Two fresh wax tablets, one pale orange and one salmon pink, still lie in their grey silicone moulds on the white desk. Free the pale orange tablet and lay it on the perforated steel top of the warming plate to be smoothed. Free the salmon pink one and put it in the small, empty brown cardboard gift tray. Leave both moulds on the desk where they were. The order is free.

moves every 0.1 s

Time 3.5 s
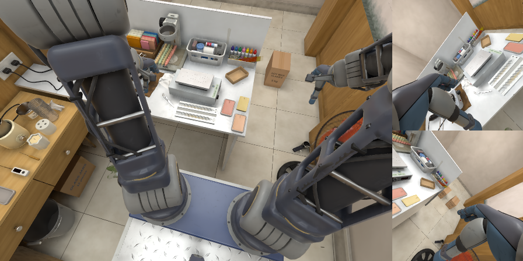C561 R595618349500600500527500596081t513490603i518589604m503590605r489590602e554521271 L462630373500600500473500404081t513510603i518411604m503411605r489410602e472523298

R500499499 L500499499
Rm500499500
Ri498500500m500484499r500491501
Ri496500500m500463488r500464495
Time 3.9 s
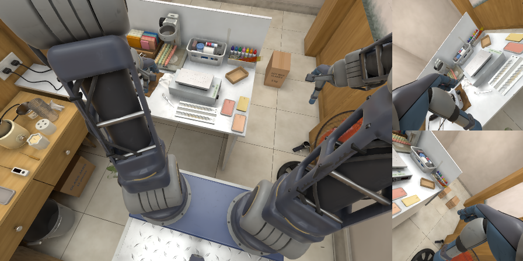C561 R595618349500600500527500596081t513490603i517589604m503581605r489585603e554521271 L462630373500600500473500404081t513510603i518411604m503411605r489410602e472523298

Ri496500500m501452468r502446473
Ri497500500m502463463r502455456
Rm502483472r502479460
Rr501496477
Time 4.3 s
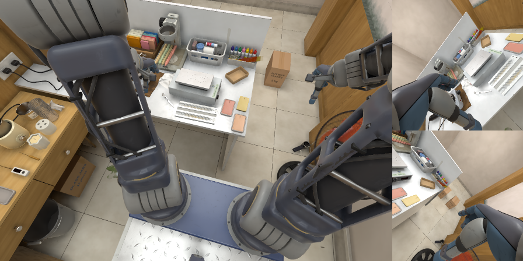C561 R595618349500600500527500596061t513490603i513589604m505537568r491533560e554521271 L462630373500600500473500404081t513510603i518411604m503411605r489410602e472523298

Rm500498494
Rm500500496r500500497
R499501499
R498505499498497499500
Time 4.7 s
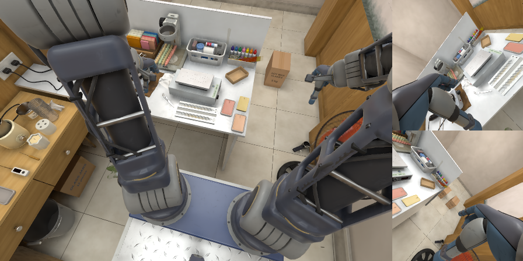C561 R595618349500600500527500596061t513489603i513589604m505537563r491534556e554521272 L462630373500600500473500404081t513510603i518411604m503411605r489410602e472523298

R497513499495493497500
R495523500493489496500
R492532499490485494500e516507521
R489539499488481493500e521510524
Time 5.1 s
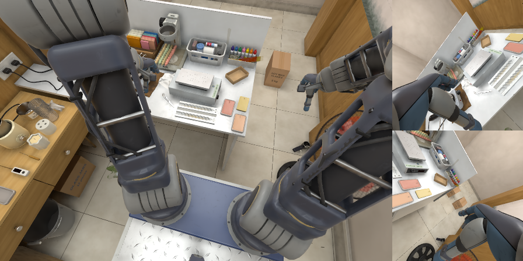C561 R593630349508599488509512599061t513489603i513589604m505537563r491534556e558523278 L462630373500600500473500404081t513510603i518411604m503411605r489410602e472523298

R485544499488476494500e525514527
R482547499489472495500e529518530
R478548500491469496500e533521530
R473548501494467497500e536525529
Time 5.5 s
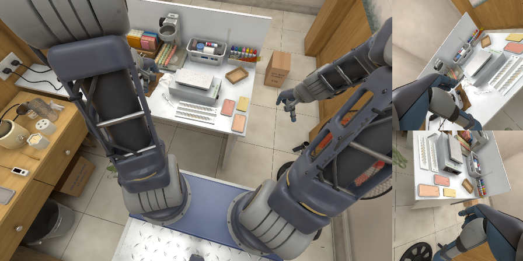C561 R585650349523595479469527591061t513489603i513589604m505537563r491534556e570530290 L462630373500600500473500404081t513510603i518411604m503411605r489410602e472523298

R469545503497466499500e538529526
R465539505501465501500
R462532508505466503500
R460525509508469505500
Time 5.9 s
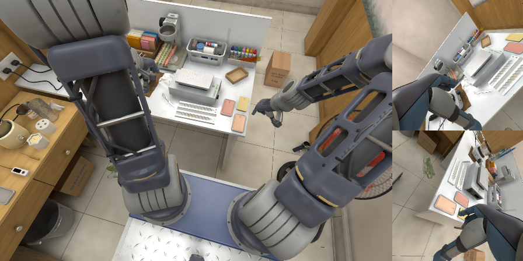C561 R570666353528596495428524566061t513489603i513589604m505537563r491534556e586543299 L462630373500600500473500404081t513510603i518411604m503411605r489410602e472523298

R460518511511472506500
R462510512513476506500
R466503512513480506500
R472499511513484505500
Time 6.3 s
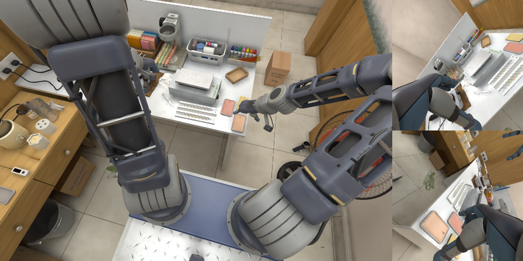C561 R554670359517596521409508541061t513489603i513589604m505537563r491534556e599556302 L462630373500600500473500404081t513510603i518411604m503411605r489410602e472523298

R479497510511488504500
R484496507508492504500
R491496504505495503500
R497498501
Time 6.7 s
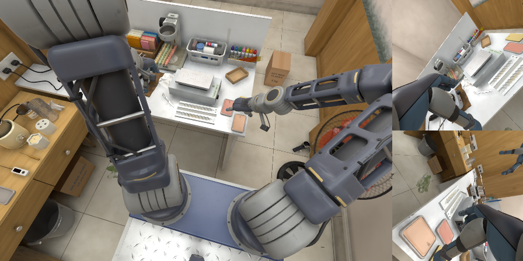C561 R549669363510594532405500531061t513489603i513589604m505537563r491534556e606563302 L462630373500600500473500404081t513510603i518411604m503411605r489410602e472523298

hold
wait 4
R499498498
hold
hold
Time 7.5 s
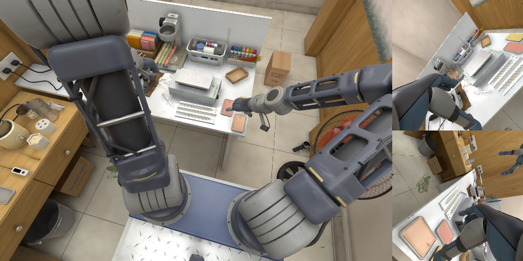C561 R548669362510594532405500531061t513489603i513589604m505537563r491534556e606563302 L462630373500600500473500404081t513510603i518411604m503411605r489410602e472523298

hold
Rt500511501i500489501 L508503501500504500500t500489501i500512501m500512500r500512500
Rt500512501 L517508503500509500500
Rt500514501i500486501 L527512506499513499500t500493501i500506500r500510500
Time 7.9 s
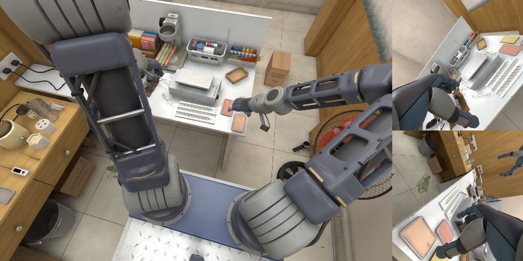C561 R548669362510594532405500531046t513499605i513578605m505537563r491534556e606563302 L467633374500600499465499406067t513501605i518422606m503421605r489420602e472523300

R500499499t500503501i500496501 L534514507499517499500t500496500i500502500
Rt500516500i500483500m500500498r500500498 L541518509499521499500t500493500i500504500m500502500
Rt500504500i500497500m500500499r501500500 L546521510499523499500t500498500i500502500m500501500
Rt501517498i501484498m500500498r500500499 L549522511499524499500t500494500i500504500m500503500
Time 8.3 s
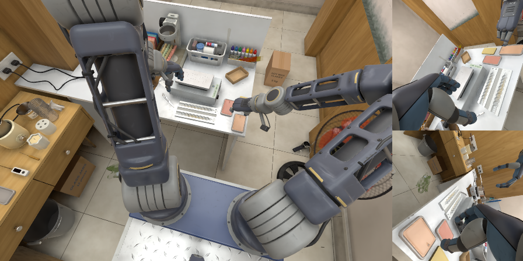C561 R549669362510594532405500531030t513510605i513567606m505537562r492534555e606563302 L485641378501600497438498422061t513497605i518424605m503423605r490422602e473527311

Rt500497499i500505499m500500501r500500501 L550521511499524499500t500502500i500498500m500499500
L549521511498524499500m500499500
L549522510498525499500i500498500m500499500
L549522511499525499500
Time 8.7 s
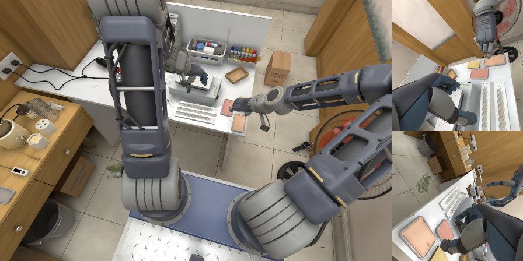C561 R549669362510594532405500531033t513508604i513571605m505537562r492534555e606563302 L507651382500600494414497449063t513498605i518423605m503423605r490422602e478535326

L550521511499524499500
L549521511499524499500
L549522510499524498500
L546525510499524498500
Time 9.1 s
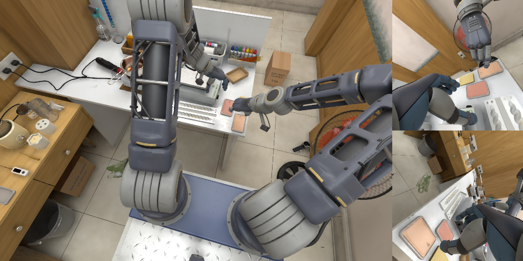C561 R548669362510594532405500531034t513507604i513571605m505537562r492534555e606563301 L528660387500600492402498483063t513498605i518423605m503423605r490422602e487547339

L541528509499524499500
L533532508499523499500
L525536506499521499500e523544524
L518535504499518499500
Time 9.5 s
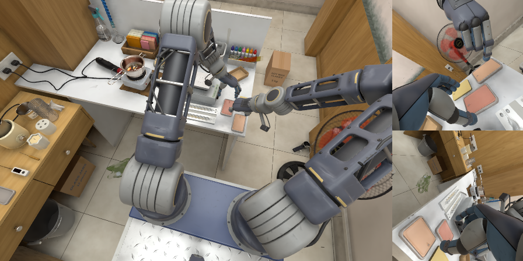C561 R549669362510594532405500531034t513507604i513571605m505537562r492534555e606563301 L541675390498600490401499516063t513498605i518423605m503423605r490422602e498565350

L513531502499515500500
L509524501500511500500
L506516501500508499500
L502507500500504499500
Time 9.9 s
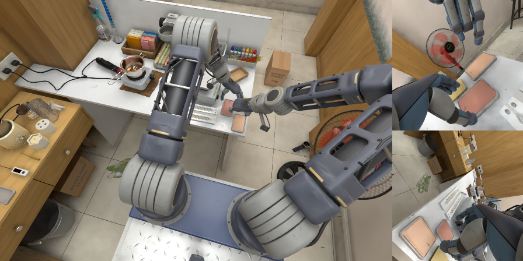C561 R548669362510594532405500531034t513507604i513571605m505537562r492534555e606563301 L545685390497599490405500531063t513498605i518423605m503423605r490422602e502578355

hold
L500499499
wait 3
L499498499
hold
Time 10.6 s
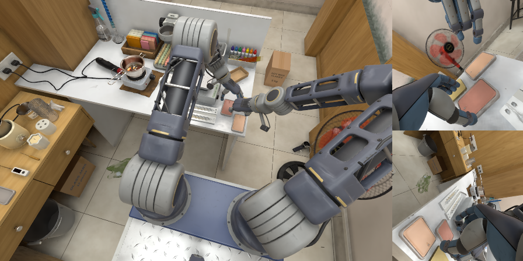C561 R548669362510594532405500531034t513507604i513571605m505537562r492534555e606563301 L545685390497599490405500531063t513498605i518423605m503423605r490422602e502578355

hold
L499499499
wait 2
L499508499
L499517500
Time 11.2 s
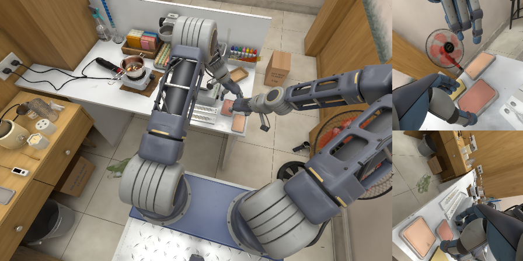C561 R548669362510594532405500531034t513507604i513571605m505537562r492534555e606563302 L544686390497599490405500531063t513498605i518423605m503423605r490422602e502579356

L498517500
L497511500
L497508500
L498508500
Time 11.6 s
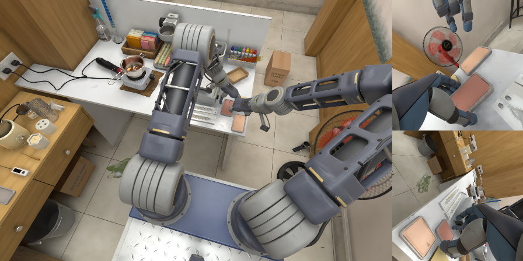C561 R548669362510594532405500531034t513507604i513571605m505537562r492534555e606563301 L544692391497599490405500531063t513498605i518423605m503422605r490422602e502584357

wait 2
L499500499
hold
Lt500496500m500505500r500504500
Li500499500
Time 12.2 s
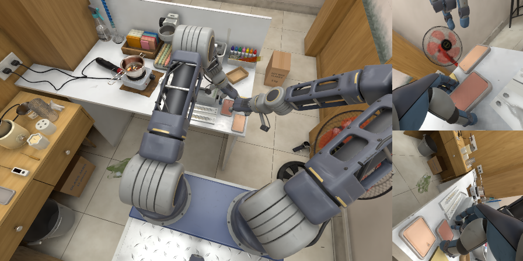C561 R548669362510594532405500531034t513507604i513571605m505537562r492534555e606563302 L543693391497599490405500531063t513498605i518422605m503423605r490423602e502585358

Lr500505500
Lt500501500i500499500m500500501r500504500
Lt500487499i500508500m500504500r500501500
Lt501472496i500517500m500508499r500504500
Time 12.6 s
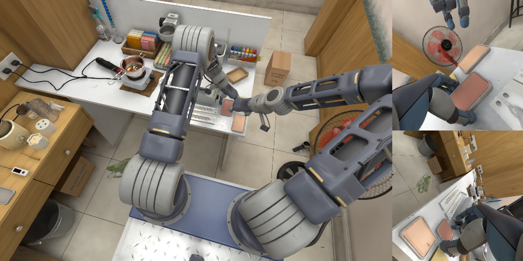C561 R548669362510594532405500531034t513507604i513571605m505537562r492534555e606563302 L543693391497599490405501531059t513495605i518423605m504425605r489426602e501585358

Lt502462492i499522499m500512499r500505500
hold
R499500501 L500498499t502463490i499522497m500514498r501506500
R493503507 L500491500
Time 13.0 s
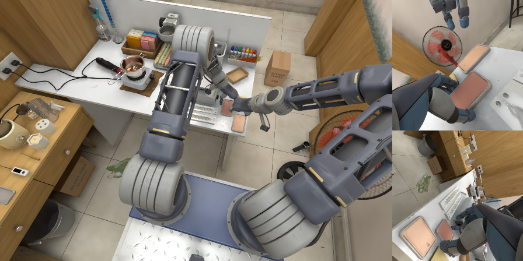C561 R548669362510594532405500531034t513507604i513571605m505537562r492534555e606564302 L543693391497599490405500531055t513492605i517425606m503426605r489426602e501585358

R487506515 L500483500
R483507520 L501477499
R483507521 L502476498
R485506518 L502480498e505486493
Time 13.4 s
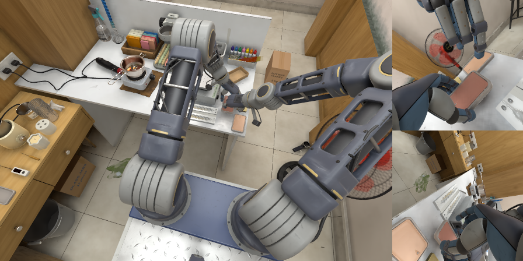C561 R542672370510594532405500531034t513507604i513571605m505537562r492534555e600566311 L544685390497599490405500531055t513493605i517426605m503426605r490426602e501579356

R488505514 L502484499e505491495
R493503507 L501491499
R497500502
L500499498
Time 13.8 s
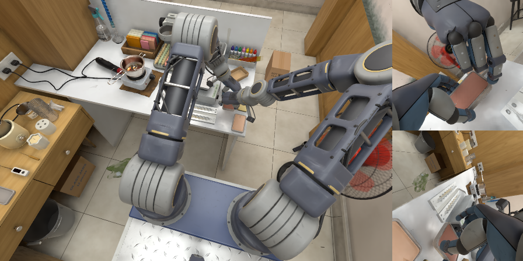C561 R539673374510594532405500531034t513507604i513571605m505537562r492534555e597568315 L544681390497599490405500531055t513493605i517426605m503426605r490426602e502575354

hold
R501500500
R504506504500497500500
R506512508500494500500
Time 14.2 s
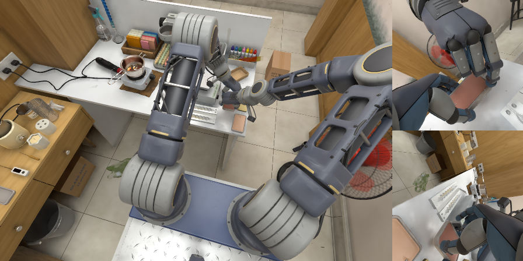C561 R540675376509594532404500528034t513507604i513571605m505537562r492534555e598569315 L544681390497599490405500531055t513493605i517426605m503426605r490426602e502575354

R505515507
R502515503
R500514500
R500513499
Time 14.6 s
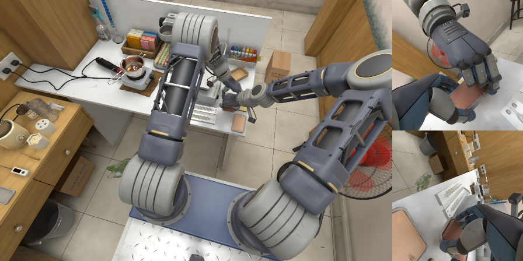C561 R541682377508594532403500526035t513507604i513572605m505537562r492534555e600576317 L544681390497599490405500531055t513493605i517426605m503426605r490426602e502575354

R500508499
Ri499500501
hold
Lt501463490i501522498r500506500
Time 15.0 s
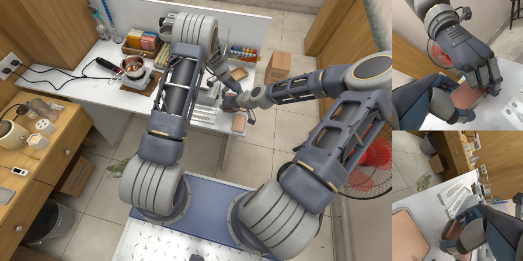C561 R541683377508594532403500526035t513507604i513572606m505537562r492534555e601578318 L544681390497600491405500531055t513493605i517426605m503426605r490426602e502575354

Rt498500500
Rt499506501i500502500
R500499501t499505500
R501499501t499505500
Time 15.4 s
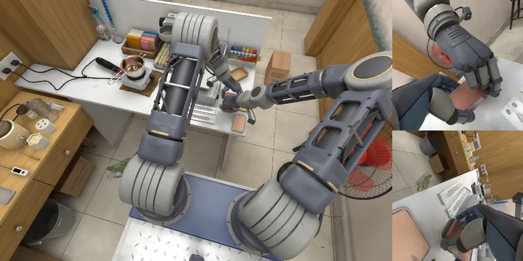C561 R541683377508594532403500526033t514510605i513574606m505537562r492534555e601578318 L544681390497600491405500531055t511493604i518426606m503426605r489426602e502575354

Ri500502500
R500499501t499504500
hold
Ri500502500
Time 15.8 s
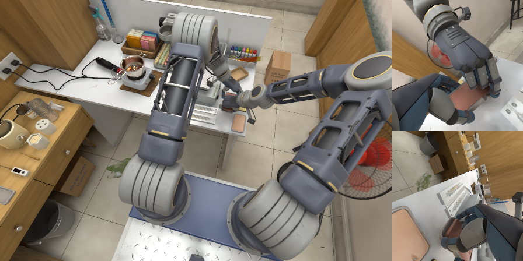C561 R541683377508594532403500526032t514512605i513576606m505537562r492534555e601578318 L544681390497600491405500531055t511494604i518427606m503426605r489426602e502575354

Rt498503500 Lt505461491i499520498
Rt498503500
Rt498504500i500502500
hold
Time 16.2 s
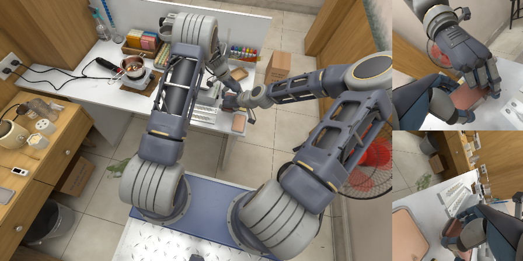C561 R541683377509594532403500526032t515513605i513579606m505537562r492534555e601578318 L544681390497600491405500531055t511494605i517427606m503427605r489427602e502575354

hold
Ri500501500
Ri500501500
Ri500501500
Rt498504499i500495500
Rt499515497i500483501m500500498r500500498 Lt505461490
Rt501526493i502472499m500500497
Rt500523494i501477499r500500497
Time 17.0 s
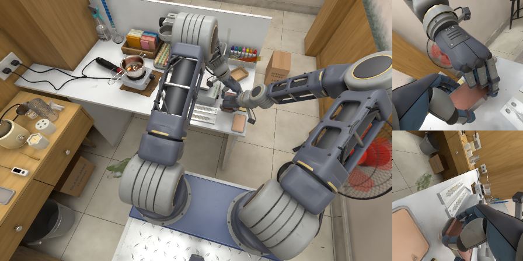C561 R541683377509594532403500526027t515516604i513573606m505537561r492534554e600578318 L544681390497600491405500531055t511494605i517427606m503427605r489427602e502575354

Rt500525493i501478497m500500497
Rt500526492i501477497m500500497r500500498
R499498500t501527492i502476497r500500498
R499494500t500520495i502483499m500500497r500500498
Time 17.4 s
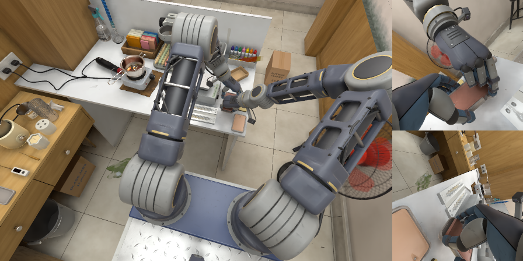C561 R541683377509594532403500526026t515516604i512573606m505537557r492534552e601578318 L544681391497600491405500531055t511494605i517427606m503427605r489427602e502575354

R499490501t499515496i501488499r500500498
R500489503t499512498i500492500m500500498r500500498 Lt506461490m501512499r500506500
R500489505t499510498i500494500m500500498r500501498
R501490507t499508499i500496500m500500498r500501498
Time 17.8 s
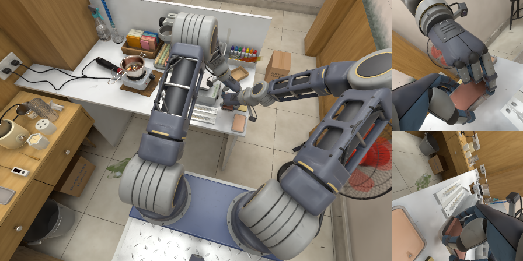C561 R542679378508594532403500526027t515516604i513573606m505537555r492534549e600575317 L544681391497600491405500531055t511494605i517427606m503427605r489427602e502575354

R501491508t498507499i500497500m500501498
R501494506t496506499i499498500m500501499r500501499
Rt496503500i499500500m500500501r500501500
Rm500499502r500500501
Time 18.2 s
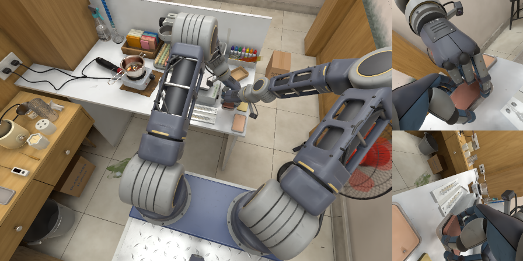C561 R542677380509594532403500526028t515515605i513574606m505538553r492535548e600574317 L544681391497599490405500531055t512494605i517427606m504427605r489427602e502576354

Rm500499503r500500502
R499498500t499507499i500497500m500500503r500499502 Lt505462490i500519498m500511498
Rt500516497i501487500 Lt504464491i500518498m500510498r500504499
Rt501526493i502477498m500501500 Lt504465492i500517498
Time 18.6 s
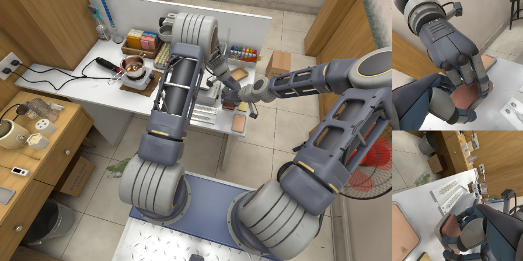C561 R542677380509594532403500526027t514515605i513573606m505537557r492535550e600574317 L544681390497599490405500531055t514494605i517427606m503427605r489428602e502575354

Rt501529491i502474497m500500498r500501499 Lt503466493i500516499m500509499
Rt501530490i503475494r500501498 Lt503466493i500515499r500504500
R498495498504499500500t501530490i503474494m500500498 Lt503467494m500508499
R497492494508499498500m500500498r500501498
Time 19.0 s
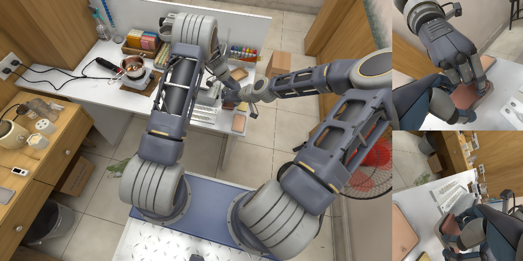C561 R543677380508593535403499526022t515518604i513568606m505537555r492535548e601574316 L544681390497599490405500531055t514495605i518427606m503427605r489428602e502576354

R495491487508500498500 Lt503468494i500514499
R493491481507500498500 L500500500t502468494
R492492474t502526490i502480492m500501499 L499509502t501468494
R492494470t501514495i501488495 L497517503
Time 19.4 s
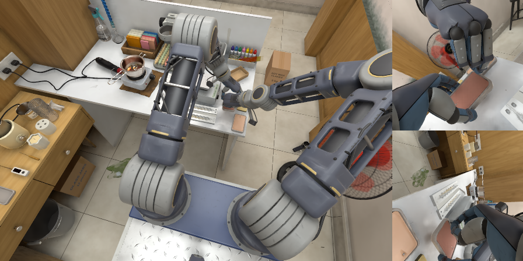C561 R540673374511589543403499526000t515542598i515548602m505537553r492536547e601570313 L544682391497599490405500531055t516494605i518426605m503427605r489428602e502577355

R493496475t497488507i497505503m500499509r500498508 L497516502t499469494i500516499
Rt498488507 L498507501
Rt498492505i498502502r500498507
Rt500500502i500497501
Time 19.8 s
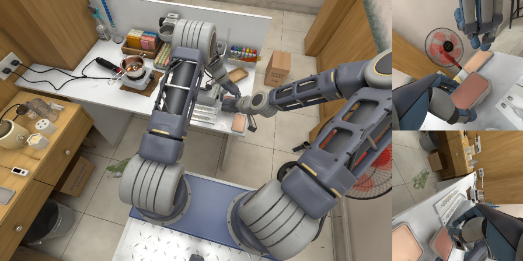C561 R539673367511590543403499526000t513533604i513553605m505536561r492534554e601568311 L543687391497599490405500531055t515494605i518426605m503427605r489428602e502581356

Ri500495500
Rt500503500i501494500 Lt498469494m501509499
Rt500490500i500504500 Lt499463491i499519498m501510498r501505500
R500499501t500477500i499518500 L500497499t500461490i499520498m501511499
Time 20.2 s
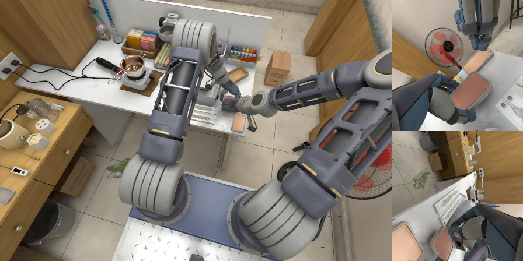C561 R539673367511590543403499526000t513535605i514549606m505536562r492534555e601568311 L543687391497599490405500531055t514494605i518427605m504427605r489428602e502580356

R501500504499499500500t500471500i499524500 L501495498
R501500505498499500500t500478499 L501494498
R501500504498499501500 L501494499m500512498
R502500504498500501500 L500494499
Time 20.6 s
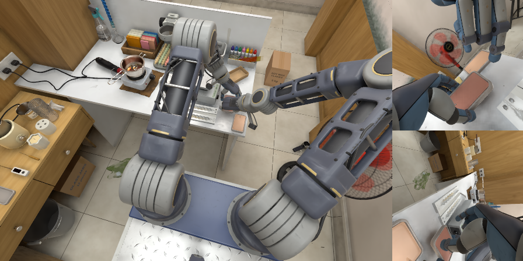C561 R539673369510591541403499524034t513508605i513572606m505536562r492534555e601568312 L544685391497599490405500531055t513494605i517426605m504427605r489427602e502579356

R502500505498500500500 L500494498
R501500505498499500500 L500494498
R501500505 L501494499
R502500505499499501500 L501494499
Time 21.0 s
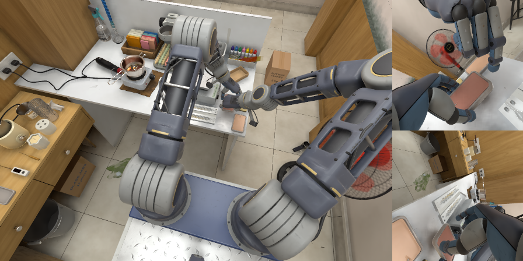C561 R540673372509592539403499524036t513506604i513572606m505536562r492534555e601569312 L544683391497599490405500531055t513494605i517426605m503427605r489427602e502577355

R501500504498499500500 L501494499
R501500503498500500500 L501494499
R501499503
L500498498
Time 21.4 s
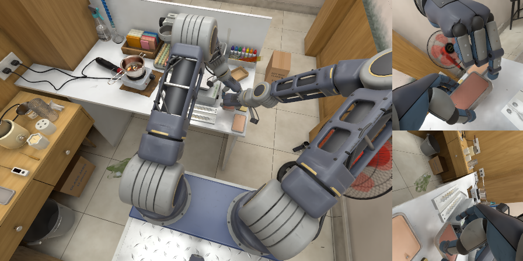C561 R541674374508593537403500523036t513506604i513572606m505536562r492534555e601570313 L545681391497599490405500531055t513494605i517426605m503427605r489427602e502576355

hold
R499500499
hold
hold
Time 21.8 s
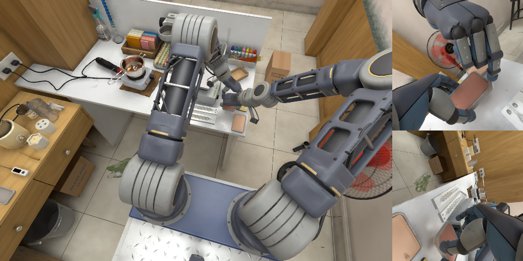C561 R541674374508593537403500523036t513506604i513572606m505536562r492534555e601570313 L545681391497599490405500531055t513494605i517426605m503427605r489427602e502576354

R501506505500501500500
R502513511500502500500
R502516510 Lt500461490i500520498
R501515504
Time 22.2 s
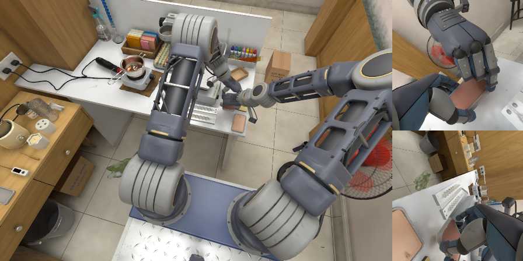C561 R541679377509593536403499525036t513506604i513572606m505536562r492534555e601575316 L545681390497599490405500531055t513494605i517426605m503427605r489427602e502576354

R500514501
R500513500
R500508500i500499499 L499498499
hold
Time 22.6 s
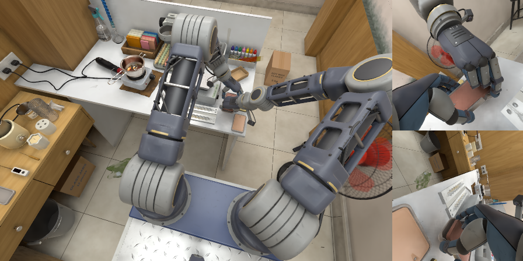C561 R541684377509593537403499525036t513506604i513573606m505536562r492534555e602580318 L545682391497599490405500531055t510493604i517427605m503426605r489426602e502576354

hold
Lt504462490r500506500
hold
R500499500t500506500i500493500
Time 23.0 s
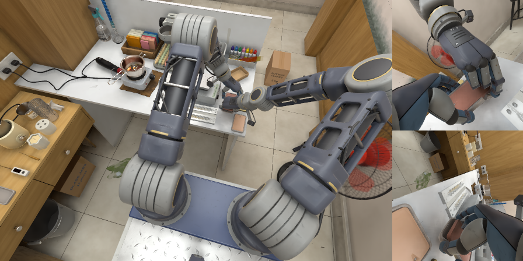C561 R541684377509593537403499525037t513506604i513573605m505536562r492534555e602580318 L545681391497599490405500531055t510493604i517427605m503426605r489426602e502576354

R499497500
R499496500t500501500 Lt505462490
R499497500i500498500
Rt500511500i500488500m500500499r500500499
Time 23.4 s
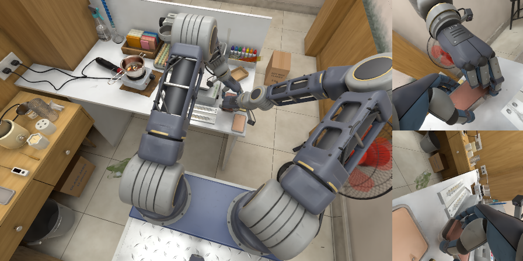C561 R541683378509593537403499525035t513506604i513571605m505536562r492534555e601579318 L544681391497599490405500531055t511493604i517427605m503426605r489426602e502576354

Rt501523497i501478497m500500497r500500498
Rt501531494i502471494
Rt501528494m500500497r500500497
Rt501529493i503470492m500500497
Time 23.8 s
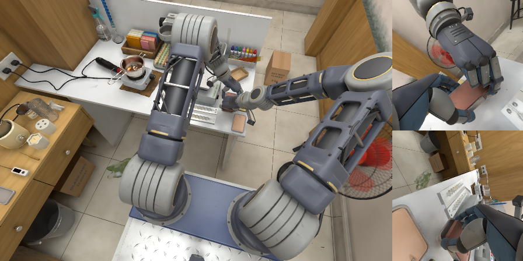C561 R541683377509593536403500525028t514511604i513568605m505537559r492534552e601578318 L544681391497600491405500531055t512493604i517426606m503426605r489426602e502576354

Rr500500498
Rm500500497r500500498
hold
Rm500500497r500500498 Lt505462490
R500499500t501525495i503473494r500500498
R501496501t500519496i502479496
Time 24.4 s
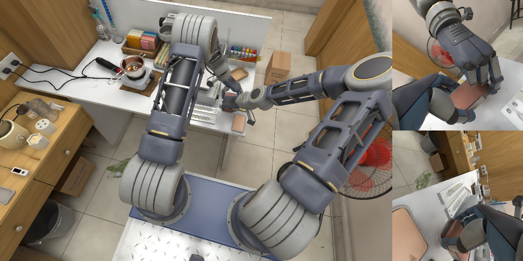C561 R541683377509593536403500525028t514511605i514568605m505537554r492534549e601578318 L544681391497600491405500531055t513493604i517426605m503426605r489427602e502576354

R502492502t500515498i501483498m500501498r500501498
R502490503t499512498i500486498
R502490505t499509499i500488499
R502491507t498507499i499490499r500501499
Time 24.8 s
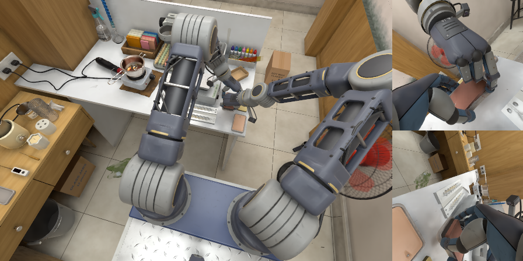C561 R541679378509593536403500525029t515511604i514568605m505538552r492535547e601576317 L545681391497600491405500531055t512493604i517426605m503426605r489427602e502576354

R503492508t498506499i499491499m500500501
Ri499492499r500501500
Rt497505500m500500502r500500501
Ri500493500r500500502
Rm500500502
Rt497508499i500491499m500499502r500500502 Lt503463491
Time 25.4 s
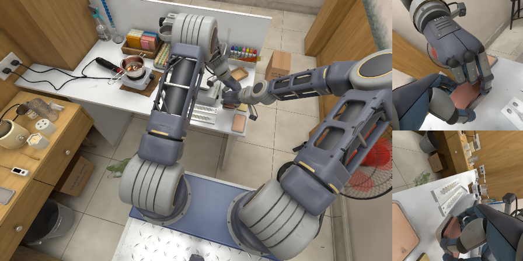C561 R542678380509593536403500525030t515510605i514568606m505537555r492535549e601575316 L545681391497599490405500531055t513493604i517426605m503426605r489427602e502576354

Rt498517498i501482497 Lt503465492i500519498
Rt499527494i502472493 Lt503466493i500518499m501511499
Rt500529493i503470492m500501498r500500499 Lt502467493
R501498501r500501498 Lt502468494i501517499r500505499
R500496499504501499500t499528493
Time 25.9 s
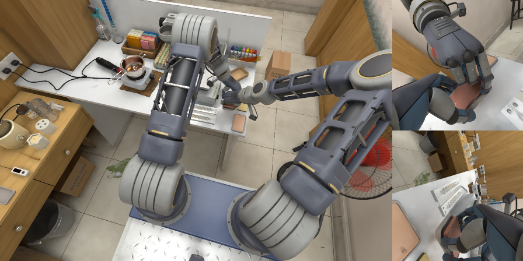C561 R542678380509593536403499525028t515512604i515568606m505537554r492536549e601575316 L545681391497599490405500531055t513493605i517426606m503426605r489427602e502576354

R499493495508500498500i501469491m500500498r500501498
R497492489509500498500
R495492482507500498500 L500501499t500469494i500516499m500510499
R493494474504500499500t503528493 L498509501t499469494
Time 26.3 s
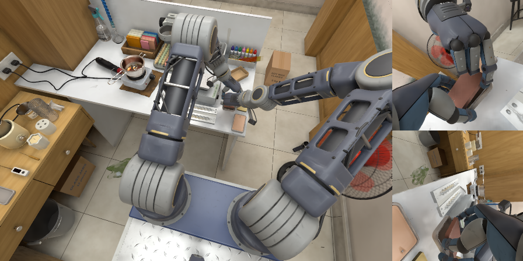C561 R541675376512588546403500526028t512512604i514568605m505538553r492537547e601572314 L544681390497599490405500531055t515494605i518426606m504427605r489428602e502576354

R493496470 L497517503
R493497472 L496520503r501505500
R494497477e502496495 L497518502
R497498486 L498515501
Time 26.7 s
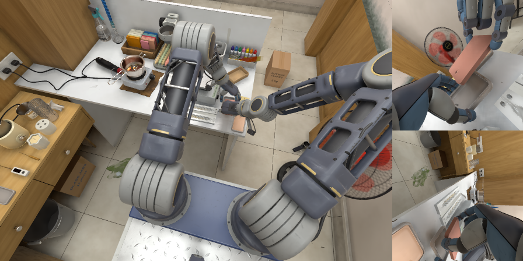C561 R538674365512587547403499526028t513512605i513567605m505537553r492537547e601568311 L543689392497599490405500531055t514493605i518426606m503427606r489427602e502583357

L500512499
L500506499
hold
Lt498470494
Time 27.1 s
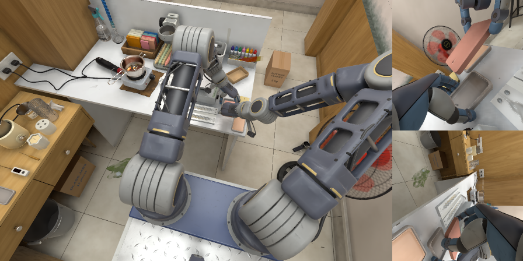C561 R538674364512587547403499526028t513512605i513567605m505537553r492537547e602568311 L543693392497599490405500531055t514493605i518426606m503427605r489427602e502585358

hold
L499500499t499477497i500512500m500508499r500504500
Lt500492500i500504500m500503500r500501500
Lt501501500i500499500m500499500r500499500
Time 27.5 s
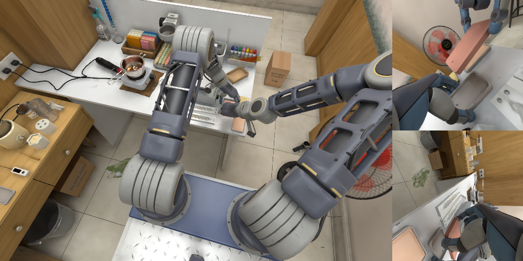C561 R538674364512587547403499526028t513512605i513567605m505537553r492537547e602568311 L543693392497599490405500531056t513494605i518426606m503426605r489427602e501585358

Lt501503500i500496500m500497500r500497500
Lt501504500i500494500m500495500r500495500
Lt500506500i500494500m500493500
R501498499t504529493 L500497499t500503500i500499500m500493500r500498500
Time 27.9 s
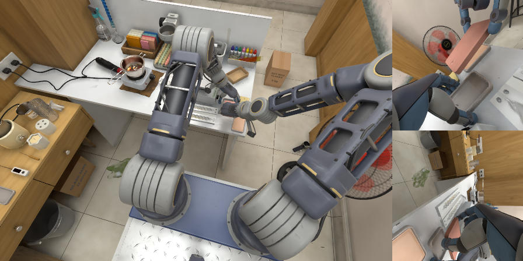C561 R538674364512587547403499526028t513512605i513567605m505537553r492537547e602568311 L543693392497599490405500531065t514499605i518420606m503423605r489422602e501585358

R512496495499503501500 L500486499t499500500i500503500m500494500
R525493491498506501500 L500473500m500499500
R537490489497509502500 L497461500t499498500m500504500e501472490
R541488494497511502500 L492455501m500505500
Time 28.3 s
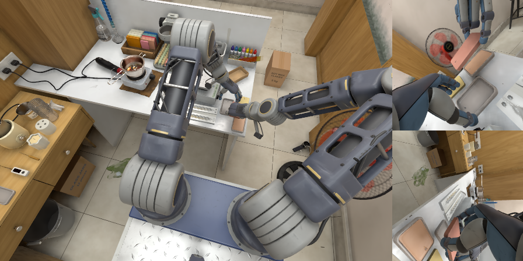C561 R547671361514589544406499533028t515511605i513567605m505537553r492537547e607566303 L543683392497599490405500531066t513500605i518423606m503419605r489422602e501578355

R538488514497512503500 L483453500
R529489536496511503500 L471455499
R519492552496511502500 L457465495
R511494560497510502500 L445476490
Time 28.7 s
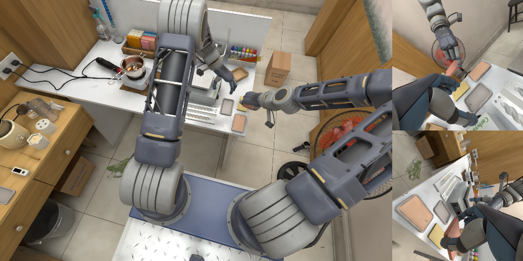C561 R561668374517592536413497549028t515511605i513567605m505537553r492537547e608565300 L531665392497599490405500531064t513499605i518423606m503423605r489422602e494563350

R505496564497510502500 L440484481e472476488
R502499564497511502500t501529493i503471492 L442489475500499500500
R497502564497513502500 L449494472
R493506563496515503500 L456496473
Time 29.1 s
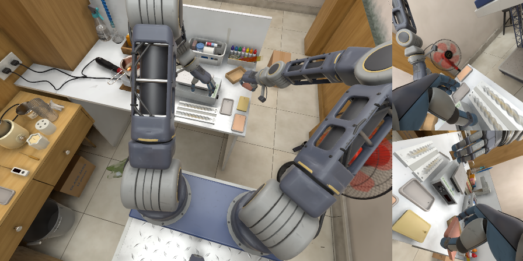C561 R563668401519594528422497562028t515511605i514567605m505537553r492537547e596569317 L507660383497600491404500530064t513499605i518423606m503423605r489422602e482553345

R489509562495516503500 L468497478
R487511560496516503500 L478498484
R486511554496515503500 L489499492500499501500
R488510547497513502500 L496499497
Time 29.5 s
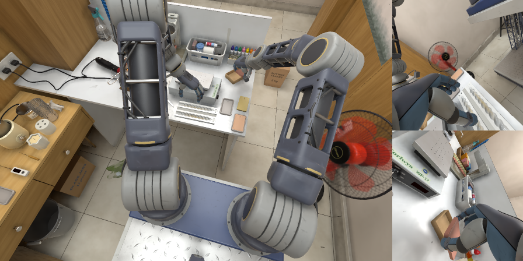C561 R558672426519597517438498578028t514511605i514567605m505537553r492537547e575578334 L497660376497600491404500529064t513499605i518423606m503423605r489422602e477550342

R491507535498509501500 L500499499499500500500
R494504523499506501500
R497501511 L500499499500500500500
R499500503500501500500
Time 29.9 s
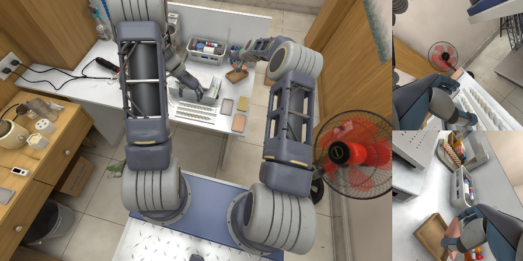C561 R555675437518598512446499584028t514511605i514567605m505537553r492537547e564587341 L497660376497599490404500529064t513499605i518423606m503423605r489422602e477550342

hold
hold
hold
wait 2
R501498499 L501500499
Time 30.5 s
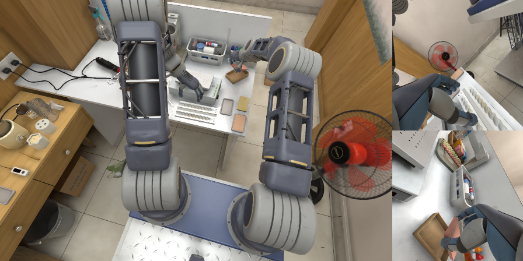C561 R555675437519597512446500584028t514511605i514567605m505537553r492537547e564587341 L497660376497599490404500529064t513499605i518423606m503423605r489422602e477550342

hold
hold
hold
R500508499
R501516500
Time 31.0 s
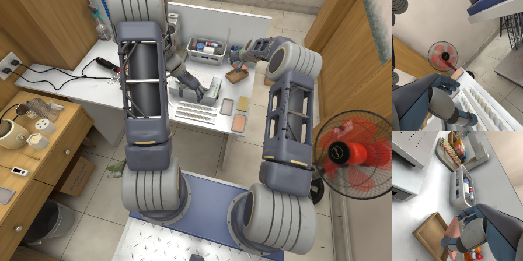C561 R556676437519597512446500584028t514511605i514567605m505537553r492537547e564588341 L497660376497599490404500529064t513499605i518423606m503423605r489422602e477550342

R501519500 L500499499
R500517500
R500515499
R500513499
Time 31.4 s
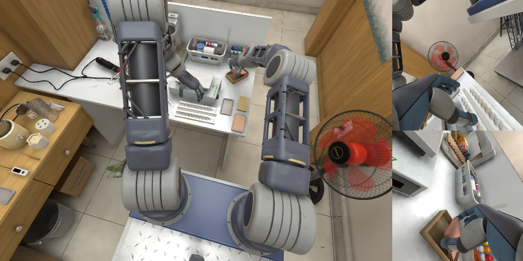C561 R556684437519597512446500584028t514511605i514567605m505537553r492537547e565595342 L497660376497599490404500529064t513499605i518423606m503423605r489422602e477550342

R500508499
hold
hold
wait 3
R499499499
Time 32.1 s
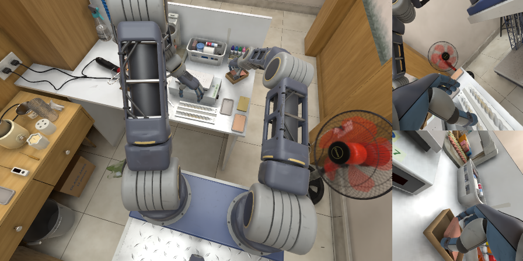C561 R556686437519597512446500584028t514511605i514567605m505537553r492537547e565596343 L497660376497599490404500529064t513499605i518423606m503423605r489422602e477550342

hold
R499499499
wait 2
Rt500515498i500484498
Rt501500500i500499500
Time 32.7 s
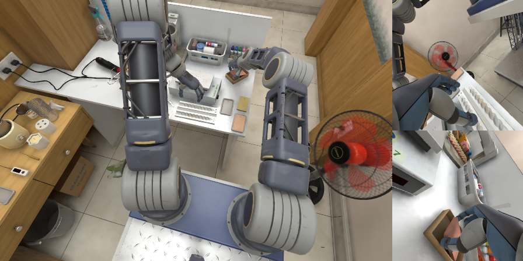C561 R556686437519597512446500584029t514511605i514567605m505537553r492537547e565596343 L497660376497599490404500529064t513499605i518423606m503423605r489422602e477550342

Rt500498500i500502500
Rt500496500i501504500
Rt500496500i501504500
hold
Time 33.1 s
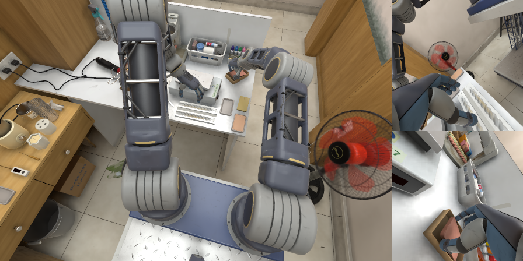C561 R556686437519597512446500584034t514507605i514571606m505537553r492537547e565596343 L497660376497599490404500529064t513499605i518423606m503423605r489422602e477550342

R500491499t499498500i499500500m500499504r500499503
R500479499m500499506r500498505
R501470495t499501500m500499507r500498505
R504470487500498500500m500500505r500499505
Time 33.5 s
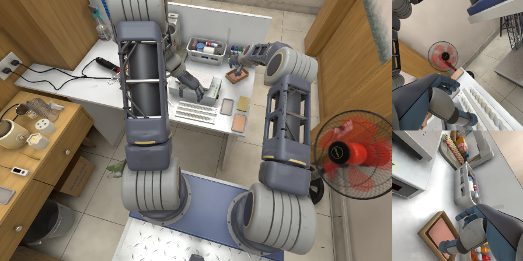C561 R556679437519597513446500584036t513506605i513572605m505536558r492535551e565590341 L497660376497599490404500529064t513499605i518423606m503423605r489422602e477550342

R511473474501494499500t499501500m500500504r500499504
R518477459502490499500
R521479448502487499500
R522479444502485499500r500500501 L500499499
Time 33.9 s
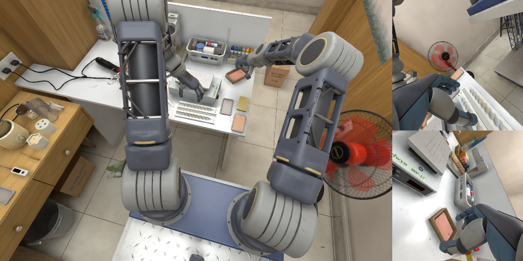C561 R562669422518597517436499577035t513506605i513571605m505536562r492534555e580575331 L497660376497599490404500529064t513499605i518423606m503423605r489422602e477550342

R521480442502485498500
R519482440501485498500e543477456
R514486439501485499500e538482456
R508492439501486499500
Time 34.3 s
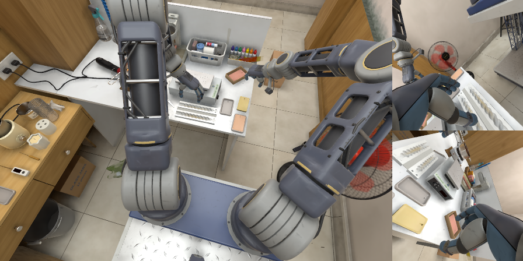C561 R569662397517596524421499561035t513506605i513571605m505536562r492534555e598565312 L497660376497599490404500529064t513499605i518423606m503423605r489422602e477550342

R500499440502487499500 L506501499
R492504441502488499500 L518504498
R487508442501488499500 L532507496
R485509443501488499500 L542510495
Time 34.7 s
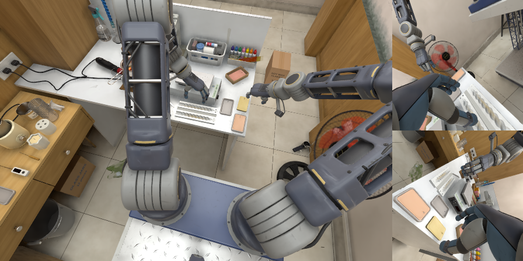C561 R566664372514595529411499545035t513506605i513571605m505536562r492534555e609562296 L504662376497599490404500529064t513499605i518423606m503423605r489422602e480551343

R486509446501489499500 L549512494e526508505
R487509450501491499500 L553513493e528510505
R489507459501492499500 L554514493e528511505
R491505470500494500500 L553513494e527513505
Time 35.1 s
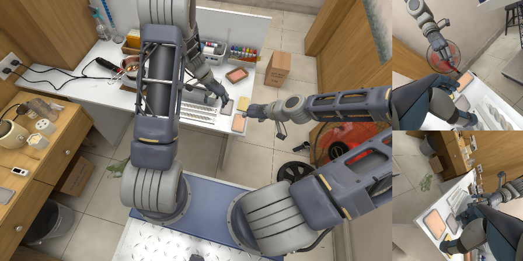C561 R560667352511594533405500532035t513506605i513571605m505536562r492534555e614563287 L526668373497599490404500529064t513499605i518423606m503423605r489422602e491554345

R495503482500497500500 L552514494e527515505
R498501492 L548517494e525517506
L542521493e523519507
L534524492e519521508
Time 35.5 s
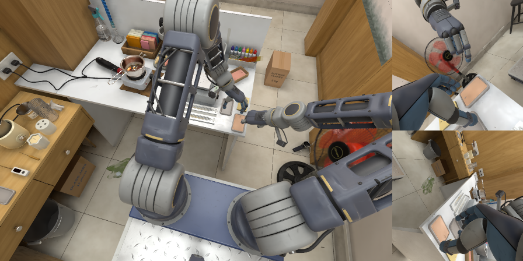C561 R559668347510594533404500529035t513506605i513571605m505536562r492534555e615563285 L547676370497599490404500529064t513499605i518423606m503423605r489422602e502562347

L526523493e515521508
L517519494e511517506
L510512496
L504505498
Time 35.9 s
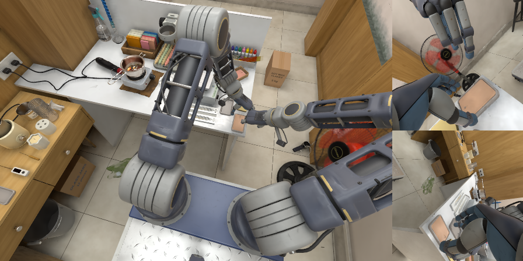C561 R559668347510594533404500529035t513506605i513571605m505536562r492534555e615563285 L555684368497599490404500529064t513499605i518423606m503423605r489422602e507569349

hold
hold
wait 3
L498499500
hold
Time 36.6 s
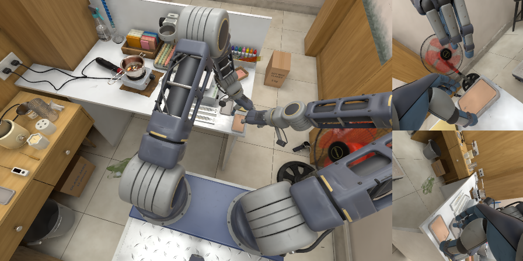C561 R559668347510594533404500529035t513506605i513571605m505536562r492534555e615563285 L555684368497599490404500529064t513499605i518423606m503423605r489422602e507569350

hold
hold
L499506499
L499513500
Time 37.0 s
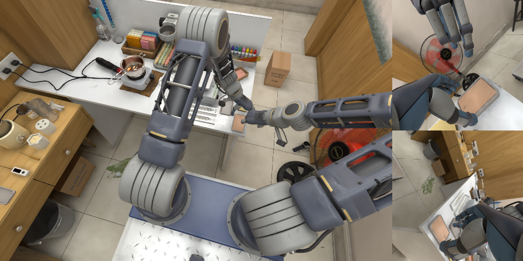C561 R559668347510594533404500529035t513506605i513571605m505536562r492534555e615563285 L555685368497599490404500529064t513499605i518423606m503423605r489422602e507570350

L499515500
L499513500
L499511499
L499510499
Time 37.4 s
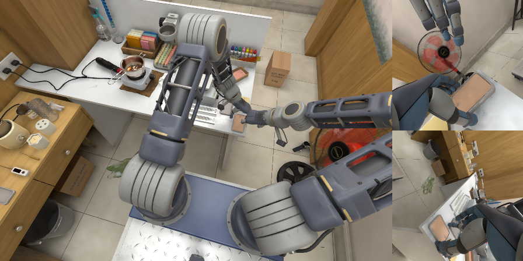C561 R559668347510594533404500529035t513506605i513571605m505536562r492534555e615563285 L555692368497599490404500529064t513499605i518423606m503423605r489422602e507575352

hold
L500501499
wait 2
Lt500495500i500504500m500505500r500505500
hold
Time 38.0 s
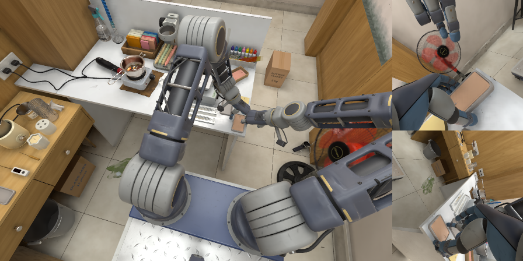C561 R559668347510594533404500529035t513506605i513571605m505536562r492534555e615563285 L555693368497599490404500529062t513498605i518424606m503423605r489423602e507576353

Lm500505500r500505500
Lt500501500i500499500m500502500r500505500
Lt500486500i500506500m500504500r501502500
Lt501471496i499514499m500508499r501503500
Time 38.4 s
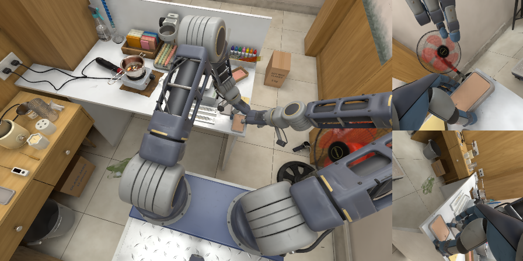C561 R559668347510594533404500529035t513506605i513571605m505536562r492534555e615563285 L555693368497599490404500529058t513497605i518426606m503426605r489427602e507576353

Lt503460492i499521498m500511499r501506500
Lt502463492m500512499
R498500500 L499498500t502463491i500523497m500514498
R493503507 L499490500
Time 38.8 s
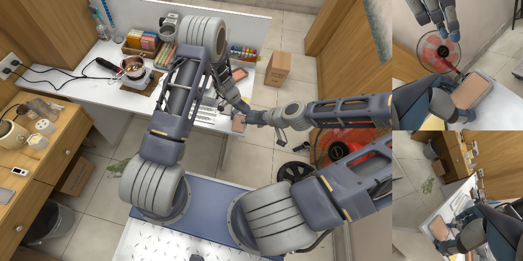C561 R559668348510594533404500529035t513506605i513571605m505536562r492534555e615563285 L555693368497599490404500529055t514494605i517427605m503427605r489427602e507576353

R487506515 L500481502t502462490m501513498
R482507520 L500476509
R481508521 L498477515
R484507518 L498481516
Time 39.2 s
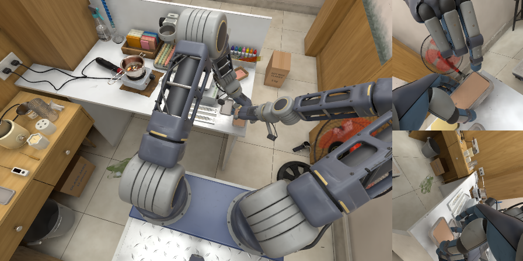C561 R552672356510594533404500529035t513506605i513571605m505536562r492534556e611566297 L555684372497599490404500529055t514494605i518427605m504427605r490427602e506570351

R488505514 L498487513
R493502507 L499493507
R497500502 L499497502
hold
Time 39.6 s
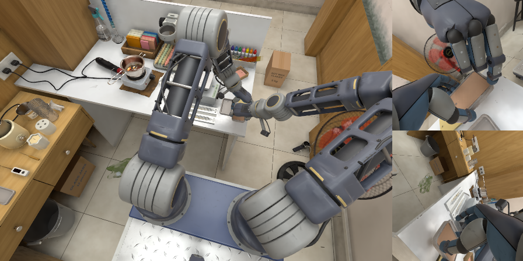C561 R549673359510594533404500529035t513506605i513571605m505536562r492534556e608567302 L554681376497599490404500529055t514494605i518427605m504427605r490427602e506570350

hold
R502507503501497500500 Lt500462490
R505515507501495501500
R504517506501496501500
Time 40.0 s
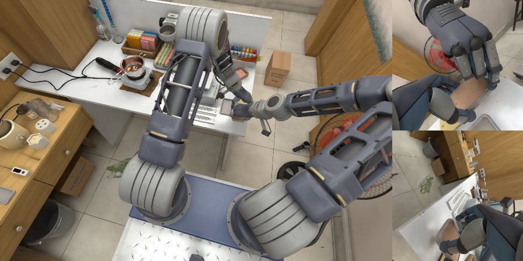C561 R551677362508594534403499525035t513506605i513571605m505536562r492534556e610572303 L554681376497599490404500529055t513494605i518427605m504427605r490427602e506570350

R502515503
R500514500
R500513500i500499500
R500508500r500500499
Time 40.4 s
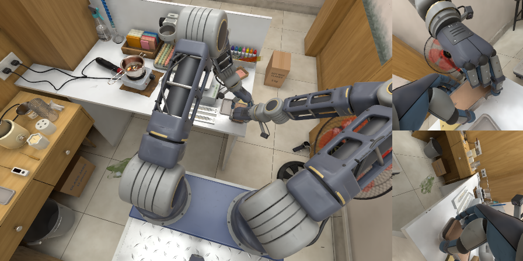C561 R551683362507594535403499524035t513506605i513572605m505536562r492534555e612578305 L554681376497599490404500529055t511494605i518427606m504427605r490427602e506570350

R500503500m500500499
hold
Rr500500499 Lt504462491i499521497r500507500
hold
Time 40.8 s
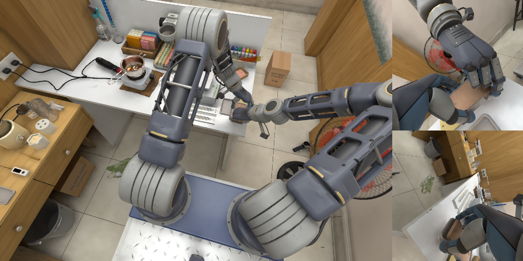C561 R551684362507594535403499524035t513506605i513572605m505536561r492534554e612579305 L554681376497599490404500529055t511494605i518427606m504427605r489427602e506570350

Rt500503500i499496500
R499497500t500508500i500491500m500500499r500500499
R499496501m500500498r500501498
R499497501t500507500i500493500
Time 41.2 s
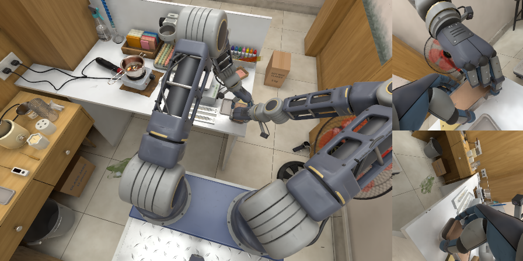C561 R551683362507594534403499524033t513507605i514570606m505536560r492534553e612578305 L554681376497599490404500529055t512494605i517427605m503427605r489427602e506570350

Ri500493499
hold
hold
Lt505462490r500507500
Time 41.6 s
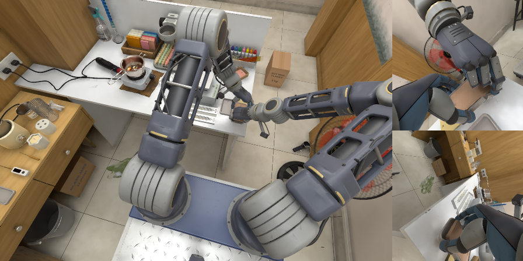C561 R551683362507594534403499524033t513507605i514569605m505536559r492535552e612578305 L554681376497599490404500529055t512494605i517427605m503427605r489427602e506570350

hold
hold
R499499500t499508499i499494500
hold
R499499501
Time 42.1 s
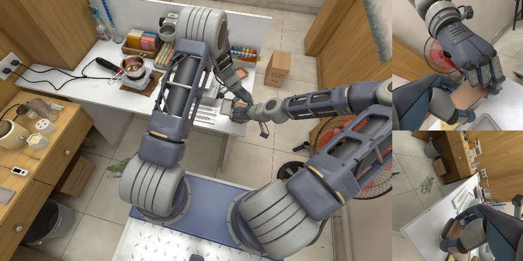C561 R550683362508594534403499524032t513508605i513569605m505536559r492535552e612578305 L554681376497599490404500529055t512494604i517427605m503427605r489427602e506570350

R499499501t500509500i500493500
Ri500491499
Rt500510499i500490499
Rt499511499i500489499
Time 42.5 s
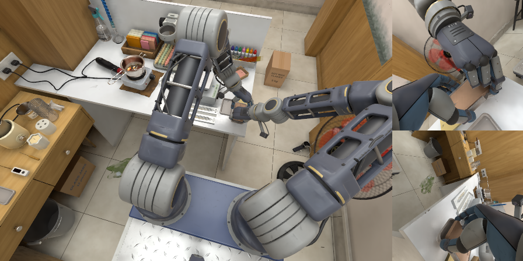C561 R550683362508594534403499525030t514509605i513568605m505536559r492535552e612578305 L554681376497599491404500529055t513494604i517427605m503427605r489427602e506570350

Rt499513499i500488499m500500499
Rt500514498i501487498r500500499
Rt500515498i501485498
R501496501t500516498i501484498m500501498r500500498
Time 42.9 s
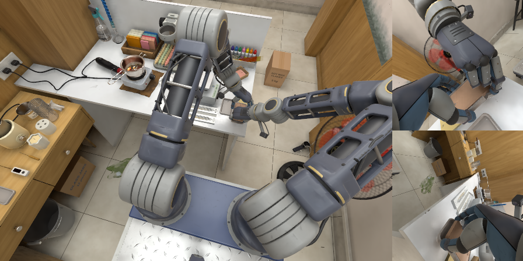C561 R550683362508594534403499525029t514510605i513567605m505536558r492535551e612578305 L554681376497599491404500529055t513494604i517427605m503427605r489427602e506570350

R502492501t500517497i501483497m500500498r500500498
R503490503t499515498i500485498m500500497r500500498
R503490505t499512499i500488498r500500498
R502491507t499509499i500489499m500500498r500501498
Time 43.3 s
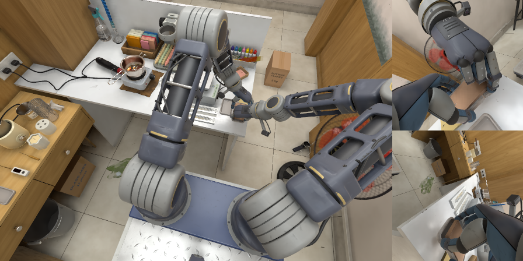C561 R551680363507594534403499524029t514511604i514568606m505537555r492535549e611575304 L554681376497600491404500529055t513494604i517427605m503427605r488427602e506570350

R502492508t499507499i500491499m500501498
R502494506t498506499i500492499
Rt497506499m500501500
Rt496506500i499493500m500500501r500500501
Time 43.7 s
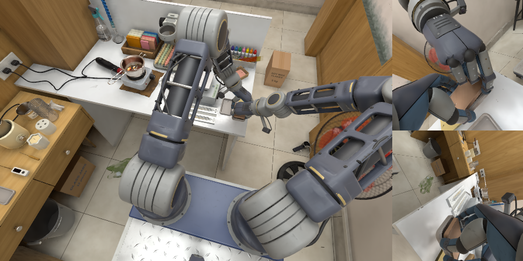C561 R551678364507594534403499524030t515510604i514568605m505537554r492536548e611574304 L554681376497599490404500529055t513494604i517427605m503427605r488427602e507570350

R501499502i499494500
Rt497508500i500491499m500499502r500499502 Lt503463491i501521497m500512498
Rt498518497i501481496 Lt503465493i501520498r501506499
Rt500529493i503471492 Lt503466493i501519498m500511498
Rt500530493i503470492m500501499r500501499 Lt502467493i500518498
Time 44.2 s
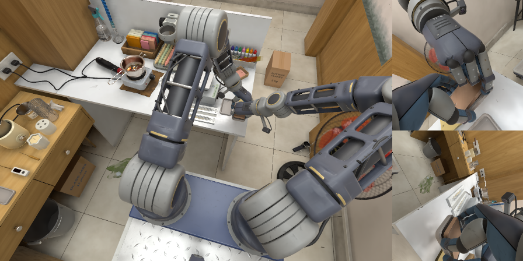C561 R551678365507594534403499524028t514511604i514567605m505537556r492535550e611574304 L554681376497599490404500529055t513494604i518427605m502427605r489428602e507570350

R501498501501500499500m500501498r500501498 Lt502468494m501510499
R500496499504500498500
R499493496508500498500m500500498r500501498 Lt501469495
R498492490509500498500 Li501517499
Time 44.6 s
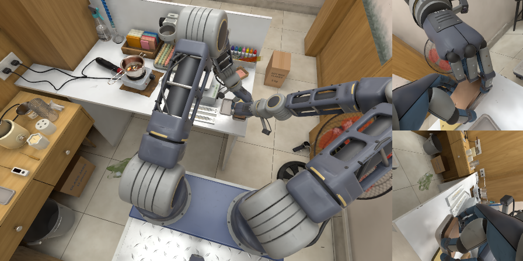C561 R551676364510591541403499525028t513511605i514567605m505538554r492536547e611573302 L554681376497599490404500529055t514495605i517427605m503427605r489428602e507570350

R496492483507500499500
R493494475504500499500e505496489 Lr500505500
R493495470
R492496468
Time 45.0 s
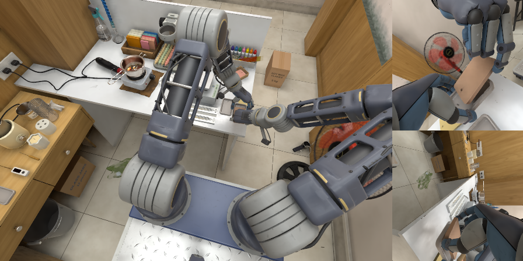C561 R549674354511589545403499525028t511511604i515567605m505537553r492537547e613571298 L554681376497599490404500529055t514495605i518427606m503428605r489428602e506570350

R492497469t504529493 L500500498
R493498473 L500507492t499469494
R495498478 L500515485e503506502
R497498487 L500519483
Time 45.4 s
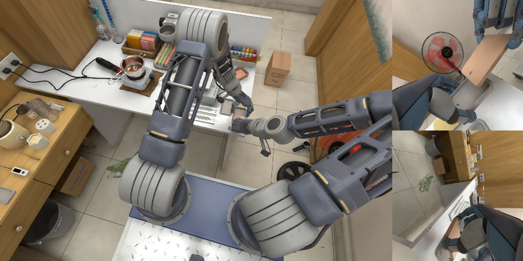C561 R546673343511589545403499525028t512511605i514567605m505537553r492537547e614569295 L554686372497599490404500529055t514495605i518427606m503428605r489428602e507571351

L501519485
L500516491
L500513496
Rt504529493 L500508499
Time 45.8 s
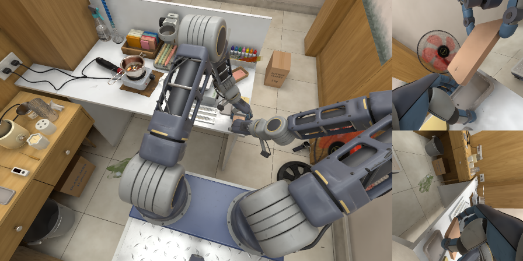C561 R546673343511589545403499525028t512511605i514567605m505537553r492537547e614569294 L555693369497599490404500529055t513495605i518427606m503428605r489428602e507575353

hold
hold
hold
hold
R499500499
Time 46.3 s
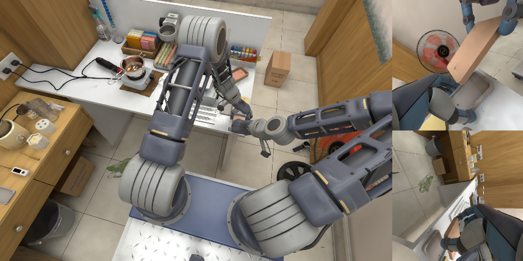C561 R546673343511589545403499525029t514511605i514567605m505537553r492537547e614569294 L555693369497599490404500529055t513495605i518428606m503428605r489428602e507576353

hold
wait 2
Lt499484499i500508500m500505500r500503500
Lt501500500i500501500m500501500r500501500
Lt500502500i500498500m500498500r500498500
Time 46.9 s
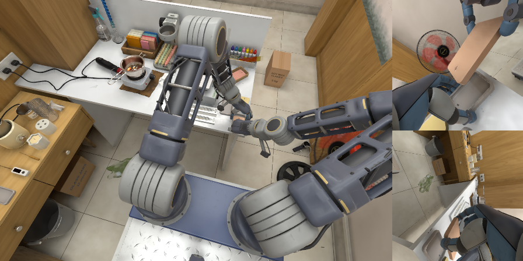C561 R546673343511589545403499525029t514511605i514567605m505537553r492537547e614569295 L555693369497599490404500529056t513496605i518427606m503427605r489428602e507576353

Lt500504500i500496500m500496500r500495500
Li500495500m500495500
Li500497500
L499493499i501500500m500497500
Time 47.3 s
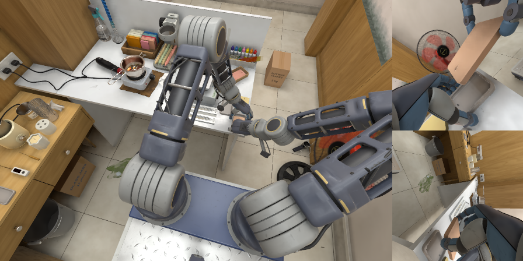C561 R546673343511589545403499525029t514511605i514567605m505537553r492537547e614569295 L555693369497599490404500529065t513500604i518423606m503423605r489423602e507576353

L499481499i500501500
L495472501m501500500
Rt503530492 L488469505t500499500i499500500m500501500
L476467509
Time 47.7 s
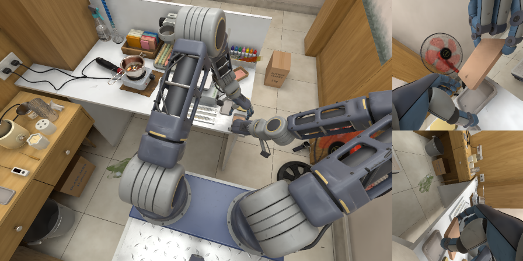C561 R546673343511589545403499525029t514511605i514567605m505537553r492537547e614569295 L552683370497599490404500529065t513500604i518423606m504422605r489423602e505568350

L466463513t499499500
R497497503500502500500 L460461514t499499500e481473488
R492494509500507500500 L457460515e481475487
R485489516501512500500 L455461515e479478488
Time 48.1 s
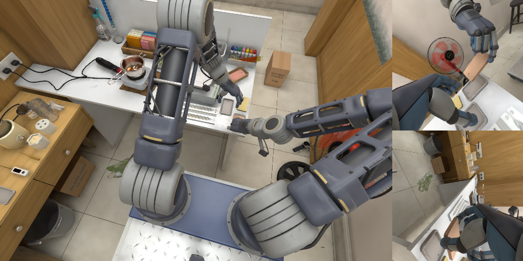C561 R545672345513589545404499529028t515511605i514567605m505537553r492537547e612568297 L537667376497599490404500529064t513499604i518423606m503423605r489423602e496557345

R479485522501516499500 L452464513e477480489
R476482527500519499500t502522496i500478495 L448468509e476482490
R472480532500522499500t501513498i499486498m500501499 L444474504e475485491
R470481536501524499500 L443479500
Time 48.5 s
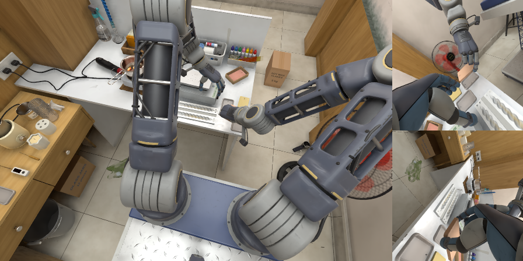C561 R536666357525588539416500554029t516511605i512567605m505538553r492537547e595559310 L515654381497599490404500529064t512499604i518423606m503423605r489423602e486549340

R469483537501525499500t500515498i502485498e445486529 L442482498
R471487538500525500500 L441484498
R471491539500525500500t499519497i502482497 L440485498
R471495541501525499500t499522496i502479496e450507526 L440485497
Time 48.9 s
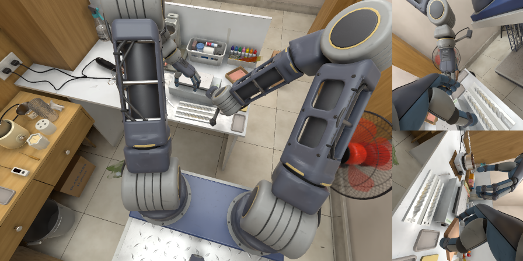C561 R524660373538588528440500580030t516510605i512567605m505538552r492537547e572555322 L490647380497599490404500529064t512499604i518423606m503423605r489423602e475545337

R471498541501525499500t500525495i503476494e454516526 L441484496
R472501542500525499500t500527494i503473493e457522525 L441484497
R472502542500525499500t501530493i504471492e457526524 L441484497
R473502542501525499500e457531523 L441485497
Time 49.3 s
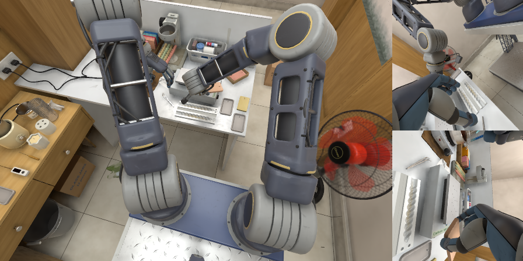C561 R512660391547587512474501596029t515511605i512566605m505538552r492537547e553563333 L465640380497599490404500529064t512499604i518423606m503423605r489423602e465544335

R473502543501525500500e457536521 L441485497
R474502542501524500500e456540518 L446486497
R475501539501522499500 L454488497
R478500535501520499500 L464490498
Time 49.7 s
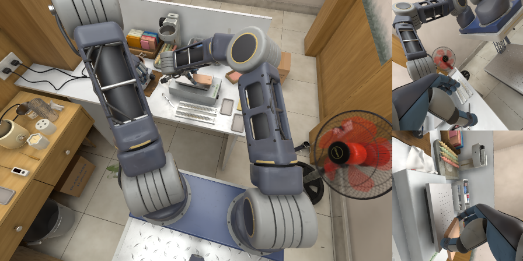C561 R501662408549587495509501600029t514511605i513567605m505538552r492537547e534580341 L442635379497599490404500529064t512499604i518423606m503423605r489423602e455547335

R482500530501517500500 L474493498
R487500524501513500500 L485495498
R491499517501509500500 L494497498
R495498510501506500500
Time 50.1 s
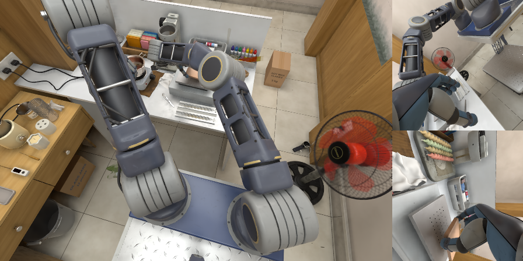C561 R495663418547587485529501596029t514511605i513567605m505538552r492537547e519595342 L434633379497599490404500529064t512499604i518423606m503423605r489423602e451549335

R498498504
hold
hold
hold
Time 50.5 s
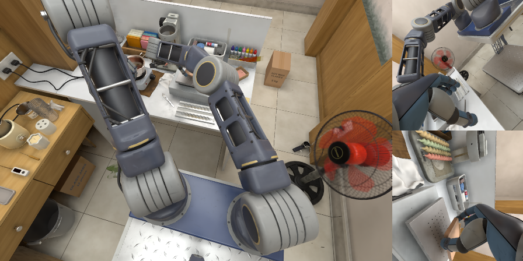C561 R494663420547587485531500595029t514511605i513567605m505538552r492537547e516598341 L434633379497599490404500529064t512499604i518423606m503423605r489423602e451549335

hold
L501499499
R502498499 L502499499
hold
Rt500530492
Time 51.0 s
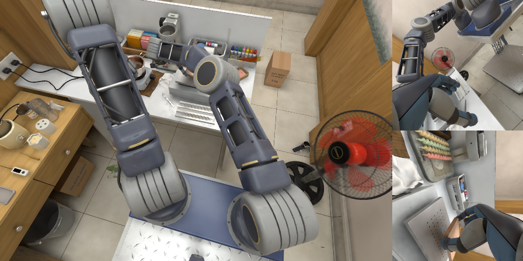C561 R495662420547587485531500595029t514511605i513567605m505538552r492537547e517597342 L435633379497599490404500529064t512499604i518423606m503423605r489423602e452548335

hold
hold
R501504499
R501509499
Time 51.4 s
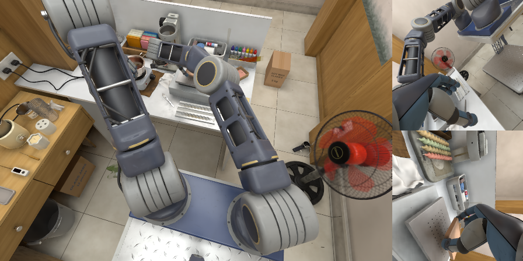C561 R495664420547587485531500595029t512511605i514567605m505538552r492537547e517598342 L435633379497599490404500529064t512499604i518423606m503423605r489423602e452548335

R500512498t503526494i502474493
R500511498t502517497i500482497
R500510499t502513498i500486498
R500509499
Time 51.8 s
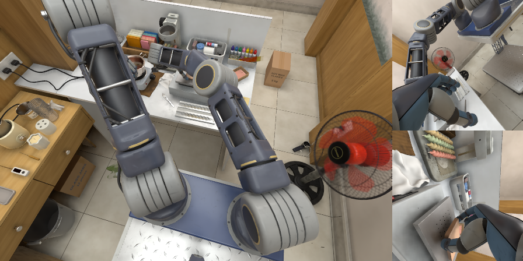C561 R495669420547587485531500595030t513510604i512567605m505538552r492537547e516601342 L435633379497599490404500529064t512499604i518423606m503423605r489423602e452548335

R500506499t501516498i502485498
R501501499t501519497i502482497
Rt501522496i502479496
Rt501525495i502476494
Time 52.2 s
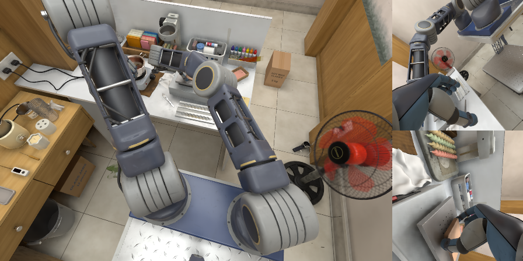C561 R495670420547587485531500595030t513510604i512567605m505538552r492537547e516602342 L435633379497599490404500529064t512499604i518423606m503423605r489423602e452548335

Rt501520497i502481497
Rt500507500i501494500
Rt500499500i501501500
Rt500496500i501503500
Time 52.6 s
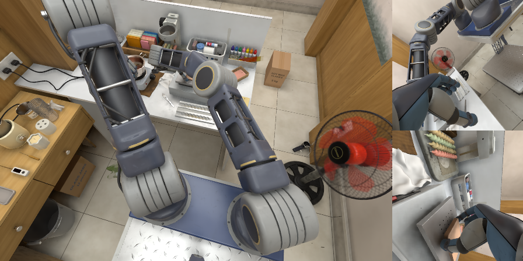C561 R495670420547587485531500595032t513509605i512568605m505538552r492537547e516602342 L435633379497599490404500529064t512499604i518423606m503423605r489423602e452548335

Rt500495500i500505500
Rt500490500i500510500m500499504r500498504
Rt500493500i500508500m500499505r500497505
Rm500498507r500498505
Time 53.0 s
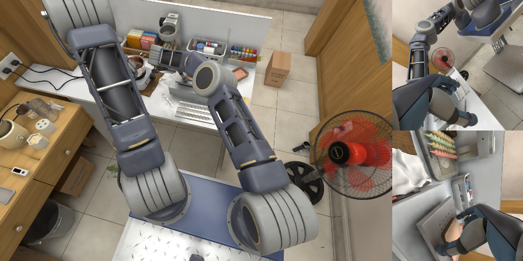C561 R495670420547587485531500595044t513501605i512577605m505537556r492534551e516602342 L435633379497599490404500529064t512499604i518423606m503423605r489423602e452548335

R500497499t499500500i500501500m500499506r500499505
R500488499m500500505
R500477499r500500503
R501471498
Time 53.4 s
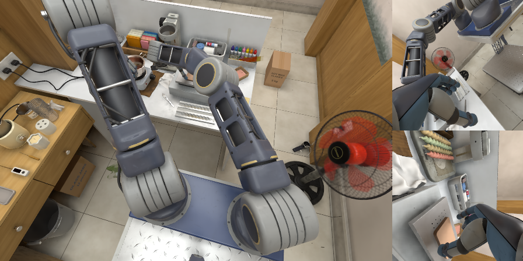C561 R495664420547587485531500595044t512501605i512578605m505537562r492534555e517599342 L435633379497599490404500529064t512499604i518423606m503423605r489423602e452548335

R501471496m500500501
R502472489
R503472481
R505470470
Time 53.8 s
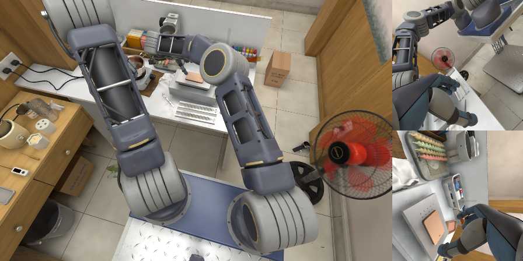C561 R495652414547587485531500595044t512501605i512578605m505537562r492534555e521588341 L435633379497599490404500529064t512499604i518423606m503423605r489423602e452548335

R506469462
R507469460
R507472464
R505478472
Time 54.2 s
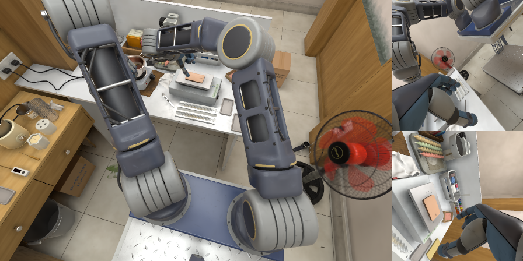C561 R498640399547587485531500595044t512501605i512578605m505537562r492534555e530569336 L435633379497599490404500529064t512499604i518423606m503423605r489423602e452548335

R503485480
R501492489
R501496496
hold
hold
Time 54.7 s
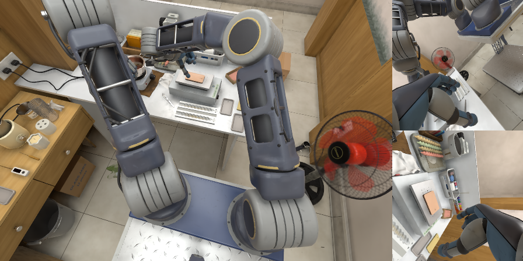C561 R498638395547587485531500595044t512501605i512578605m505537562r492534555e532565333 L435633379497599490404500529064t512499604i518423606m503423605r489423602e452548335

hold
hold
hold
R499499499
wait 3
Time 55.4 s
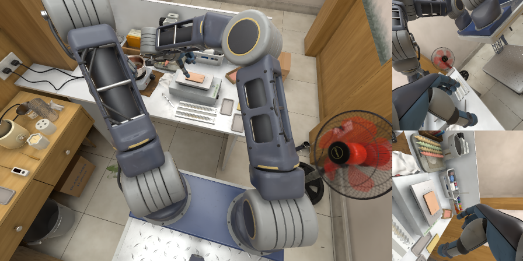C561 R498638395547587485531500595044t512501605i512578605m505537562r492534555e532565334 L435633379497599490404500529064t512499604i518423606m503423605r489423602e452548335

hold
hold
hold
hold
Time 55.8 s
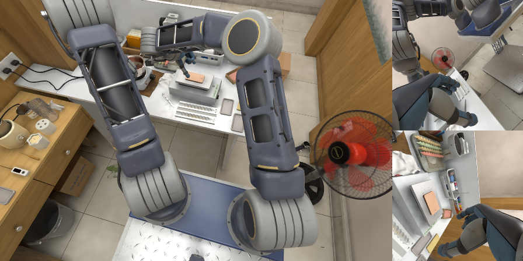C561 R498638395547587485531500595044t512501605i512578605m505537562r492534555e532565334 L435633379497599490404500529064t512499604i518423606m503423605r489423602e452548335

hold
hold
hold
hold
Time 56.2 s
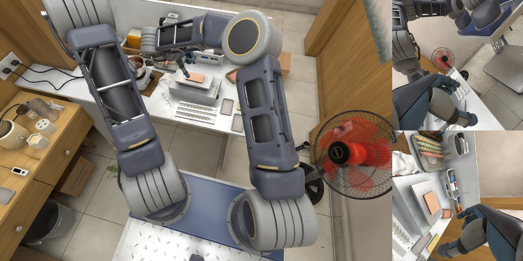C561 R498638395547587485531500595044t512501605i512578605m505537562r492534555e532565334 L435633379497599490404500529064t512499604i518423606m503423605r489423602e452548335

done
